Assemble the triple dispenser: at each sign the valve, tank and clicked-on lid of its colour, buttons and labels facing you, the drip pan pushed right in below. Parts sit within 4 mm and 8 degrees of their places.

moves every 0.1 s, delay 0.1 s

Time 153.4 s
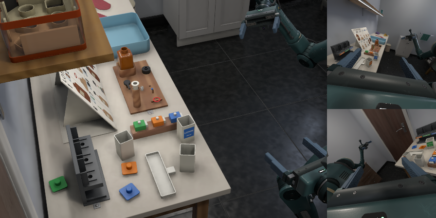C541 R580703576471507405412536530110e647754614 L575696433454507588589506546110e651747385

hold
B501499501
B503496502
B506492504
B509488506
B513484508
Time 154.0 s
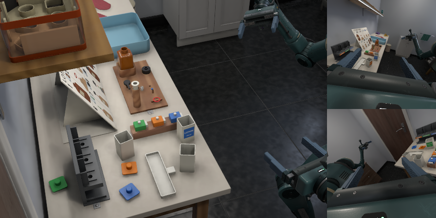C541 R579703577471507404412536529110e644754616 L574696434453507588588506546110e650747387

B516480510
B518477511
B520474513
B522472514
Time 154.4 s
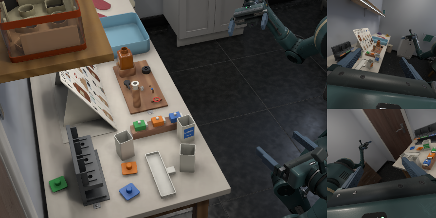C541 R570703583474507404411536527110e634754623 L569696440451507587587506549110e647747394

B524469516
B526467517
B528465518
B529464518
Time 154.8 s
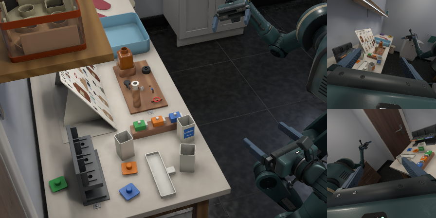C541 R555703591479507403410536522110e618754634 L562695448447507584585506553110e641747406

B530463518
B530463519
B530463519
B529463519
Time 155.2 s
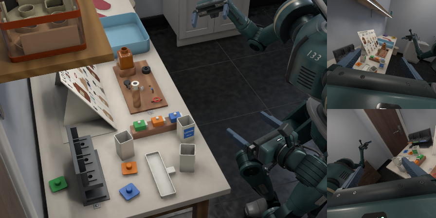C541 R537703600484507402409536517110e597754647 L551695458442507581582506558110e633747421

B528464518
B528465518
B527467517
B525469516
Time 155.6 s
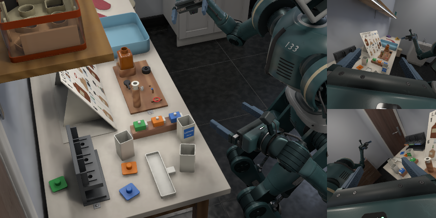C541 R519703608490507401408536512110e576754658 L541695467438507578578506562110e625747434

B523471515
B521473513
B518476512
B516480510
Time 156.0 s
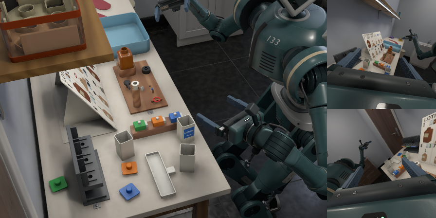C541 R503703613494507400407536508110e558754666 L532696473434507575575506566110e617747445

B513484509
B510487507
B507491504
B504495502
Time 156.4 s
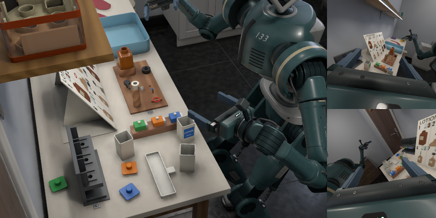C541 R494703616497507400407537505110e548754670 L527696477432507573573506568110e613747451

hold
hold
hold
hold
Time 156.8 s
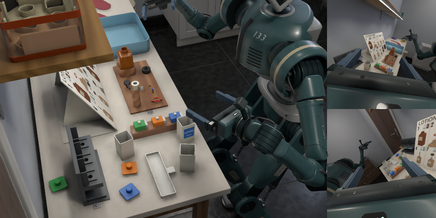C541 R493703616498507400407536505110e546754671 L526696477432507573573506568110e612747452

L495509508499497499500
L490518517497493497460
L484525523496489495460
L479529525496486494460
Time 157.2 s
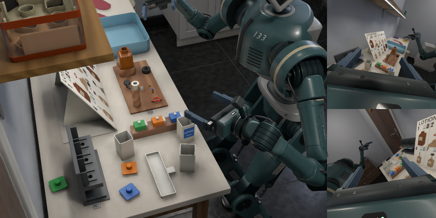C541 R493703616498507400407536505110e546754671 L524699481428510569570506571110e614748453

L477530524495485493500
L476530522495485492500e503490493
L477528520496484492500e493491492
L479526519496484492460e483496494
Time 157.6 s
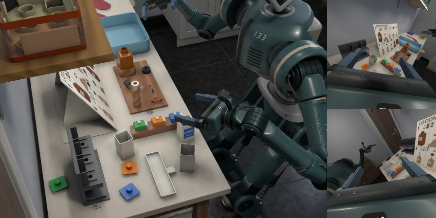C541 R493703616498507400407536505110e546754671 L514712491417522551553505585104e617746452

L481526519497484491461
L482525519497484491500
L484523519497484492500
L486522519498484492500
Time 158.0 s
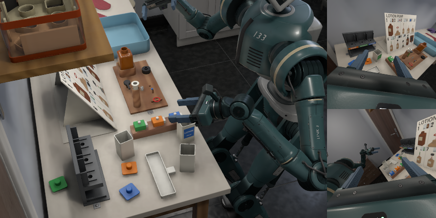C541 R493703616497507400407536505110e546754671 L505723500411535529532503595068e606748452

L488522519499484491500
L491521520499484491500
L495517518499487493500e466498510
L497512516500491495500e469466478
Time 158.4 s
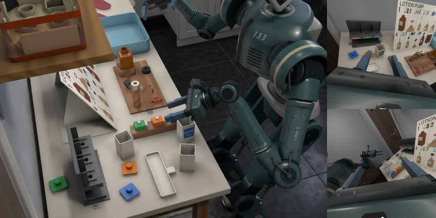C541 R493703616497507400407536505110e546754671 L500733508412547507509502600056e587757464

L498511511500492495500e468446464
L499514511501491494500e464445475
L501519517502487493500e456456496
L503523525502485492500e449473519
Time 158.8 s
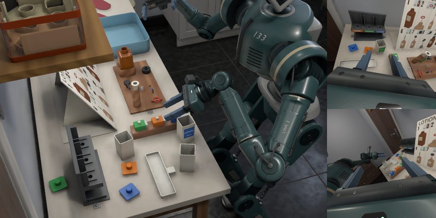C541 R493703616497507400407536505110e546754671 L498738515415553494495502600056e572739454

L507525533502485492500e450490536
L512527538502486492500e455498544
L515527541501491495500e462494542
L515527541e470492537
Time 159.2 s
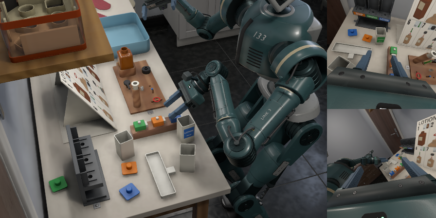C541 R493703616497507400407536505110e546754671 L501749528425563478472500596056e551732467

L513526537501499499500e477493533
L510524532e481493530
L505519523e486492522
L501514514e491493514
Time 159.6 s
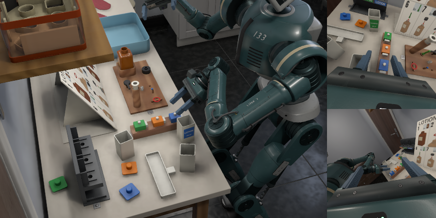C541 R493703616498507400407536505110e546754671 L507760544427564476469500595056e540729483

L500507507e496496506
L500502502
hold
hold
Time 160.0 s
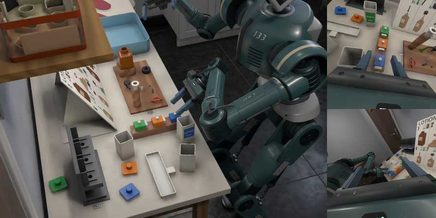C541 R493703616498507400407536505110e546754671 L507764548427564476469500595056e537727487

L501512500500501500490e499498500
L502523500e497495502
L501523501501500501500e496494503
L501519501e496494504
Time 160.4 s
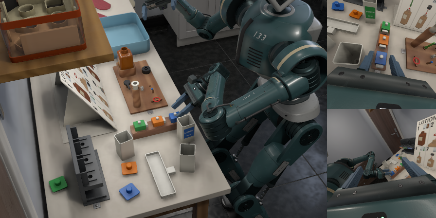C541 R493703616497507400407536505110e546754671 L508770548427564477470500595046e537726487

L500511500e498496502
hold
hold
L501500500500501500460
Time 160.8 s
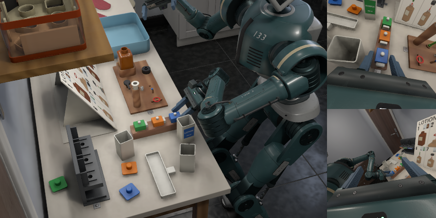C541 R493703616498507400407536505110e546754671 L508774548427564477470499595046e536724488

L501500500500501500460
L500500500500500500460
L499500500500500500464
hold
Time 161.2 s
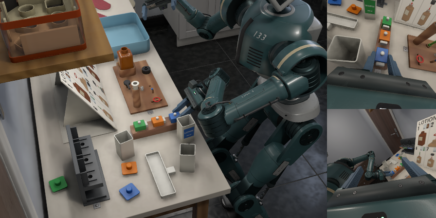C541 R493703616498507400407536505110e546754671 L508774548427564478470499595032e536724488

L500500500
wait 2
L500489500e495488501
L500477500e491474502
L499471500e490465503
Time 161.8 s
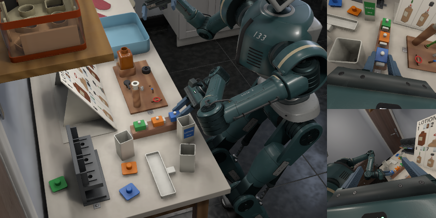C541 R493703616497507400407536505110e546754671 L508771548426564478471499596032e535722488

L496471497500499500500e491458502
L487471489e495448494
L477472480e502441485
Re500499500 L468476474e510450478
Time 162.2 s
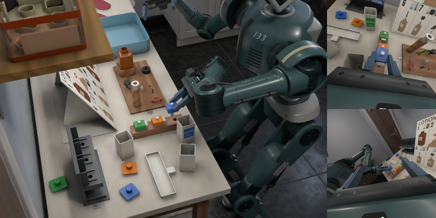C541 R493703617498507400407536505110e546754671 L504759545427564477470499595032e532704488

L462480471e514468473
L459484471e515483473
L456485471e514488477
L455490472e511493483
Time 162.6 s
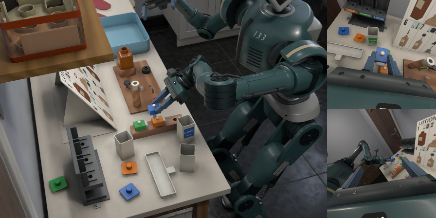C541 R493703616497507400407536505110e546754671 L487750533427564477470500595032e537688477

L455492474
L454494475
L453495476
L452497478e498504502
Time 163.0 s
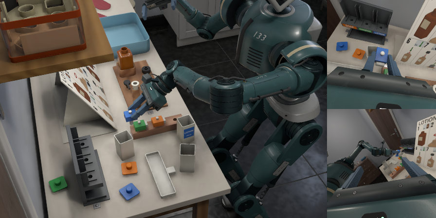C541 R493703616497507400407536505110e546754671 L467747521427564477470500595032e541687472

L452499479e494505508
L452500479e492505512
L452502480e490510515
L456503483e489517516
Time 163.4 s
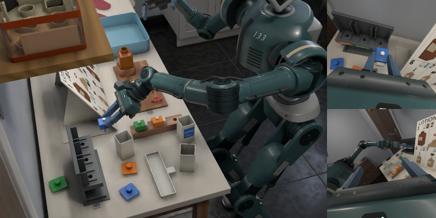C541 R493703616497507400407536505110e546754671 L445746512427564477470500595032e539688474

L462505485
L472505488
L481504493
L490503497
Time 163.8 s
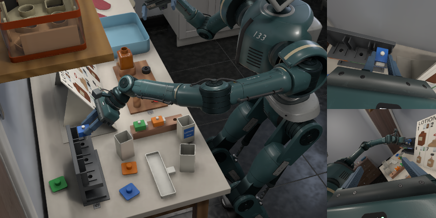C541 R493703616497507400407536505110e546754671 L430748505427564477470499595032e534695481

hold
hold
hold
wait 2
L498509501
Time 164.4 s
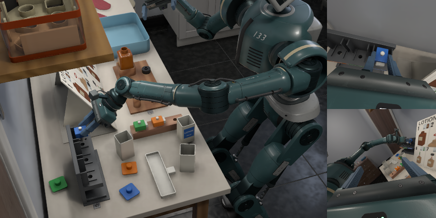C541 R493703616498507400407536505110e546754671 L429749505427564477470500595032e534696483

L496517502
L497521501
L499521500
L500520500
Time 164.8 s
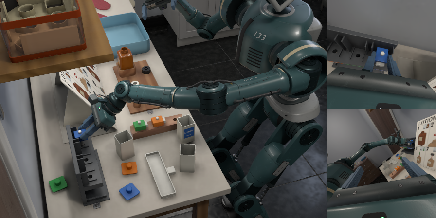C541 R493703617497507400407537505110e546754671 L427754505427564477470500595032e533700485

L500521500
L500521500
L500518500
L500513500
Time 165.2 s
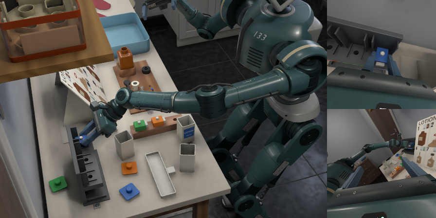C541 R493703617497507400407536505110e546754671 L427761505426564477470500595032e532704486

hold
hold
L500507500
L500502500500500499510
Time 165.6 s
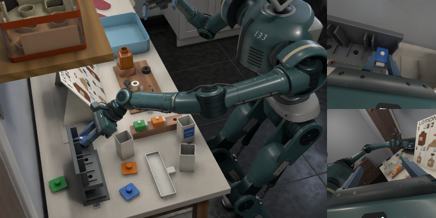C541 R493703617497507400407536505110e546754671 L427761505426563477470500595032e532704486

L500501500
hold
hold
hold
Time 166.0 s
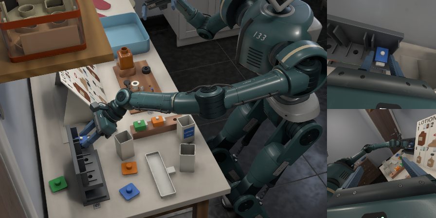C541 R493703617498507400407536505110e546754671 L427761505427564477470500595042e532704486

hold
L510491503
L521483507500501499532
Re500500500 L531481511501510499500e514476468
L539483515501519499500
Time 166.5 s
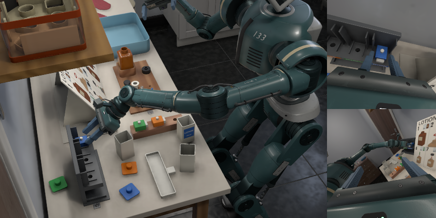C541 R493703617498507400407536505110e546754671 L432757507427564477470500596042e534700482

L547488517500524498500
L551492519500526498500
L553496520500527498500e531487464
L554498519500528498500e531486469
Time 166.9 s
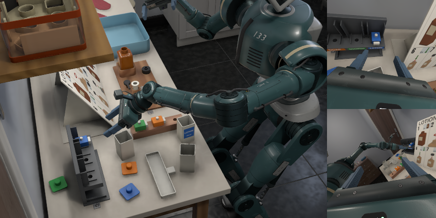C541 R493703617498507400407536505110e546754671 L451751514424565502503500600074e545692464

L555500519500528497500e530486474
L556502519500528497500e528486479
L556504520499529498500e525481485
L556506519499529498500e522484488
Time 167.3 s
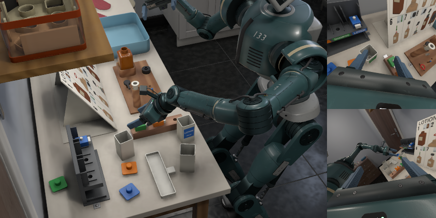C541 R493703616498507400407537505110e546754671 L475751522433568532543500590074e558686452

L555508517499528498500e519490490
L552509516499527499500e517498490
L548512516499526499500e515510488
L545514515499524499500
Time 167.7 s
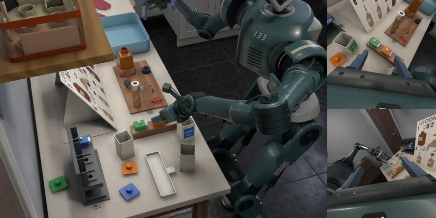C541 R493703616498507400407536505110e546754671 L499754529453570554576500565074e567682447

L536512511499519499500
L526510508499513499500
L514506505500507499500
hold
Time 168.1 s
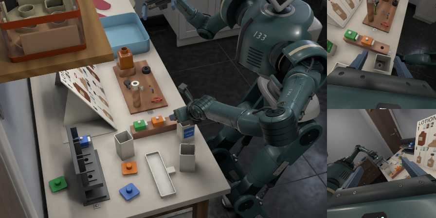C541 R493703616498507400407536505110e546754671 L514759534471571564591500541074e571688444

hold
L500510500500500500496
L501520500
L501525500
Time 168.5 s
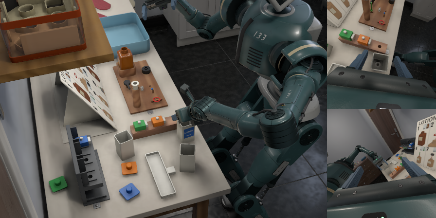C541 R493703617498507400407536505110e546754671 L516761535473571565592499539072e571690444

L501525500500500500496e496519501
L501521500
L501515499
L500508499
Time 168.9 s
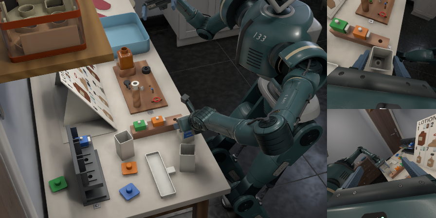C541 R493703616497507400407537505110e545755671 L516771535473571565592499539066e569697444

hold
hold
L500500500500500500496
hold
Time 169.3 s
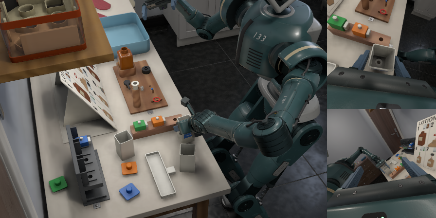C541 R493703616498507400407536505110e545755671 L516773535473571565592499539066e568698444

L500500500500500500496
hold
L500500500499500500496
hold
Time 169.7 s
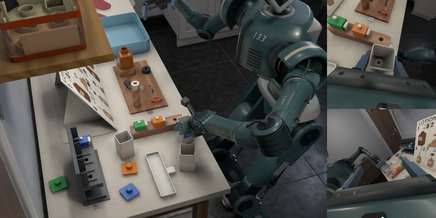C541 R493703616498507400407536505110e545755671 L516773535473571565592499539058e568698444

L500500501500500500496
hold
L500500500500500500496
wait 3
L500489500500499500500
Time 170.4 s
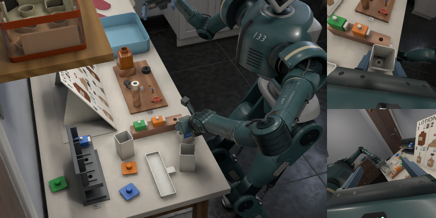C541 R493703616498507400407536505110e545755671 L516773535473571565592500539052e568697445

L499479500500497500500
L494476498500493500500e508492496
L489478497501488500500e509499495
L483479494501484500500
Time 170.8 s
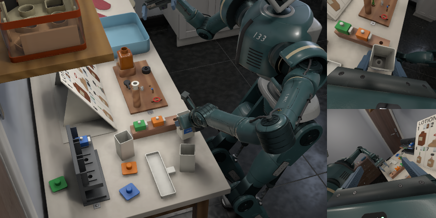C541 R493703617498507400407536505110e546754671 L515766534469571563590500544052e570695444

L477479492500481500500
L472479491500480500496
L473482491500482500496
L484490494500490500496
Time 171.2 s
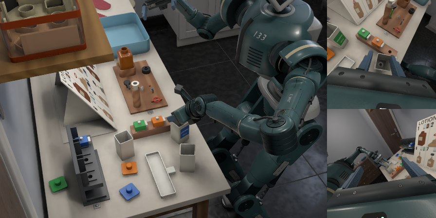C541 R493703617498507400407537505110e546754671 L506757531453571553575500566046e571695443

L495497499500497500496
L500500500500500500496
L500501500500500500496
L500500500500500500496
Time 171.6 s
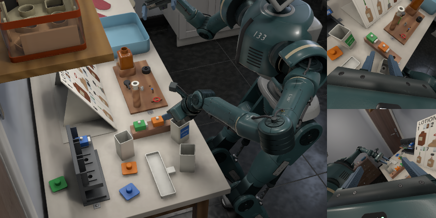C541 R493703616498507400407536505110e546754671 L501754530449571548569500573038e570695443

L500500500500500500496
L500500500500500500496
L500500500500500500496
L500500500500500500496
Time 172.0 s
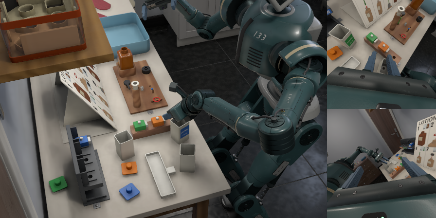C541 R493703616498507400407536505110e546754671 L501754530449571548568500573030e570695443

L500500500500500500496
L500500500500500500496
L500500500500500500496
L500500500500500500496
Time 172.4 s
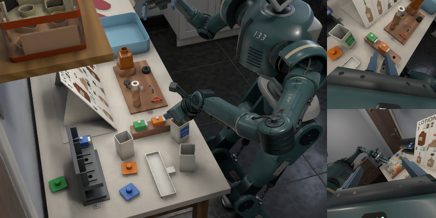C541 R493703616498507400407536505110e546754671 L501754530449571548568500573022e570695443

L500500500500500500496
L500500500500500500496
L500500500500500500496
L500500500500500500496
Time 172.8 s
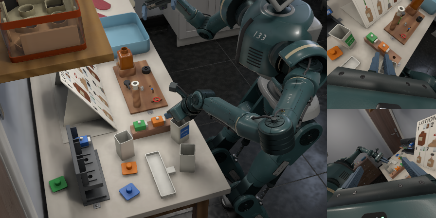C541 R493703616498507400407536505110e546754671 L501754530449571548568500573014e570695443

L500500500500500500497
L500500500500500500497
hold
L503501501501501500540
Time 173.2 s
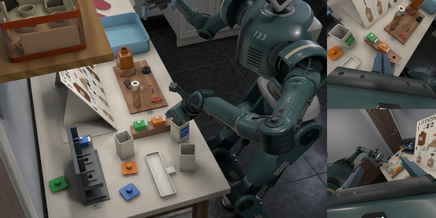C541 R493703616498507400407536505110e546754671 L501754530449571548568500573004e570695443

L511503505502503502540
L516505508502506503540
L516506509503507503540
L513507508504507503540
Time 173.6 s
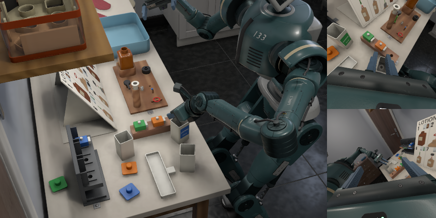C541 R493703616498507400407536505110e546754671 L505755532450569552572500570027e572697442

L510508506503506503538
L506508504502504502500
hold
hold
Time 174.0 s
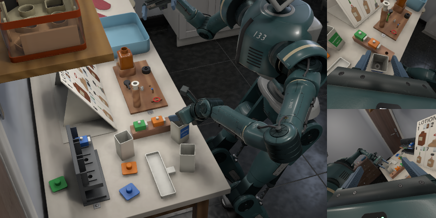C541 R493703616498507400407536505110e546754671 L510759534452564559578500563063e575701441

hold
L500510500500500500496
L500520500
L500525500500500500496e497514502
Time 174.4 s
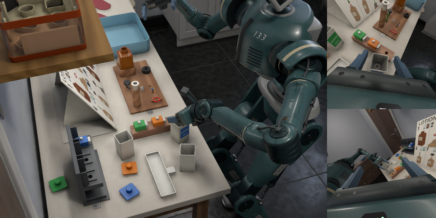C541 R493703617498507400407536505110e546754671 L510761535452564560578500563070e575702441

L500525500
L500521500
L500515500
L500508500
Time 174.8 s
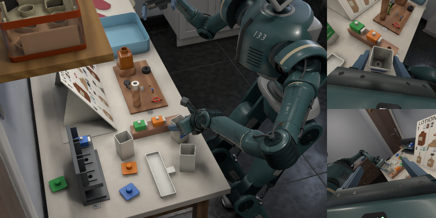C541 R493703616498507400407536505110e546754671 L510771535452564560578500563066e574709442

hold
hold
L501500499500501500496
hold
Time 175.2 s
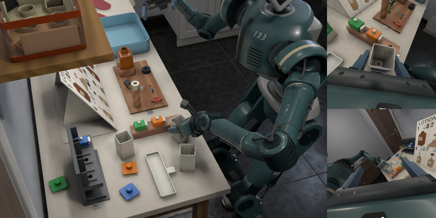C541 R493703616498507400407536505110e546754671 L510773535452564560578500563066e574710443

hold
L499500500500500500496
hold
L500500500500500500496
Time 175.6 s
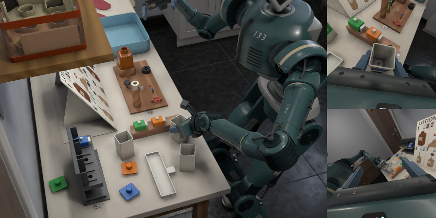C541 R493703616498507400407536505110e546754671 L510773534452564560578500562058e574710443

hold
L500500500500500500496
hold
L500500500500500500496
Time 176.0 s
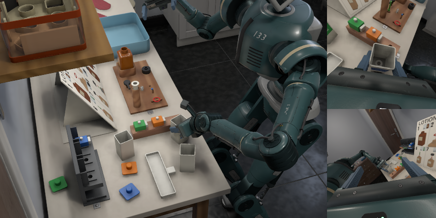C541 R493703616498507400407536505110e546754671 L510773534452564560578500562052e574710443

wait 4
L499489500500498500500
L497477499500496500500
L491472497500492500500
L483472494500487500500e499496500
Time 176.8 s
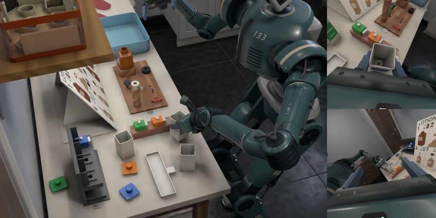C541 R493703616498507400407536505110e546754671 L509766534450564558575500566052e575708442

L474472491500483500500e493497503
L467472488500481500500e488495505
L462475486500481500500e483494508
L459477485500481500500e480494510
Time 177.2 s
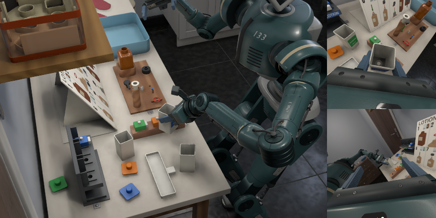C541 R493703616497507400407536505110e546754671 L497754529437564543556500583052e572706443

L457478485500480500500e477495513
L455480484500480501500e475495516
L453483483500481501500e474495518
L451484483500481500500e472495521
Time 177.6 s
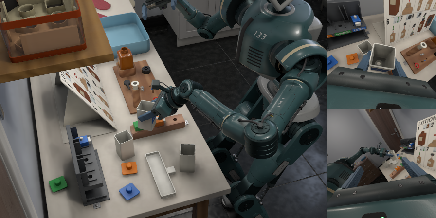C541 R493703616497507400407536505110e546754671 L477746523427564523529499596052e562704448

L450485483500481500500e472495523
L450488482500481500500e472496526
L449491481499481501500e471497530
L449494481499481501500e471496533
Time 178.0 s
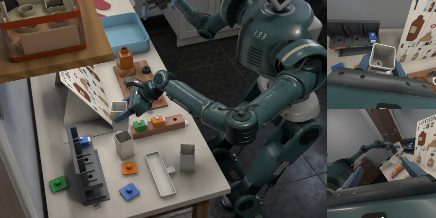C541 R493703616497507400407536505110e546754671 L455740515424565501500499600052e550701458

L452498483500482500500
L458500485500484500500
L470502488499488501500
L481505491499492501500
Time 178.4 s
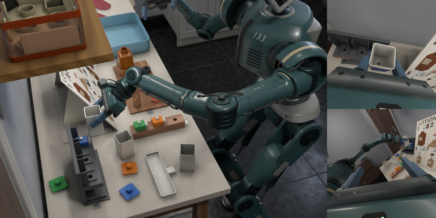C541 R493703616497507400407536505110e545755671 L435739508426565482475499597052e538701473

L490504495
L497502499
hold
hold
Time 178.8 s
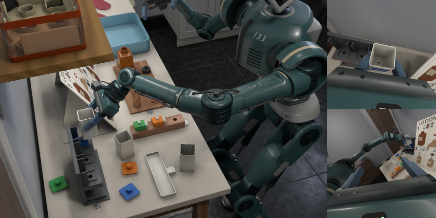C541 R493703616498507400407536505110e545755671 L431740506427564477470499595052e535702479

L490502497
L481504494
L482509495
L488512496
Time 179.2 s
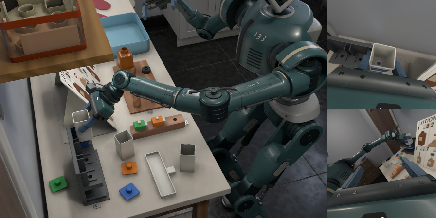C541 R493703617497507400407537505110e546755671 L426742505427565478470499595052e534703482

L494512498
L498514499
L500511500
hold
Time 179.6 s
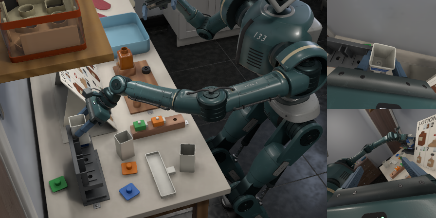C541 R493703617497507400407536505110e546754671 L424746504426564478470499596052e533705485

hold
L500504499
L500502499500500499510
L500501499500500499507
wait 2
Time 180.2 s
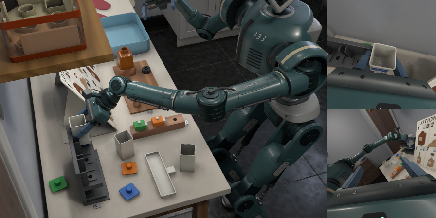C541 R493703616498507400407537505110e546755671 L424746504427564478470500596062e533705485

hold
hold
hold
hold
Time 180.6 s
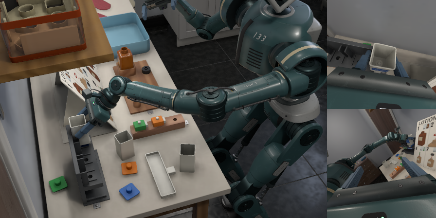C541 R493703616498507400407536505110e545755671 L424746504427565478470500596059e533705485

hold
L509492503
L519484507
L526477508
L529476509500499500497
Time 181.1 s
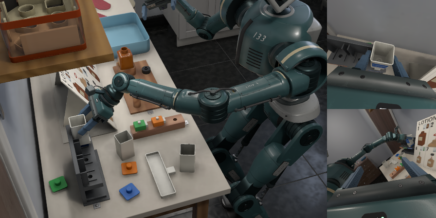C541 R493703617498507400407536505110e545755671 L428743505427564478471500596059e534703481

L532481508
L536489507500500501500
L543497508e514494477
L548503511500500501500e514496479
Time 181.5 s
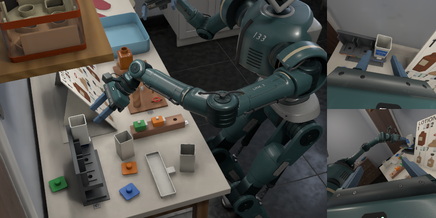C541 R493703617498507400407536505110e546755671 L442734509426563477470500595056e539699472

L548508515
L547514519499500501500
L544519522
L540522526500500501500
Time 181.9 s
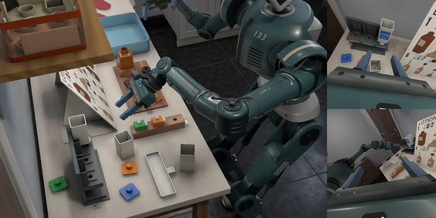C541 R493703616498507400407536505110e546754671 L463737515425562477470500596056e545699464

L536526529500500502500e492513512
L532529531
L527531533499499501500
L523533533e482510531
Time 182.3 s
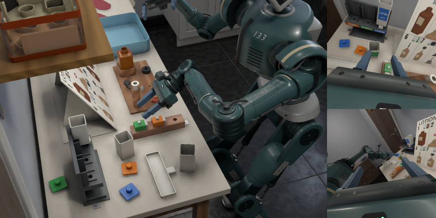C541 R493703616498507400407536505110e546754671 L479748527423560477470499596056e542706468

L520532530500500501500e482498533
L516528525e485495529
L513522518500500501500e488493525
L510515511e492495519
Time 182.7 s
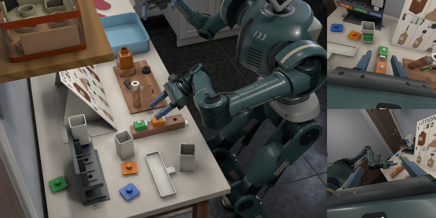C541 R493703617498507400407536505110e546754671 L488761540422558476470499595056e535708481

L505508505e496496509
hold
L500500500
hold
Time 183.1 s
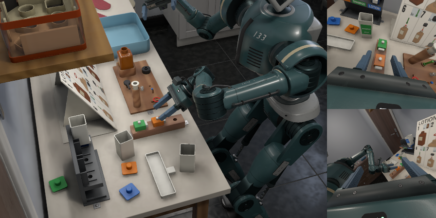C541 R493703616498507400407536505110e546754671 L491766543422558476470499595056e532706487

L500501500500500500490
L500510500e498498505
L500519500e497499509
L500520501500501500500e498503507
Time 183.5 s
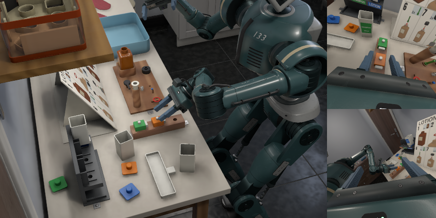C541 R493703616498507400407536505110e546754671 L491769543422558476470499595046e532706488

L500516500
L501510500
hold
hold
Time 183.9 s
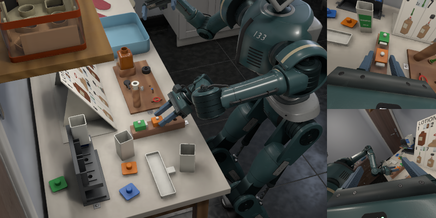C541 R493703616498507400407536505110e546754671 L491774543422558476470499595046e531708490

L500499500500500500460
L500499500500500500460
L500500500500500500460
hold
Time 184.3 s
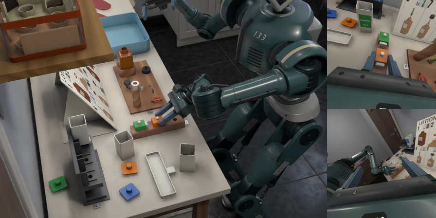C541 R493703616498507400407536505110e546754671 L491774543422558476470499595033e531708490

hold
hold
L500489500
L500477499
L499472497
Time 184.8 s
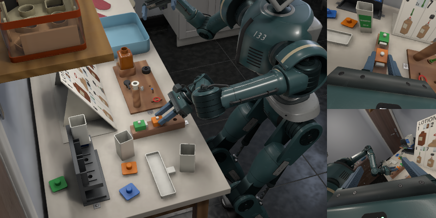C541 R493703616498507400407536505110e546754671 L491773543422558476470499595032e531707489

L499474493
Re500500500 L498476481e507479481
L496477468e513476471
L493479458
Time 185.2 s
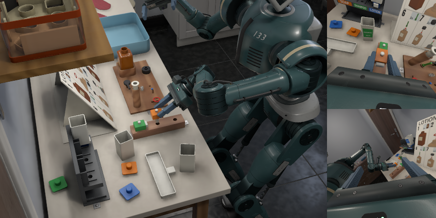C541 R493703617498507400407536505110e546754671 L491761539422558476470499596032e533699483

L489480452
L485481450
L481483451500499500500e530483465
L477486452e529485470
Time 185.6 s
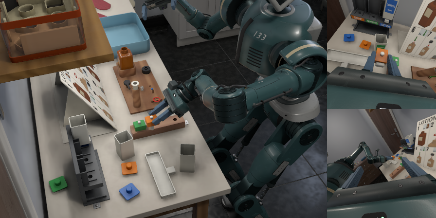C541 R493703616498507400407536505110e546754671 L486752519422558477471499596032e544690465

L474487453e527490475
L471489454e522494481
L469492456499500500500e516496487
L465494458e509498493
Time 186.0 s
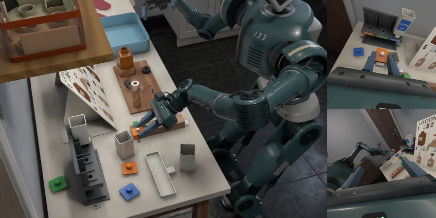C541 R493703616498507400407536505110e546754671 L475747499422558476470499595032e556685454

L462496461e502502498
L460498463e495504503
L459501467e489504508
L460505472e483506513
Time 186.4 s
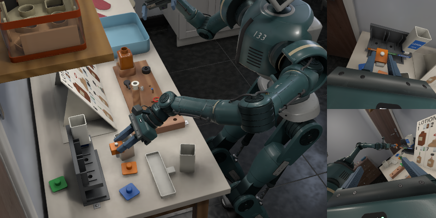C541 R493703616497507400407536505110e546754671 L458745481422558475470500595032e557685453

L463507478
L471507485
L480506492
L490505498
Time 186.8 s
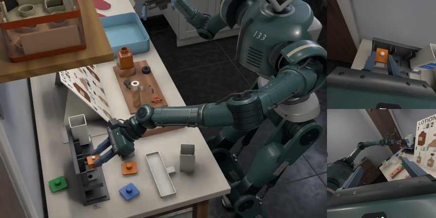C541 R493703616497507400407537505110e546754671 L442747471422558476470500595032e551688458

L497502501
hold
hold
L497509500
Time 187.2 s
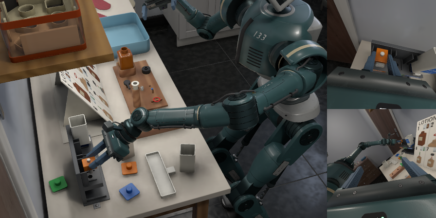C541 R493703616498507400407536505110e546754671 L440748470422558476470500595032e549690460

L495517499
L497521499
L499520500
L500519500e496508504
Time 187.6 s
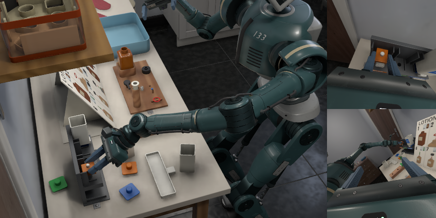C541 R493703617497507400407536505110e546754671 L438755470422557475470500595032e547694461

L501521500e496507504
L501520500e498509502
L501518500
L501513500
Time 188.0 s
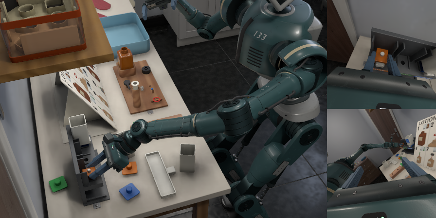C541 R493703617498507400407536505110e546754671 L438760470421557475470499595032e546697462

hold
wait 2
L500507500
L500502500500501498510
L501501500
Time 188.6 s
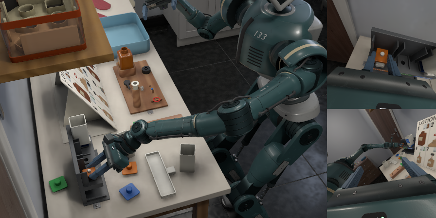C541 R493703617498507400407536505110e546754671 L438760470421557475470499595032e546698462

hold
hold
hold
hold
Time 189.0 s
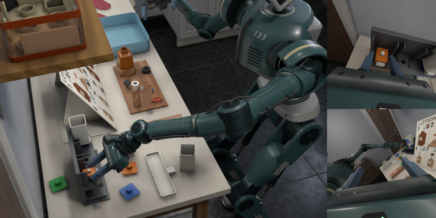C541 R493703617498507400407536505110e546754671 L439761470422558476470500595042e547697462

L509493503
L520486507
L530482510
L536483513501499499513e521483482
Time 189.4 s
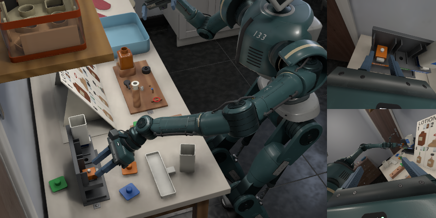C541 R493703617498507400407536505110e546754671 L445757472422558476470500596042e549695459

L541486518e522485483
L543489523500500500500e519490486
L540493528e513494491
L536496532e505496497
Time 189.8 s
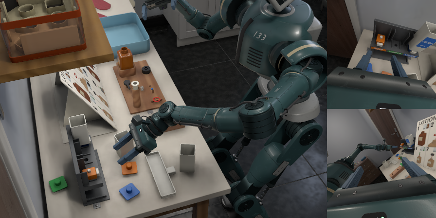C541 R493703616498507400407536505110e546754671 L462750480422558476470499595055e559689451

L530499537e496499503
L525502540e488500509
L518506544e479503517
L512509547e473506523
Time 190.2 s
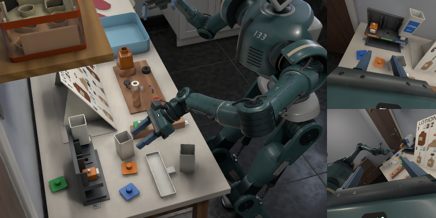C541 R493703616498507400407536505110e546754671 L475750496422558476470499595055e558688452

L505512549e468510530
L500515549e467513535
L496517548e469516538
L494519546e472516540
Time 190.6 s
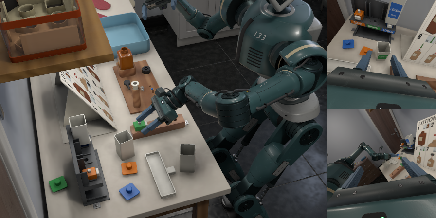C541 R493703616497507400407536505110e546754671 L477756518422558476470499595055e545692464

L493518542
L494517536
L498515526
L500510517
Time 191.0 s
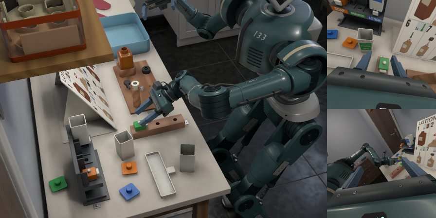C541 R493703617498507400407536505110e546754671 L474764535422558476470499595055e534700481

L501505509
hold
hold
hold
L500510500500500501490
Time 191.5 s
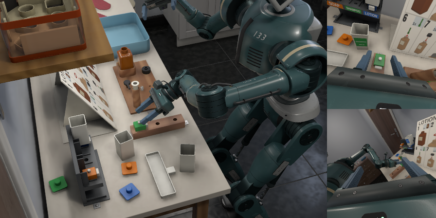C541 R493703616498507400407536505110e546754671 L474766538422558476470499595055e533702485

L500520500
L500522500
L500516500
L501509500
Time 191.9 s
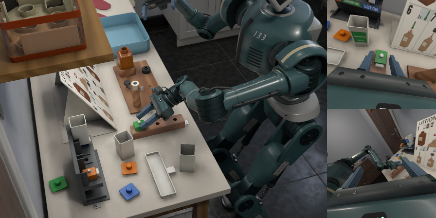C541 R493703616498507400407536505110e546754671 L474773538422558476470499595045e533707486

L500503500
hold
L500500500500500500460
L500500500500500500460
L500500500500500500460
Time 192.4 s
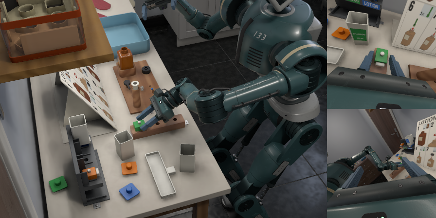C541 R493703616498507400407536505110e546754671 L474774538422557476470499595044e533709486

L500500500500500500465
hold
hold
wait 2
L500489500e499489499
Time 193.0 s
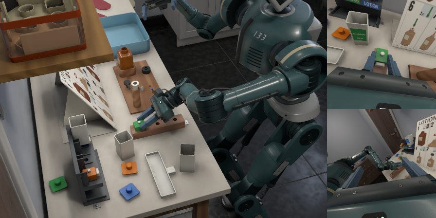C541 R493703616498507400407536505110e546754671 L474774538422557476470499595032e533709486

L500477499
L501472498
L502473495
L505473484
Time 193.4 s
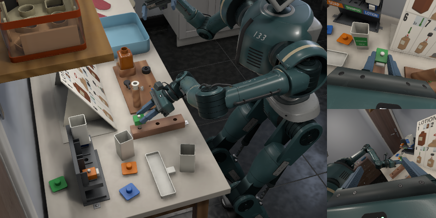C541 R493703617498507400407536505110e546754671 L475765538422557476470499595032e533703485

L506472472
L504471463e519475466
L499471458e523476465
L492475457e525480467
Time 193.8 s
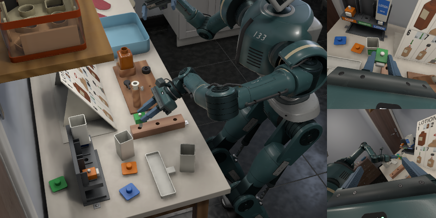C541 R493703616498507400407536505110e546754671 L477752525422557476470499595032e538694473

L484478459
L477482461
L470485463
L463491466e506497494
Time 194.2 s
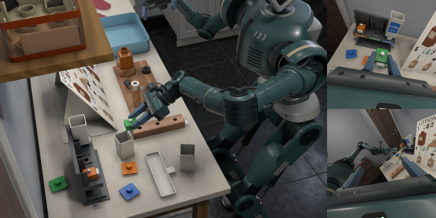C541 R493703617498507400407536505110e546754671 L469744507422557476470499595032e549687461

L458495469e498499502
L455500474e492503508
L454505478e486508514
L456509482e483513517
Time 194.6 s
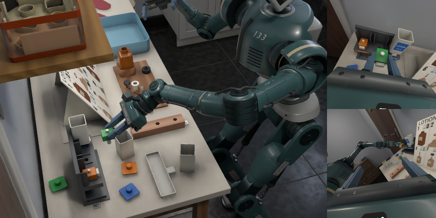C541 R493703616497507400407536505110e546754671 L450742494422557476470499595032e549687461

L462512486e483515518
L473513491500500501500e487513515
L484513494e490511511
L493508497
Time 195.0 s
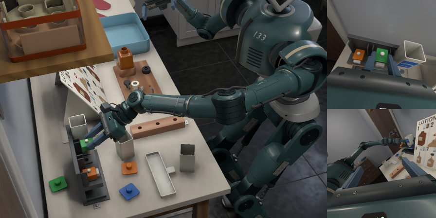C541 R493703616497507400407536505110e546754671 L435747488422557476470499595032e542692468

L498503500
hold
hold
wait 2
L497508500
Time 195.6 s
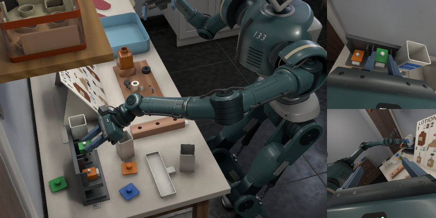C541 R493703616498507400407536505110e546754671 L434749488421557476470499595032e541694469

L495516499
L496520499
L498520500
L500519500
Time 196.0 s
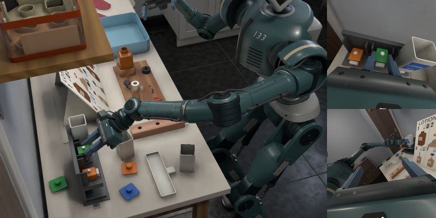C541 R493703616497507400407537505110e546754671 L433754487422557476470499595032e540698470

L500522500
L500521500
L500518500
L500513500
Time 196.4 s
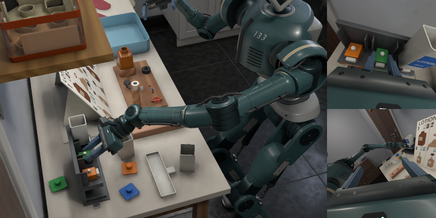C541 R493703617497507400407536505110e546754671 L433760487421556475470499595032e539702471

hold
hold
L500507500
L500502500500500498510e500494501
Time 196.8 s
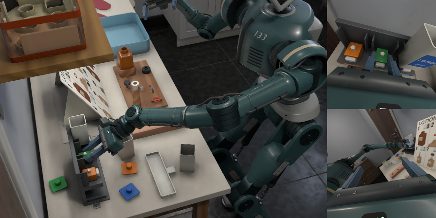C541 R493703617497507400407536505110e546754671 L433760487421556475470499595032e539703471

L500501500
hold
hold
hold
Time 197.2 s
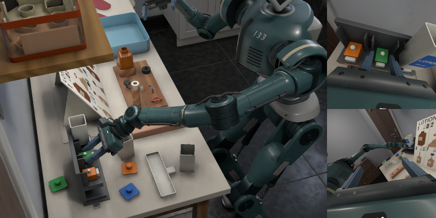C541 R493703617498507400407536505110e546754671 L433761487422557475470500595042e539701472

hold
L509493503
L519486506501501499532
L529485507501503498500
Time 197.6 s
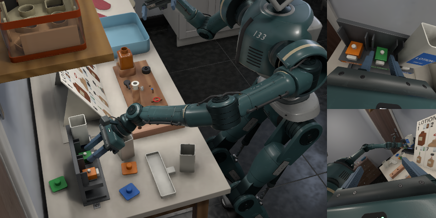C541 R492703617498507400407537505110e546754671 L435759488422557476470499595042e540700471

L537488508501505496500
L544492507501507495500e524483473
L548495506501508495500e528482473
L550498505501507494500
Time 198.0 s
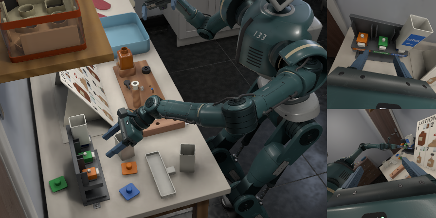C541 R493703617498507400407536505110e546754671 L453754491423562483478500598074e549693460

L551500505501507494500
L551501505501507494500e531493477
L551502504501507494500e531493480
L551503504501507495500e532495482
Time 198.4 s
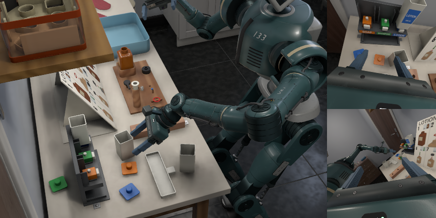C541 R493703616498507400407536505110e546754671 L475753494427568492489500599074e562689449

L552505504500507495500e533499483
L551506504500506495500e532501485
L550508504500506495500e533505486
L545509504500506495500e533512487
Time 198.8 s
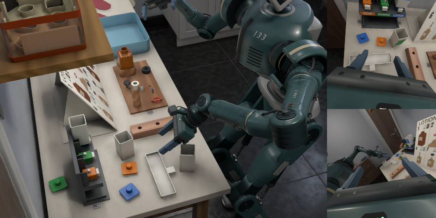C541 R493703616498507400407536505110e546754671 L497755496431573499498500600074e576688441

L538510503500505495500e529516490
L528510502500504497500e521510494
L519508502500502498500
L510504501500501499500
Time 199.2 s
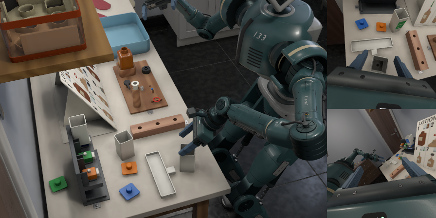C541 R493703616498507400407536505110e546754671 L512759497435576504505500600074e589693437

hold
hold
hold
L500510500500500500496
L500520500e498516499
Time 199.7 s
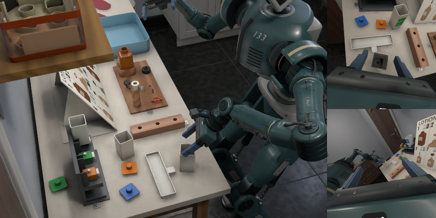C541 R493703616498507400407536505110e546754671 L514759497436576504506500600074e591693437

L500524500500501500496
L500524500
L500520501
L501516501
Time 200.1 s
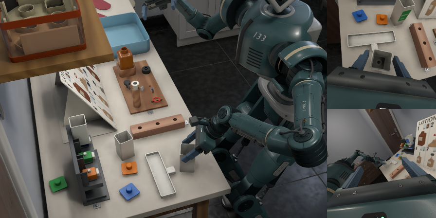C541 R493703616497507400407536505110e546754671 L514769497435576504506500600067e589700437

L500508500
L500502500
L500500500500500500497
L500500500500500500496
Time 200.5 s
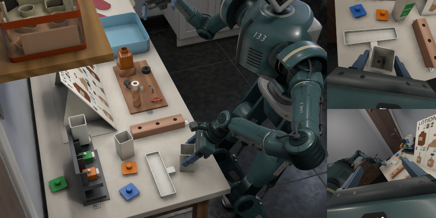C541 R493703616498507400407536505110e546754671 L514773497435576504506500600067e588702437

L500500500500500500496
hold
L500500500500500500496
hold
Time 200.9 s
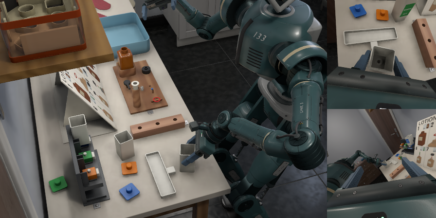C541 R493703616498507400407536505110e546754671 L514773497435576504506500600060e588702437

L500500500500500500496
hold
L500500500500500500496
hold
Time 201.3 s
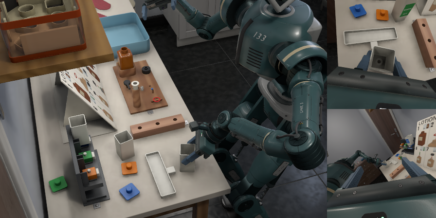C541 R493703616498507400407536505110e546754671 L514773497435576504506500600052e588702437

hold
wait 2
L499489499
L496478498500499500500
L486473495500496500500
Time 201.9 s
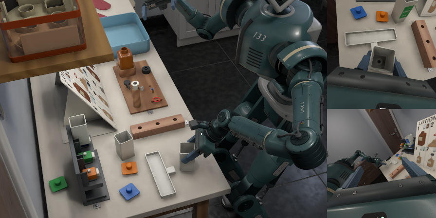C541 R493703616498507400407536505110e546754671 L513770497435576504506500600052e588701437

L474474490500494500500
L464474486500493500500
L458473485500493501500
L455474484500493501500e476484509
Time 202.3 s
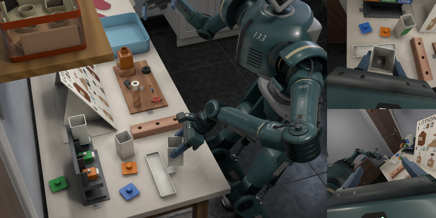C541 R493703616497507400407536505110e546754671 L501758492435576499497500600052e585696438

L454476483500493500500
L454477483499494500500
L454479483499494501500
L453479483500494501500e474489515
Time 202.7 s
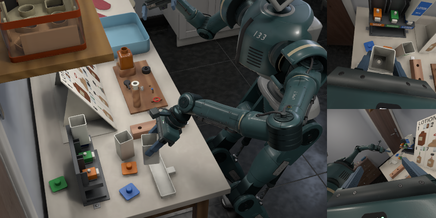C541 R493703616497507400407537505110e546754671 L481748485436576492488500599052e574690442

L453481483500493501500
L453483483499493501500
L453486483499494500500
L456491483500494500500
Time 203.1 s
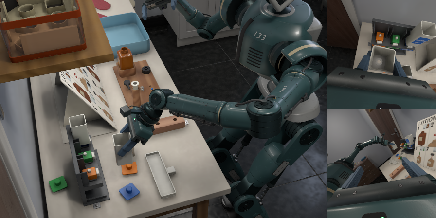C541 R493703616497507400407536505110e546754671 L460740477437576485478500597052e562687449

L461496485500495501500
L471500488499496501500e479502519
L480503492499497501500
L490503496
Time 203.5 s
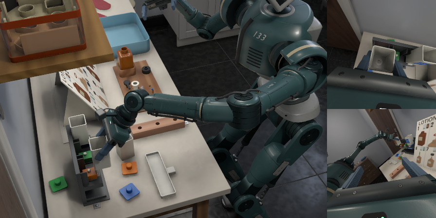C541 R493703616497507400407536505110e546754671 L444739472438576481471500596052e551688459

hold
hold
hold
L490501496
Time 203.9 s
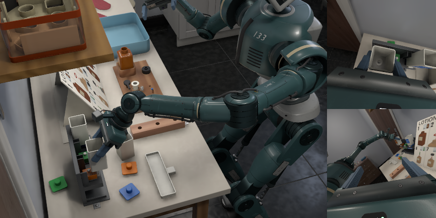C541 R493703616498507400407536505110e546754671 L443740471437576480470500595052e549688460

L481504493
L481508495
L487511496
L494513498
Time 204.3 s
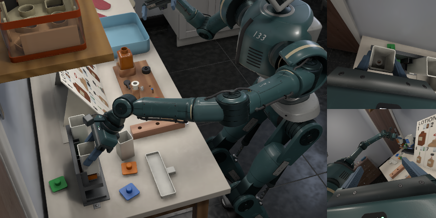C541 R492703616497507400407536505110e546754671 L436742469438576481470500596052e544691465

L499512499
L500508500
hold
hold
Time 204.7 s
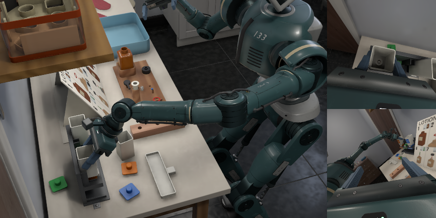C541 R493703617498507400407536505110e546754671 L435745469437575480470500595052e543694466

hold
L500503500
L500501500500500499510
L500501500500500499507
hold
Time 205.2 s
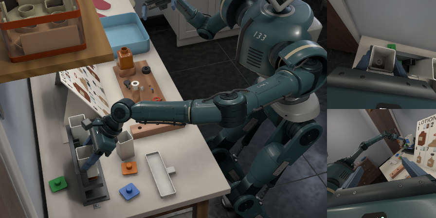C541 R493703616498507400407537505110e546754671 L435745469438576480470500596060e543694467

hold
hold
hold
L509490502
L517479505
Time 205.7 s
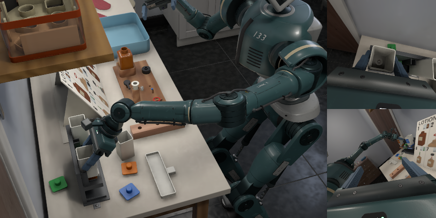C541 R493703616498507400407536505110e546754671 L436745469438576480470500596059e543694467

L523472507
L526472509
L530477508500498501500
L536485508500497502516
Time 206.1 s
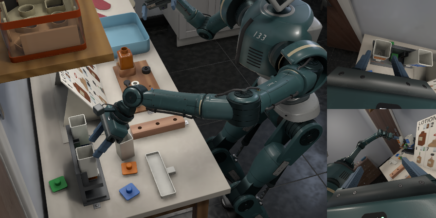C541 R493703617498507400407536505110e546754671 L446733472437575480470501595059e550686459

L543493511499497503500e528489479
L547498515499496504500e528491481
L545503519499496504500e521496486
L538509523498495504500e511501492
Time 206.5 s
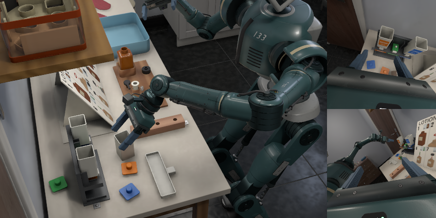C541 R493703616498507400407536505110e546754671 L465730477434571475465500594075e562681451

L526514527498495505500e497503501
L514519530498495505500e485504509
L499524533498496504500
L488529534498496504500
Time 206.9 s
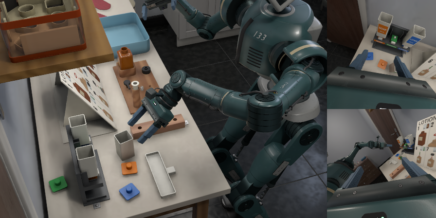C541 R493703616498507400407536505110e546754671 L475737489431565468458500591075e562682451

L479532534498496504500
L473532532498496504500
L473530528498497504500e468520536
L477527524499498503500
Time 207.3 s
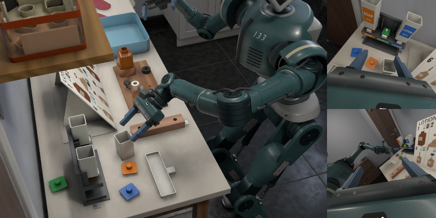C541 R493703616497507400407536505110e546754671 L465750504430560462452500588075e545691464

L484521519499498502500
L492517513
L497509506500500501500
L499503501500500501500
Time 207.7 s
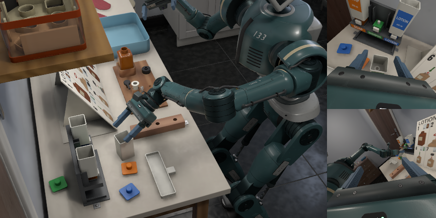C541 R493703617497507400407536505110e546754671 L459759511429558460450500587075e537698475

hold
hold
L500509500500500500496
L500519500
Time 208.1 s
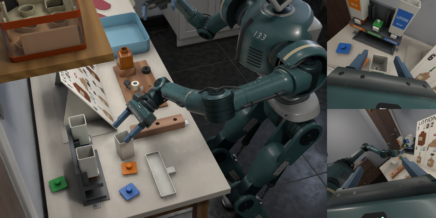C541 R493703617498507400407536505110e546754671 L459760511429557459450499587075e537699476

L500525500500500500496
L500525501
L501521500
L501516500e498506505
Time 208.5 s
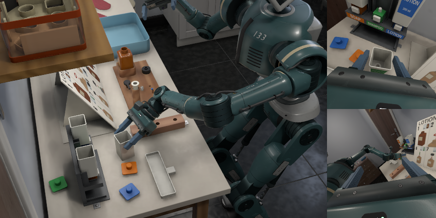C541 R493703616497507400407536505110e546754671 L459770511429557459450499587067e536705478

L500509500e498502504
hold
L500500500500500499497
hold
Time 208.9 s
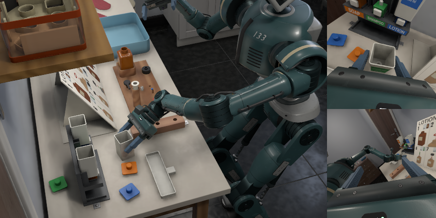C541 R493703617498507400407536505110e546754671 L459773511429557459450499587067e536707479

L500500500500500500496
L500500500500500500496
hold
L500500500500500500496
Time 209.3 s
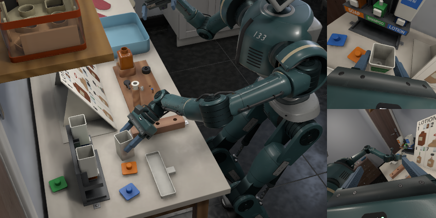C541 R493703616498507400407536505110e546754671 L459773511429558459450500587060e536706479

hold
L500500500500500500496
hold
L500500500500500500496
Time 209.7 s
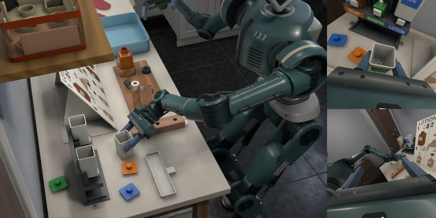C541 R493703616498507400407536505110e546754671 L459773511429558459450500587052e536706479

hold
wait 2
L501489499
L504479498500501500500
L512473495500502500500
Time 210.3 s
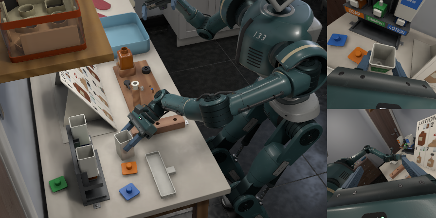C541 R492703616498507400407537505110e546754671 L459772511429558459450500587052e536705478

L520472490500502500500
L526468485500503500500
L527465481500504500500e524473468
L521465479500504500500e526473470
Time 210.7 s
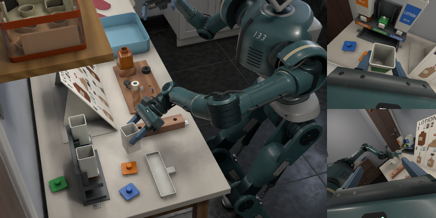C541 R493703617498507400407537505110e546754671 L467759507428558462454500589052e541697468

L512467479500504500500e525479475
L500472481500504500500e520483483
L487477482500504500500
L474482484500504500500
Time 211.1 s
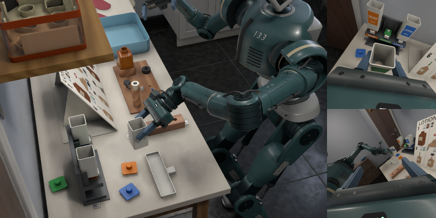C541 R493703616498507400407536505110e546754671 L473745498425557467459499591052e552687457

L463487486500504500500
L454492489500504500500e489498511
L451497491500504500500
L453500493499504500500
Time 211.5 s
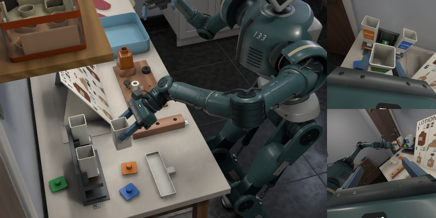C541 R493703616497507400407536505110e546754671 L458739492424558472465500594052e552685458

L459503494500503500500
L469504495500502501500
L479504496500502501500
L490502498
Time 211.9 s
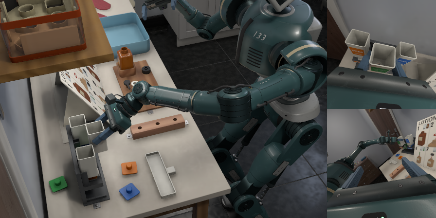C541 R493703616497507400407536505110e546754671 L440740489423558475469500595052e545689465

hold
hold
L500500500
hold
L495501498e496498505
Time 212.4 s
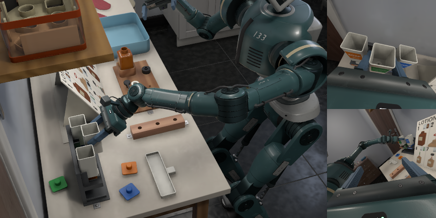C541 R493703616498507400407536505110e546754671 L437740489422558476470500595052e543690466

L485503495
L481505494
L485510496
L491512497
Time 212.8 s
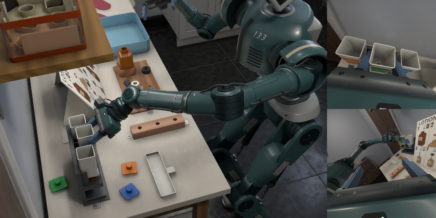C541 R493703617497507400407536505110e546754671 L432742487422558476470500595052e541691470

L497513499
L500511500
hold
hold
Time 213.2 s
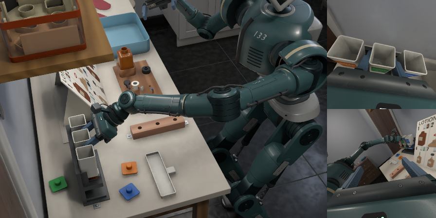C541 R493703617498507400407536505110e546754671 L429745486422557476470499595052e539694472

hold
L500503500
L500501500500500499510
L500501500500500499507
hold
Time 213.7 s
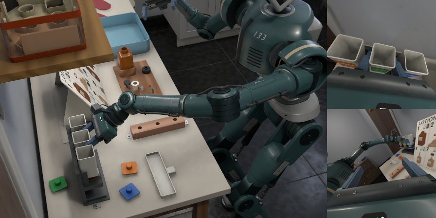C541 R493703617498507400407536505110e546754671 L429746486422558476470500595052e539694472

hold
hold
hold
L511492503
L521484507
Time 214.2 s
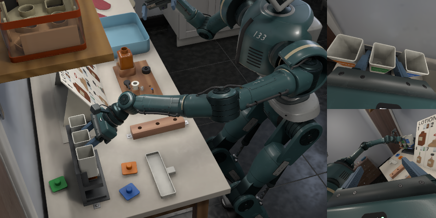C541 R493703616498507400407536505110e546754671 L429746486422558476470500595059e539694472

L528479508
L532478509e517479482
L538481506500498500500e519479482
L543487503500495500496
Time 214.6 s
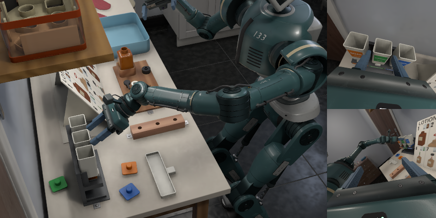C541 R493703616498507400407536505110e546754671 L441738490422558476470500595059e546687464

L549493500500494499500
L551497499500493499500
L549504499500492500496e517497485
L543511499500492500500e511501490
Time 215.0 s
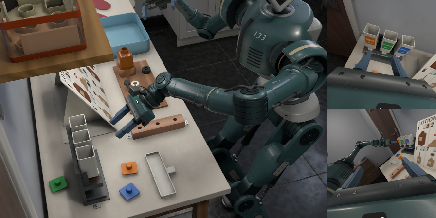C541 R493703616498507400407536505110e546754671 L462734490424558469462500593055e555682456

L532520500500492500496e503505496
L520527501500492499500e494510502
L506534502500492499496e484516510
L495540503500492500500e479521514
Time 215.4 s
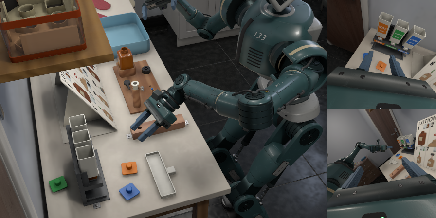C541 R493703616498507400407536505110e546754671 L476741490428558461452500588047e556684454

L485544503500492500500e476526519
L479545504500493500500e476528522
L479543504500494500500e478528523
L482538504500495500500e483526522
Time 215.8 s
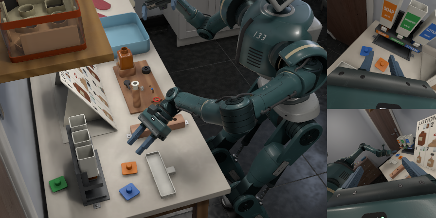C541 R493703616497507400407537505110e546754671 L471760492433558453442500581043e546695462

L488529503500497500500e489520516
L494520502
L499511501500499500500
L500503500
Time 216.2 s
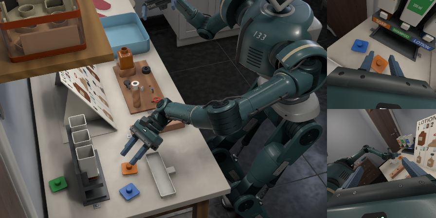C541 R493703617497507400407536505110e546754671 L465773493436558449438500578043e541704469

L500500500
hold
L500502500500500500489
L500509500
L500517500
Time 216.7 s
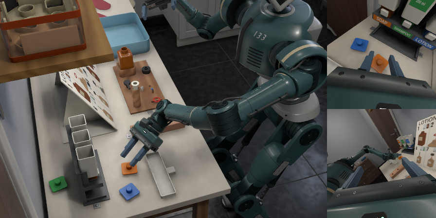C541 R493703616498507400407536505110e546754671 L465774493436558449437500578043e541705470

L500519500
L500515500
L500508500
hold
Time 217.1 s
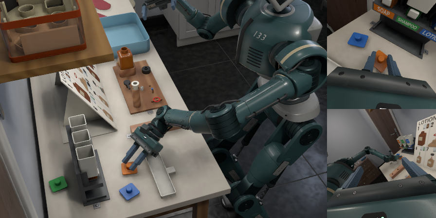C541 R493703616498507400407536505110e546754671 L465781493437558449437500578032e540710472

hold
L500500500500500500468
hold
hold
hold
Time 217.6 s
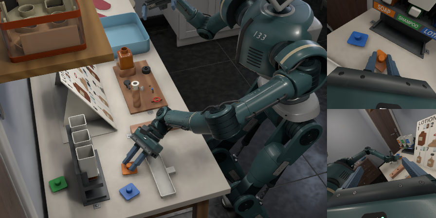C541 R493703616498507400407536505110e546754671 L465782493436558449437500578023e540710472

hold
hold
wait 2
L503489500
L506477499
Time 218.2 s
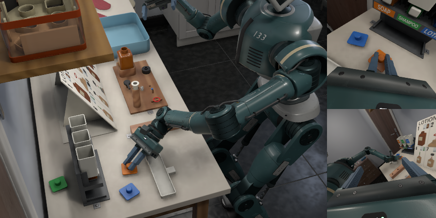C541 R493703616498507400407536505110e546754671 L465782493436558449437500578019e540710472

L515469495501499500500e508477484
L524465492500498500500e512473480
Re499501500 L527460489500497500500e516473478
L526456487500497500500e519473478
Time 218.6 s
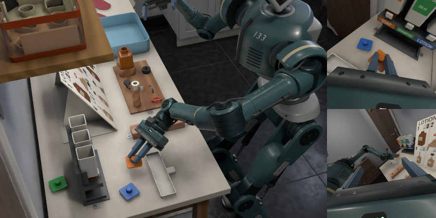C541 R493703617498507400407536505110e546754671 L471769491437558448436499577019e544702465

L521455485500497500500e520473480
L514455484500497499500
L503457484500497499500
L491460484500497500500
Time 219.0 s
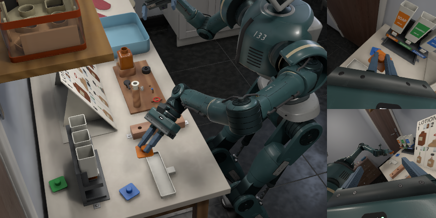C541 R493703616498507400407536505110e546754671 L481750485439558446433499575019e552690457

L479467484500497500500
L468472484500497500500e495487508
L459478485500497500500e488491514
L454483487e483497518
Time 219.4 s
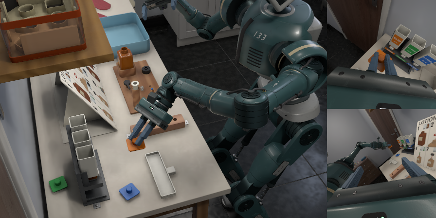C541 R493703616497507400407536505110e546754671 L472735478442559443430499571019e554683456

L454489489500499501500e480503520
L458492490499498501500e480504522
L468496492
L479497494500499500500
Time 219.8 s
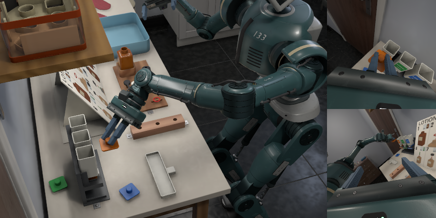C541 R493703616497507400407536505110e546754671 L453729473444559441427500569019e546683465

L489499496
hold
hold
L500500501
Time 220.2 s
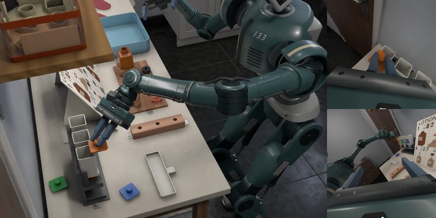C541 R493703616498507400407536505110e546754671 L447729471445559441427500568019e543685469

L499500500
L492501497
L483503495500501500500
L479504494
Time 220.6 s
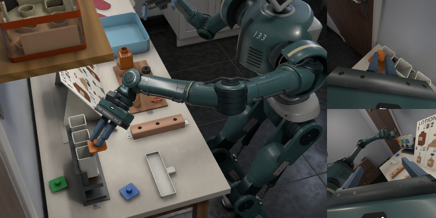C541 R493703616498507400407536505110e546754671 L445729471445559441427500568019e542685470

L480504494
L486506495499500501500
L492509497
L497513499
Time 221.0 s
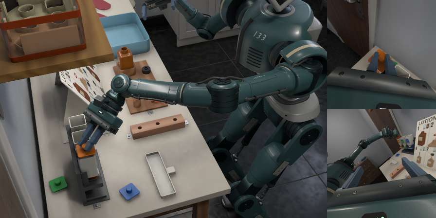C541 R493703617497507400407536505110e546754671 L437731468444558441427500569019e538689475

L499514499
L499520499
L498525498
L498531497
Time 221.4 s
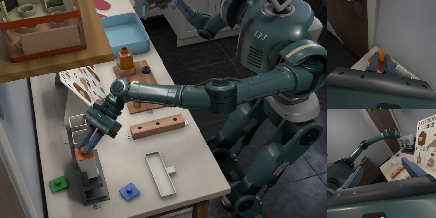C541 R493703617498507400407536505110e546754671 L436734468443556440427499568019e537691476

L498537497502501497500
L498538497
hold
L498538497
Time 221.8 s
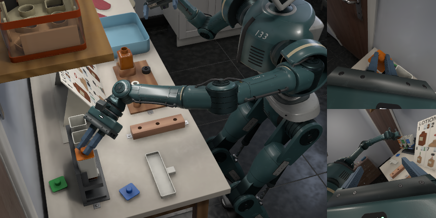C541 R494703617497507400407536505110e546754671 L436734468441553439427499569019e537692476

hold
L498537497
L498530498
L499522498
L499513499
L500504500
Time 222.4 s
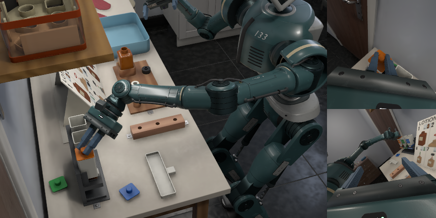C541 R493703617497507400407536505110e546754671 L436734468442554439427499569019e537692476

L500498500
L501494501
L502493501
hold
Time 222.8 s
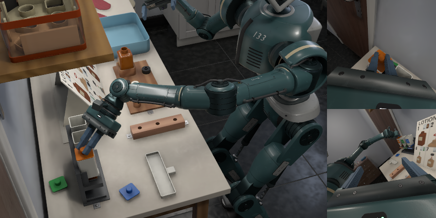C541 R492703616498507400407537505110e546754671 L436733467444558441428500569019e537691476

L500499501
hold
L500501501
L500504501
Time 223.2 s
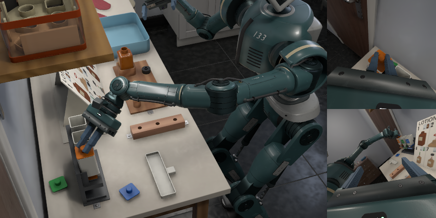C541 R493703616498507400407536505110e546754671 L436732468444558441428500569019e538690476

L500508501
L500508501
hold
hold
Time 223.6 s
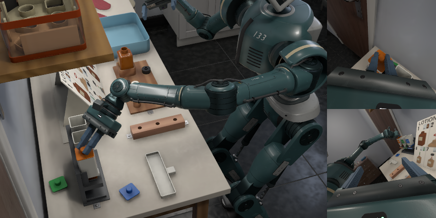C541 R493703616498507400407536505110e546754671 L436734468443557440428500569019e537691476

hold
L501509501
L501514501
L501514501
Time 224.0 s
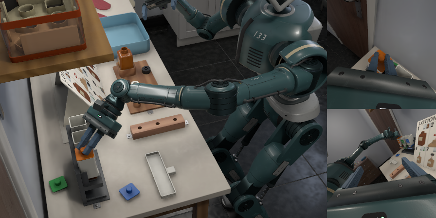C541 R493703617498507400407536505110e546754671 L436734468443556440428500569019e537691476

L500514500
hold
hold
L500508500
L500502500503500497512
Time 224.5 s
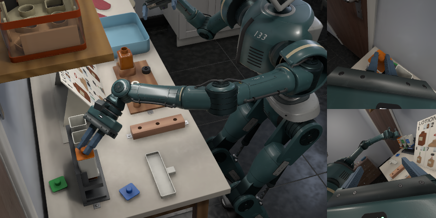C541 R493703617497507400407536505110e546754671 L436734468443555440428500569019e537692476

L500501500
hold
hold
hold
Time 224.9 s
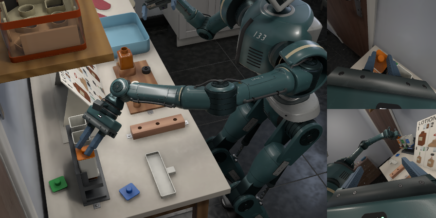C541 R493703617498507400407536505110e546754671 L436734468444558441428500569031e537691476

L500500499500500500500
hold
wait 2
L507494507e503491497
L514487514
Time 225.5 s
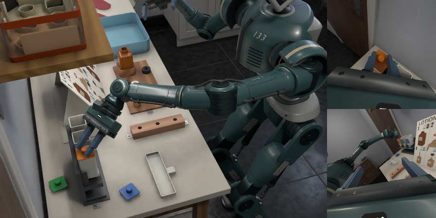C541 R493703617498507400407536505110e546754671 L436734468444558441428500569031e538691475

L523485514500499500500
L531490510500499500512
L541494506500499500500
L548497504500498500500
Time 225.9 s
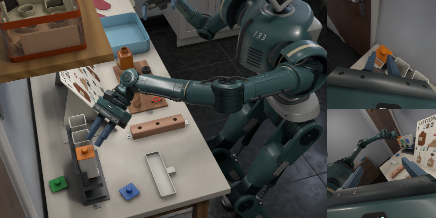C541 R493703617498507400407536505110e546754671 L446729473444558441427500569034e542685470

L552501502e524489475
L551506501500498500500
L544513499500497499500
L535521498500497499500
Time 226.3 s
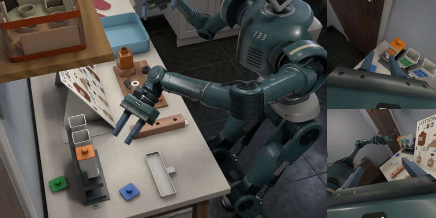C541 R493703617498507400407536505110e546754671 L468729474445557439426499567043e553681459

L523528496
L512533495500498500500
L500540493500498500500
L490545492500498500500e488520507
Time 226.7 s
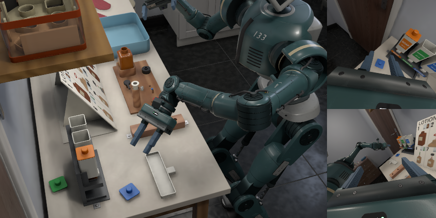C541 R493703616498507400407536505110e546754671 L479740473447557438424499565043e556686454

L482546492500498500500
L478545493
L479542494500499500500
L483537495
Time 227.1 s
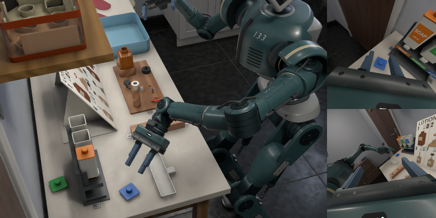C541 R493703617497507400407536505110e546754671 L472760470449558436422500562043e550696458

L489529496500499500500
L495520497
L498510499
L500503500
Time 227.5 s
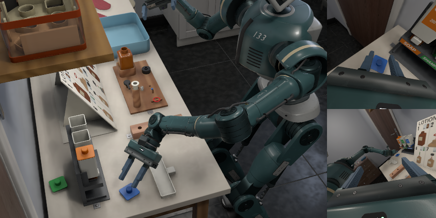C541 R493703616497507400407536505110e546754671 L467773468450558435421500561043e546705463

hold
hold
L500509500500500500489
L500518500e496508506
L500520501
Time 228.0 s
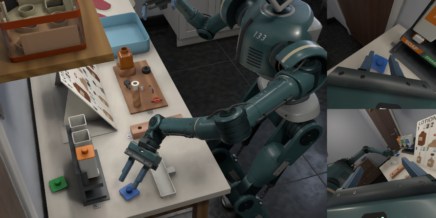C541 R493703617498507400407536505110e546754671 L467775468450558435421499561042e546706463

L500515501
L501509500
hold
hold
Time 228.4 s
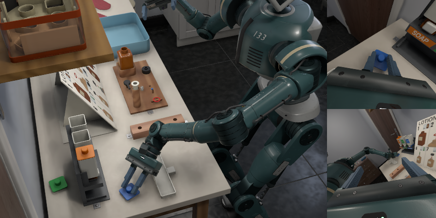C541 R493703616498507400407536505110e546754671 L467782468450558435421500561032e545709465

L500500500500500500468
hold
hold
hold
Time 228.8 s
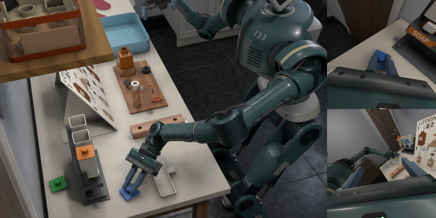C541 R493703616498507400407536505110e546754671 L467782468450558435421500561020e545709465

hold
hold
L502489502500501500500
L505477504500502500500
L512468507500503500500
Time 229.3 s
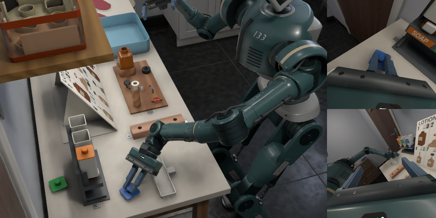C541 R492703616498507400407537505110e546754671 L467780468450558436421500562019e545708464

L520463512500503500500
Re500500500 L522458517500504500500e512472486
L521456520500505500500e511470490
L517454523500505500500
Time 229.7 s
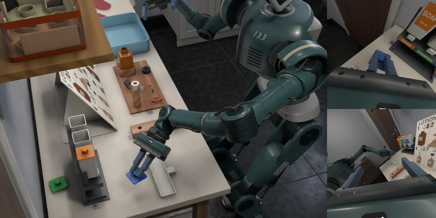C541 R493703616498507400407536505110e546754671 L474764473446557439425499566019e550698458

L512453525500505499500
L502453527500505499500
L492456528500506500500
L480460528501507500500e490478516
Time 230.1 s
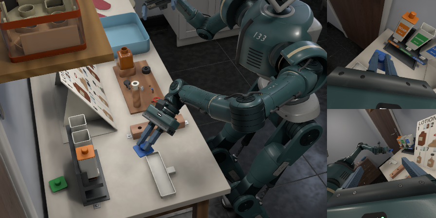C541 R493703616498507400407536505110e545755671 L480744484441558443430499572019e553687457

L470466527501507500500
L460474526500506500500
L454481524500506500500
L450488521500506500500
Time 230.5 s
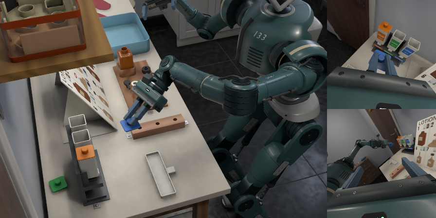C541 R493703616498507400407536505110e546754671 L467729496436558450438499578019e547680465

L449494518500506500500
L451500515500505501500
L457505512500504501500
L468508509500504501500
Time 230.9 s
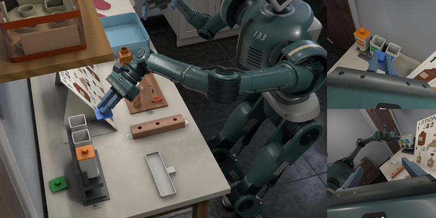C541 R493703616497507400407536505110e546754671 L445726504433559455444500583019e537683479

L479508507500503500500
L490505503
L497502501
hold
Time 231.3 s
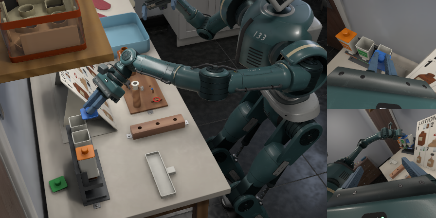C541 R493703616497507400407536505110e546754671 L435729507431559458447500585019e533687486

hold
L491502497500501500500
L483503494
L479504493
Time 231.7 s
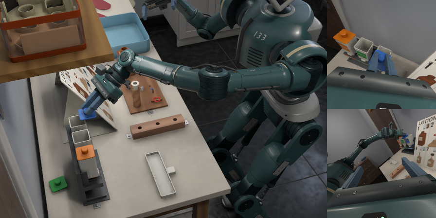C541 R493703616497507400407536505110e546754671 L433729506431559458448500585019e533687487

L480504494
L487507495500501501500
L494511497
L498513499
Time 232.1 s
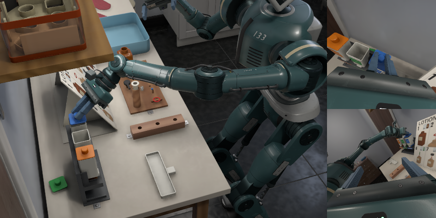C541 R493703617497507400407536505110e546754671 L426732504430559459449499586019e531691492

L499514500
L499518500
L498526499
L497533498
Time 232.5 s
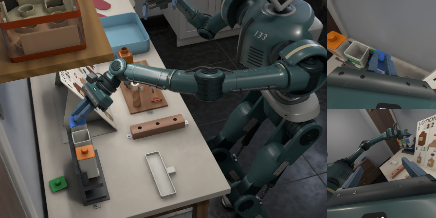C541 R493703617497507400407536505110e546754671 L425734504429556458449499586019e530693493

L497539497
L498540498
hold
L498540498
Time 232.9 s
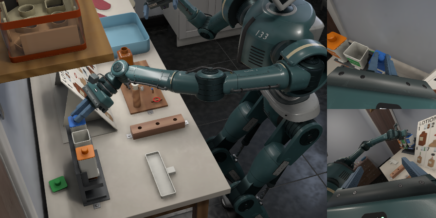C541 R494703617497507400407536505110e546754670 L425734504427553457449499586019e530695493

hold
L498538498
L499532498
L499523499
L500514499
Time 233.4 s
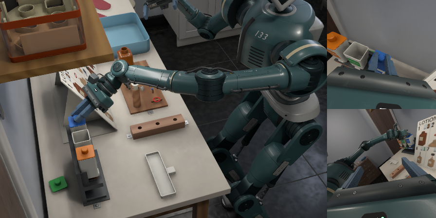C541 R494703617497507400407536505110e546754670 L425734504427553457449499586019e530695493

L502505500e499494501
L502499500
L503494501
L503493501
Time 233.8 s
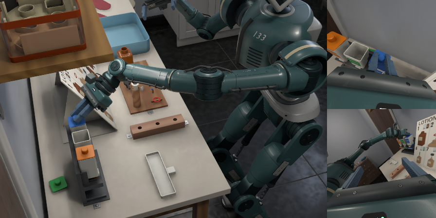C541 R492703616498507400407537505110e546754671 L425734503430558459449499586019e530692493

hold
hold
hold
L501504501
L501508501
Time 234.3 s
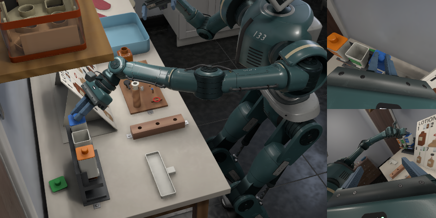C541 R493703616498507400407536505110e546754671 L425732504430558459449499586019e531691493

L501508501
hold
hold
L501510501
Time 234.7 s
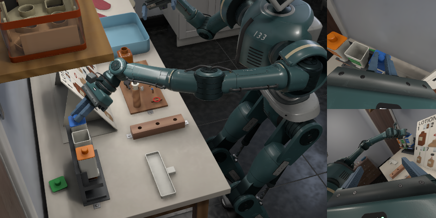C541 R493703617498507400407536505110e546754671 L425734504429557458449499586019e530692493

L501515501
L501514501
hold
hold
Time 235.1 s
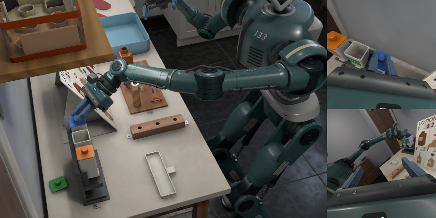C541 R493703617497507400407536505110e546754671 L425734504429556458449499586019e530693493

L501508500
L501502500502500496512
L501501500
hold
hold
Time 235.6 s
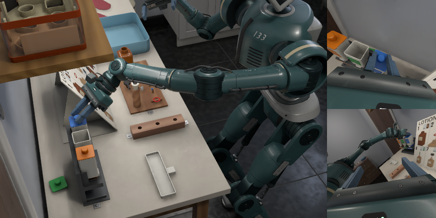C541 R493703617498507400407536505110e546754671 L425734504430558459449499586031e530692493

hold
hold
hold
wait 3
L508495505
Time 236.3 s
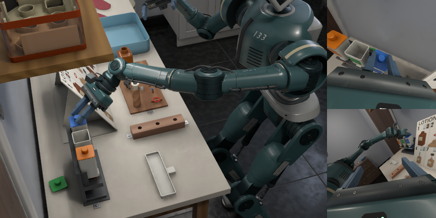C541 R493703617498507400407536505110e546754671 L426734504431559459449499586031e530692493

L515487509
L516477510
L513473508
L508476505
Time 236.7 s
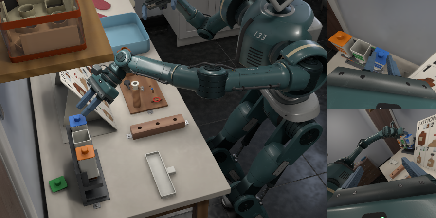C541 R493703616498507400407536505110e546754671 L431727507430559459449499586031e532688490

L504482502
L501491501
hold
L500500500
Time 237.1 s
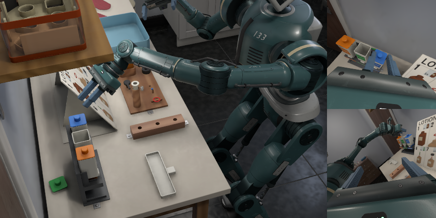C541 R493703616498507400407536505110e546754671 L433721508431559459449499586031e533683489

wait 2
B500501499
B499503496
B498506494
B497508491
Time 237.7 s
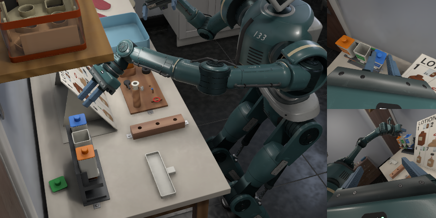C541 R493703617497507400407537506110e547754670 L433721509430559459449499586031e533683488

B497510489
B496512486
B495514484
B495516481
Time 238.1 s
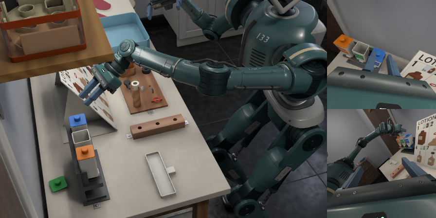C541 R498703616493507400407537509110e553754668 L433721511429559462452499588031e533683487

B494519479
B493521477
B493523475
B493524472
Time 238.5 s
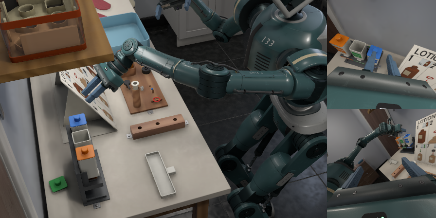C541 R506703616486507401408536515110e564754664 L435721515426559467458499591031e532683484

B492526470
B491528469
B491529467
B491531465
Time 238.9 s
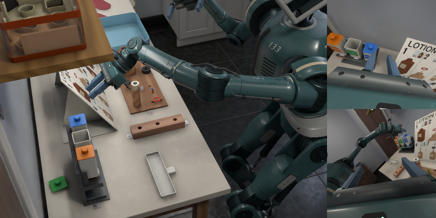C541 R518703614477507403410536524110e579754657 L437721520424559474467500594031e531683481

B490533463
L500500500 B490534462
B490535461
B489536459
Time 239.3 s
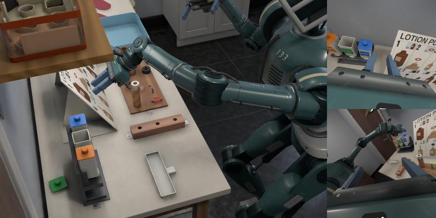C541 R531703610466507406413536534110e596754646 L440721526421559483478499598031e530683477

B489537458
B489538457
B489539456
B488539456
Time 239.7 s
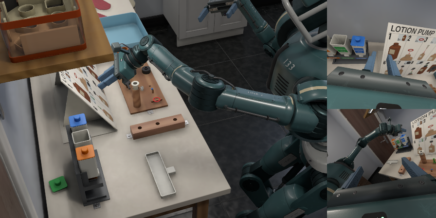C541 R546703604454507411418536545110e615754632 L445721533420559493491500600031e527683472

B488539455
B488540455
B489541455
B488541455
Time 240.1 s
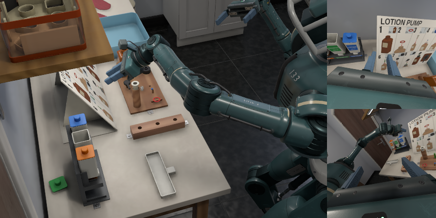C541 R561703596443507418425536556110e633754614 L451721539419559504505500600031e524683468

B488540454
B488540454
B489540455
B489540455
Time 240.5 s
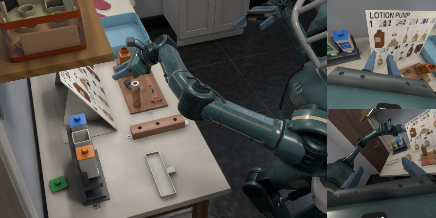C541 R574703586432507427434536566110e648754593 L458721545421559515519500598031e520683464

B488539456
B488538457
B489537458
B490537459
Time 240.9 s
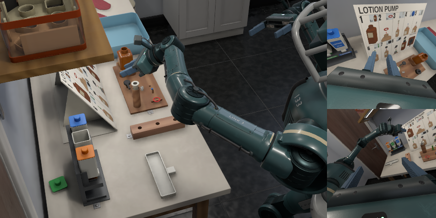C541 R586703574423507437443536574110e660754571 L465721549423559526532500595031e515683460

B490536460
B489534461
B490533462
B490532464
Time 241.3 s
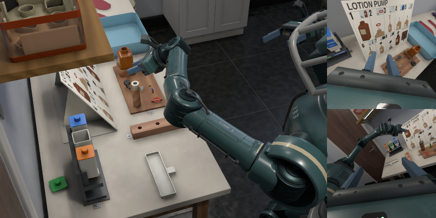C541 R595703562415507447453536580110e668754550 L471721552427559535543499590031e511683458

B491531466
B491529468
B492527469
B492525471
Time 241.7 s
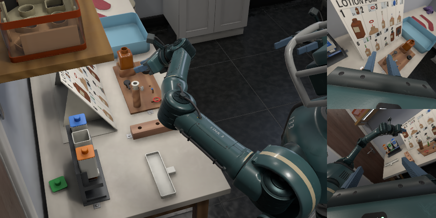C541 R601703551410507456461536585110e673754531 L477721553431559542552499585031e507683456

B493523473
B493521476
B494520478
B494518480
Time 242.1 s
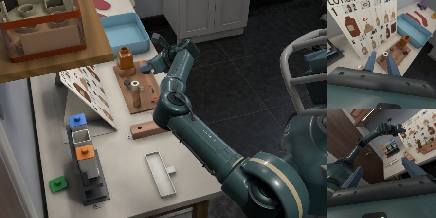C541 R605703542407507463468536587110e676754516 L482721555435559548559499581031e504683455

B495516482
B496513485
B497511487
B497509490
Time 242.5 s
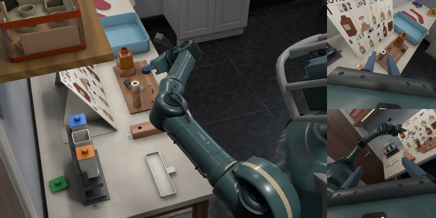C541 R607703536405507468473536589110e677754505 L485721555437559551563499578031e501683454

B497507492
B498504495
hold
hold
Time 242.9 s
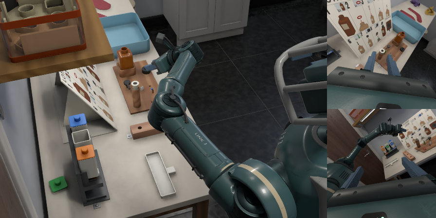C541 R609703534405507470475536590110e677754501 L487721555439559552565499576031e501683454

hold
hold
L500492491500502500504
L500484480500504500500
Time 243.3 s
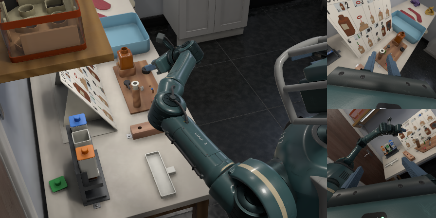C541 R609703534405507470475536590110e677754501 L487721555439559553565500576031e501683454

L497482467499505499500
L495485458499506499500
L491488452499506499500
L487490450499506499500
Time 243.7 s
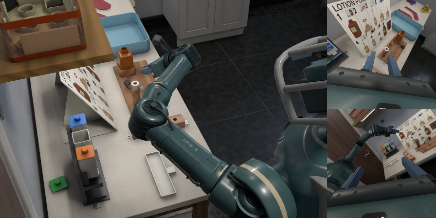C541 R609703534405507470474536590110e677754501 L485713539444560557571499570035e489677441

L484492450499506499500
L481494451499506499500e476498444
L477496453499507499500
L473497455499507499500
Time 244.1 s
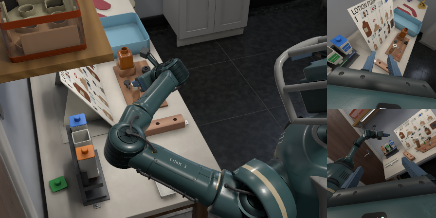C541 R609703534405507470474536590110e677754501 L478710518450561562577499563035e477676418

L469499457499506500500
L467500459499506500500
L464502462499507499500e497515447
L460504465499507499500e501514453
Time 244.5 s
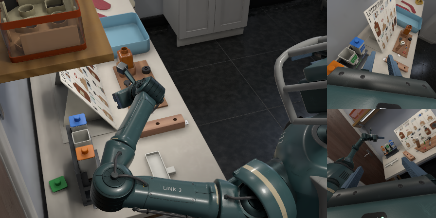C541 R609703534405507470474536590110e677754501 L465709499457561566583500555035e471681393

L457506470499506500500e503514461
L455508474499506500500e504513469
L453511478499507500500
L452514481500507500500
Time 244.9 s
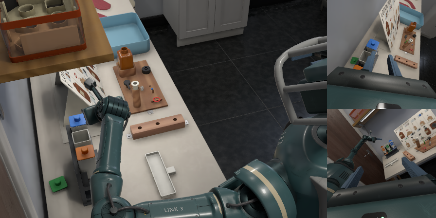C541 R609703534405507470475536590110e677754501 L446712486464562569589499546035e472687375

L452518485499506500500
L453521489499506500500
L456526494499506500500
L459531496499506501500
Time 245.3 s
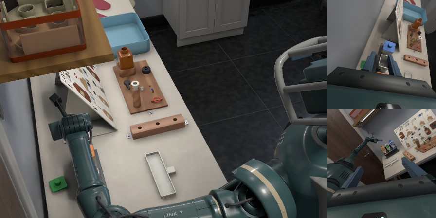C541 R609703534405507470475536590110e677754501 L425720481472563572593499538035e472692373

L468534499499505501500
L477534500500504501500
L487529500500503501500
L494521500
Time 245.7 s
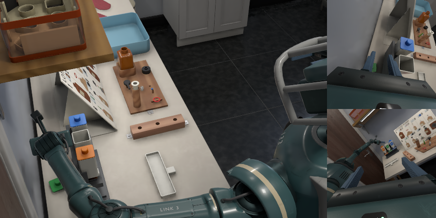C541 R608703534405507470475536590110e677754501 L412735480477564573595499531035e470696379

L499511500
hold
L500500500
hold
L499502500
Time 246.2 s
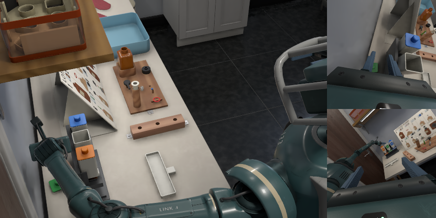C541 R608703534405507470475536590110e677754501 L411739480477564574595500530035e470698381

L495510498
L491521497
L491531498500501499500
L493537499e499511511
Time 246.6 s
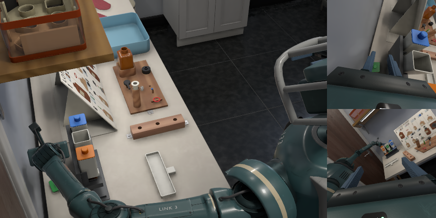C541 R609703534405507470475536590110e677754501 L409745479477564574595499530035e470700382

L496539498e500513508
L499538499
L500538499
L500535500
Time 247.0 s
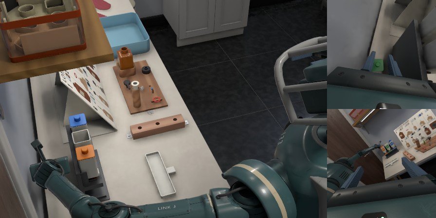C541 R609703534405507470475536590110e677754501 L407762479478564574596499529035e470706386

L500528500
L500520500499500501500
L500510500
hold
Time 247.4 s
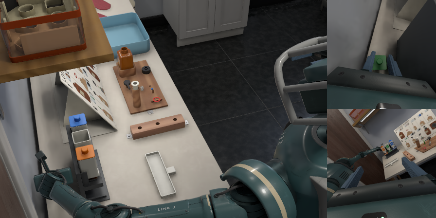C541 R608703534405507470475536590110e677754501 L407773479478564574596500529035e470713389

hold
hold
hold
L500499500
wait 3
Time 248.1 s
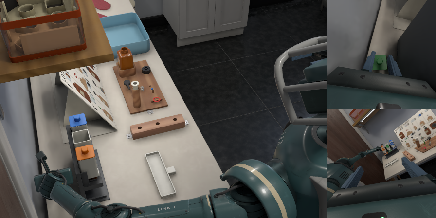C541 R608703534405507470475536590110e677754501 L407773479478564573596500529035e470713389

L500510500501500500497
L500519500
L501521501500500499500
L500516500
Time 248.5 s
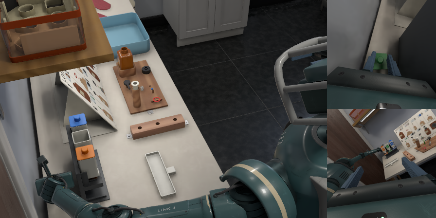C541 R608703534405507470475536590110e677754501 L407778479478564574596499529032e471716390

L500509500
hold
hold
L500500500500500500468
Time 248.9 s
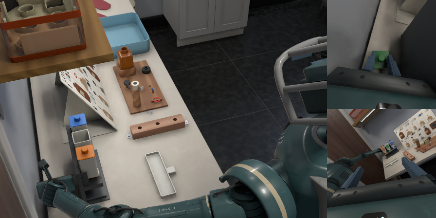C541 R608703534405507470475536590110e677754501 L407782479478564574596499529032e472719392

hold
hold
hold
hold
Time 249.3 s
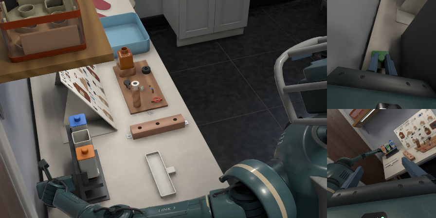C541 R608703534405507470475536590110e677754501 L407782479478564574596499529019e472719392

hold
L500487500
L500473501
L499461500
L500455500
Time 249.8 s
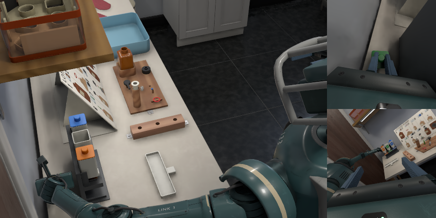C541 R608703534405507470475536590110e677754501 L407776479478564574596499529019e471715390

L500452500
L500452501
L500452501e499477493
L500452500501500500500e499478493
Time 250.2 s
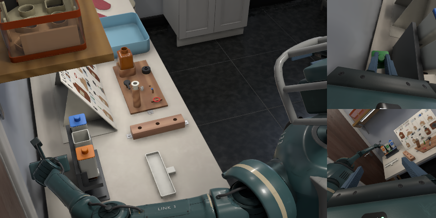C541 R608703534405507470474536590110e677754501 L407756479478564574596499529019e470705385

L500451500501499500500
L502453499500497500500
L505456496500492500500
L511460492500486499500
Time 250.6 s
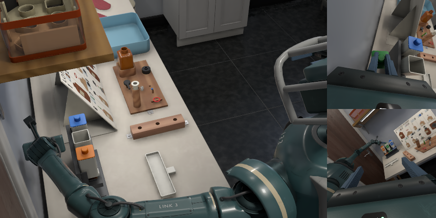C541 R608703534405507470475536590110e677754501 L408735479476564573595499531019e470696382

L519467489499482499500
L526473487499479499500
L530478485499476499500
L534482485499473499500
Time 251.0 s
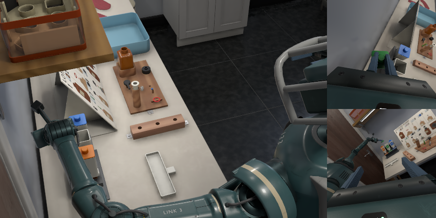C541 R608703534405507470474536590110e677754501 L416720474459565564584499554019e473690373

L535487487499471499500
L534491490500470499500
L532496494500469499500
L529500499499468499500e495480537
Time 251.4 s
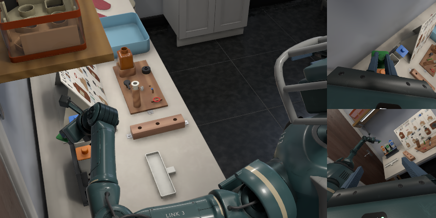C541 R609703534405507470474536590110e677754501 L430713468437565542554499584019e473687371

L525505506499469499500e496478549
L521509512499471499500e499482556
L514513520499474499500e502488560
L507516528499478499500
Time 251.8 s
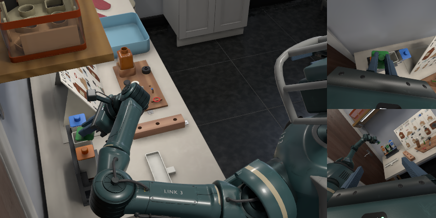C541 R609703534405507470475536590110e677754501 L441715470425566509511499599019e472679391

L502519533500485499500
L497522535
L495521529
L497518519
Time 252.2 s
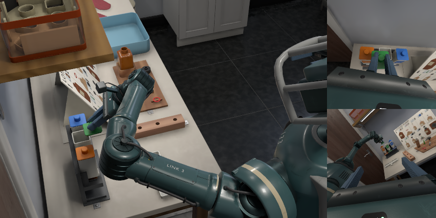C541 R608703534405507470475536590110e677754501 L442723484426567491488500599019e474679414

L499512510
L500506504
hold
L500500500
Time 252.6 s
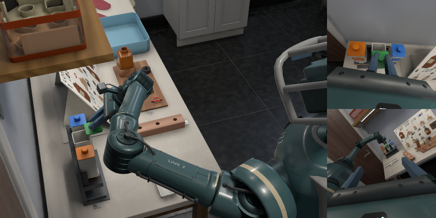C541 R608703534405507470475536590110e677754501 L442728489426567492489500599019e475682419

hold
L495500498
L485502495500500501500
L478504492
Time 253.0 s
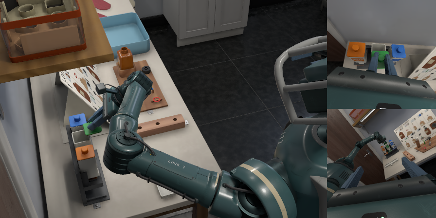C541 R609703534405507470475536590110e677754501 L440728489426567492489500599019e475682419

L477505492
L483507494
L492511497
L497514499
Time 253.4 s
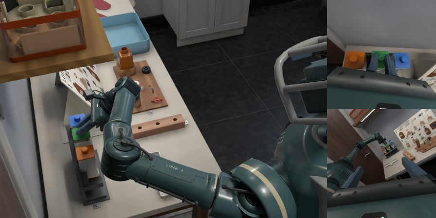C541 R608703534405507470475536590110e677754501 L432731486426566492489500599019e474684416

L498517500
L498518500
L498525499
L497528499e500506503
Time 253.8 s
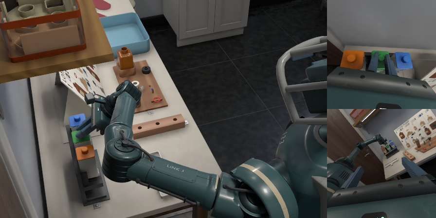C541 R609703533405507470474536590110e677754501 L431734486424564492489499599019e474686416

L496529499e500505503
Le499508501
hold
hold
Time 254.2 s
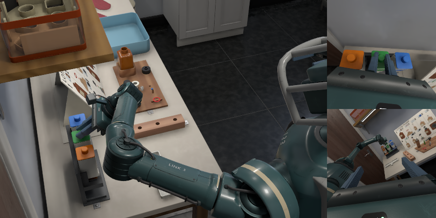C541 R610703533405507470474536590110e677754501 L431734486423563492488498599019e474686417

L497518499
L498508499
L499500499499500495500
L501493499
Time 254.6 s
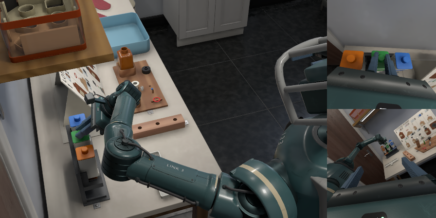C541 R609703534405507470475536590110e677754501 L431734486424565492489499599019e474685417

L502492499
hold
L501499500
hold
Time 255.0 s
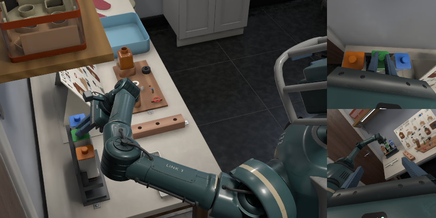C541 R608703534405507470475536590110e677754501 L431732486426566492489499599019e474684416

hold
L500504500
L500508500
L501508500
hold
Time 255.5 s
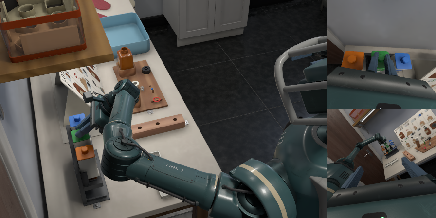C541 R608703534405507470475536590110e677754501 L431733486425566492488499599019e474685416

hold
hold
L501501500500500499512
hold
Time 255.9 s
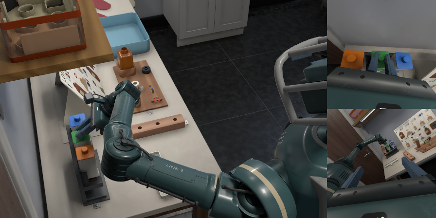C541 R609703534405507470475536590110e677754501 L431734486425566492488499599019e474685416

hold
hold
hold
hold
L508492501
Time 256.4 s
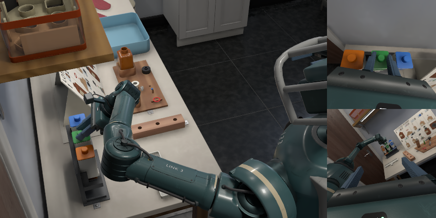C541 R608703534405507470475536590110e677754501 L432734486426566492488499599031e474685416

L518485501
L525485496500499500500
L528489489499498500514
L532496481499498500500
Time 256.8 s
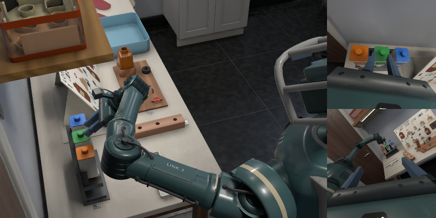C541 R609703534405507470474536590110e677754501 L440729485426566491488499599031e474683416

L537501475500497500500
L541507472500497500500e498496489
L543512474500497500500e502489496
L543518478500496500500e505485505
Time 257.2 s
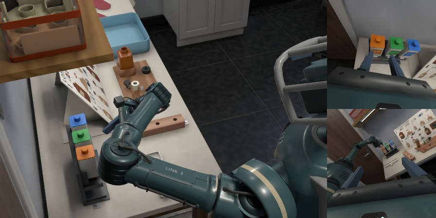C541 R608703534405507470474536590110e677754501 L456730474425566489484499599045e473681411

L544522483499496500500e507490516
L543527490499496500500e510494527
L541531498500496500500e511502534
L538533507500496500500e512512539
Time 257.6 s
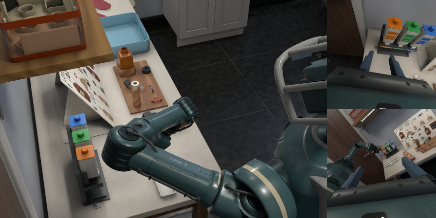C541 R608703534405507470475536590110e677754501 L475740468426565484479499598045e476677417

L534536513499497500500e515521543
L530537520499497500500e517525542
L526536524500497500500e520525539
L524536527500497500500
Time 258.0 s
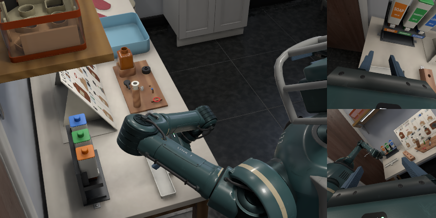C541 R608703534405507470475536590110e677754501 L489755475426564480474500597045e483684435

L521535528500498500500
L519533526
L516530521501499500500
L513523514
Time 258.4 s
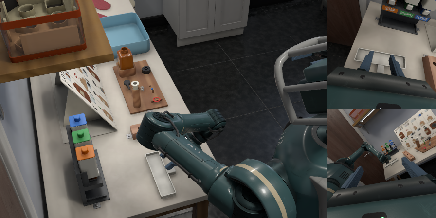C541 R608703534405507470475536590110e677754501 L499770486427564478471500596045e493696450

L510516508500499500500
L506508503
hold
hold
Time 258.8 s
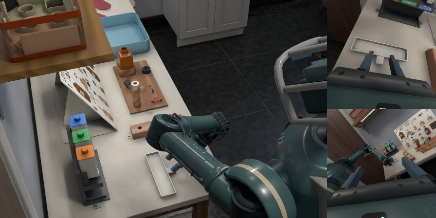C541 R609703534405507470475536590110e677754501 L502776489427564476469500595045e498703454

L499509500500500500496
L499518500
L499519500500500500496
L500515500
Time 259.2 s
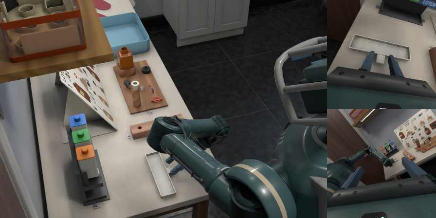C541 R608703534405507470475536590110e677754501 L502781489427564476469501595037e499705455

L500509500
hold
hold
L500500500500500500496
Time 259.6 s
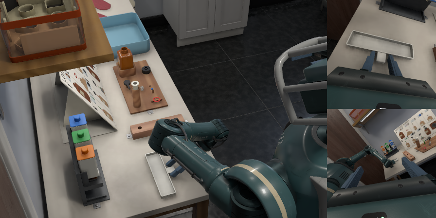C541 R608703534405507470475536590110e677754501 L502784489427564476469500595037e500708455

hold
L500500500500500500496
hold
L500499500500500500496
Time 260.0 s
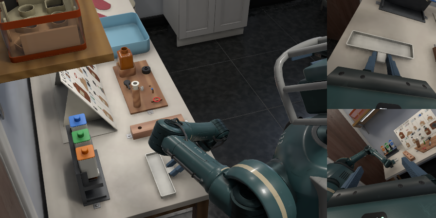C541 R608703534405507470475536590110e677754501 L502784489427564476469500595029e500708455

hold
L500500500500500500496
hold
L500500500500500500496
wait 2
L499490497500500500505
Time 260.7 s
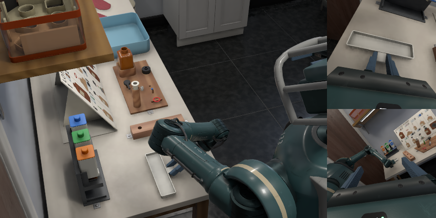C541 R608703534405507470475536590110e677754501 L502784489427564476469500595025e500708455

L498481492
L495476482
L491476472
L485475466
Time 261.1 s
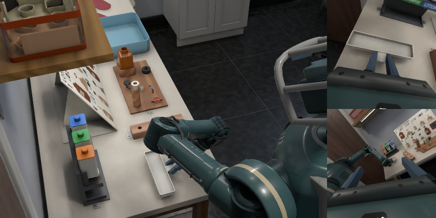C541 R609703534405507470474536590110e677754501 L501777485427564477470500595025e496703452

L480476465
L477480473e479479474
L475486484
L472493497
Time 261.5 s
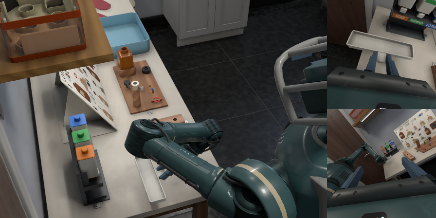C541 R608703534405507470474536590110e677754501 L493767471427564477470500595025e485694440

L470500507
L468506520
L468512530
L469517535
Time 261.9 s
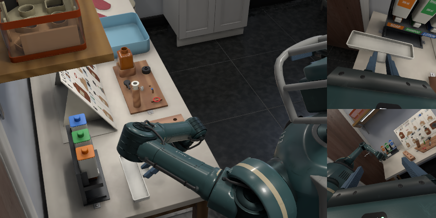C541 R608703534405507470475536590110e677754500 L480767474427564476469500595025e482692436

L471519537
L474519534
L477519529
L481516520
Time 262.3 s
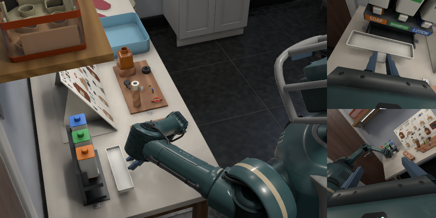C541 R608703534405507470475536590110e677754500 L467775489427564476469501595025e486699442

L486512511500501501500
L493506505
hold
hold
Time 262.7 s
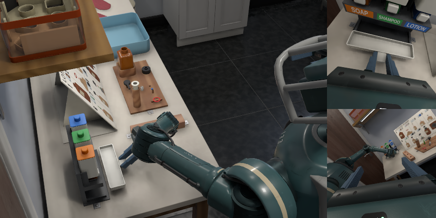C541 R608703534405507470475536590110e677754500 L461780495427564476470501595025e489704446

hold
L490505497
L480509493
L475508490e490508487
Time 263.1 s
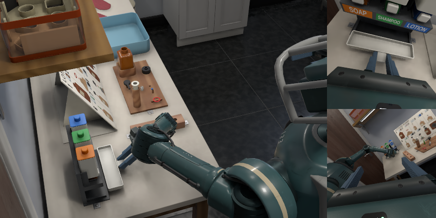C541 R609703534405507470475536590110e677754500 L458781494427564476469501595025e489705445

L473504490
L471502490500500500500
L471501490
L476501492
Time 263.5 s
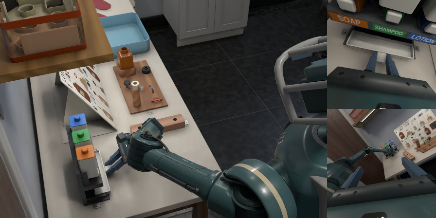C541 R609703534405507470475536590110e677754501 L447783490427565477470501595025e485707440

L482501494
L490501496
hold
L497500498
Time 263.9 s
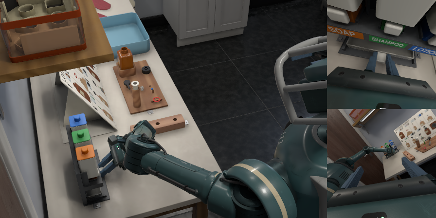C541 R609703534405507470475536590110e677754501 L441784489427564477470500595025e484708438

hold
L498500498500500500510
L498500499500500500507
L499501500
hold
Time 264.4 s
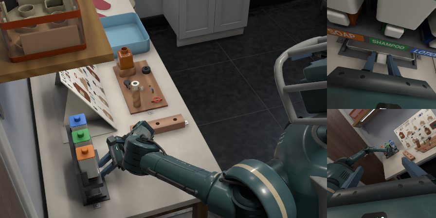C541 R608703534405507470474536590110e677754501 L441784488427564477470500595032e483707438

hold
hold
hold
L508493503
L517485506500500500540
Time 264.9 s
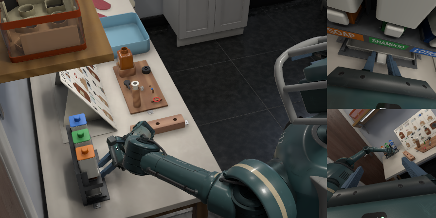C541 R608703534405507470475536590110e677754501 L441784488427564477470500595032e483708438

L524479508500500500540
L529476509500500500540
L532473511500500500540
L532472511499500500540
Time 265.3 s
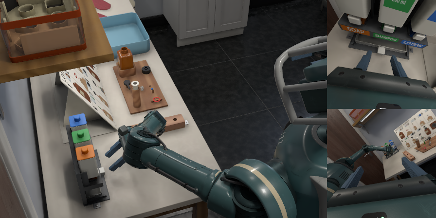C541 R608703534405507470474536590110e677754501 L452774492427564477470500595059e484702439

L529475509499499500540
L525479508500499500538
L519484506
L512489504
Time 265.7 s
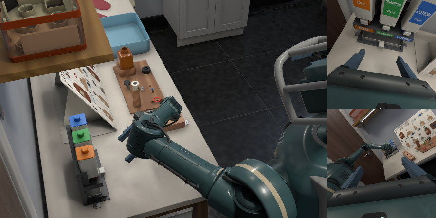C541 R609703534405507470474536590110e677754501 L464763496427564477470500595095e486697443

L507495502
hold
hold
L499500500
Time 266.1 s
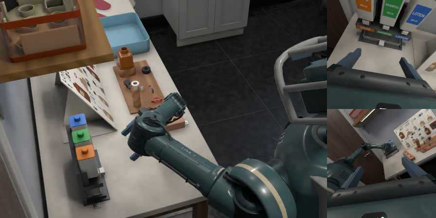C541 R608703534405507470475536590110e677754501 L467761497427564476470500595110e488695444

hold
hold
hold
hold
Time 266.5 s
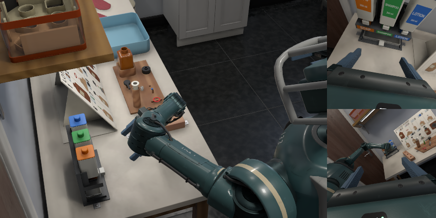C541 R608703534405507470475536590110e677754501 L467761497427564476470500595110e488695444

hold
hold
hold
hold
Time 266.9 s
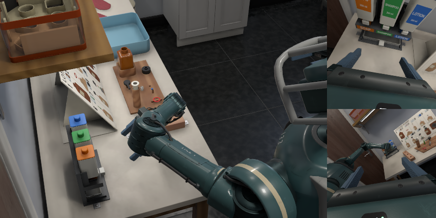C541 R608703534405507470475536590110e677754501 L467761497427564476470500595110e488695444

done
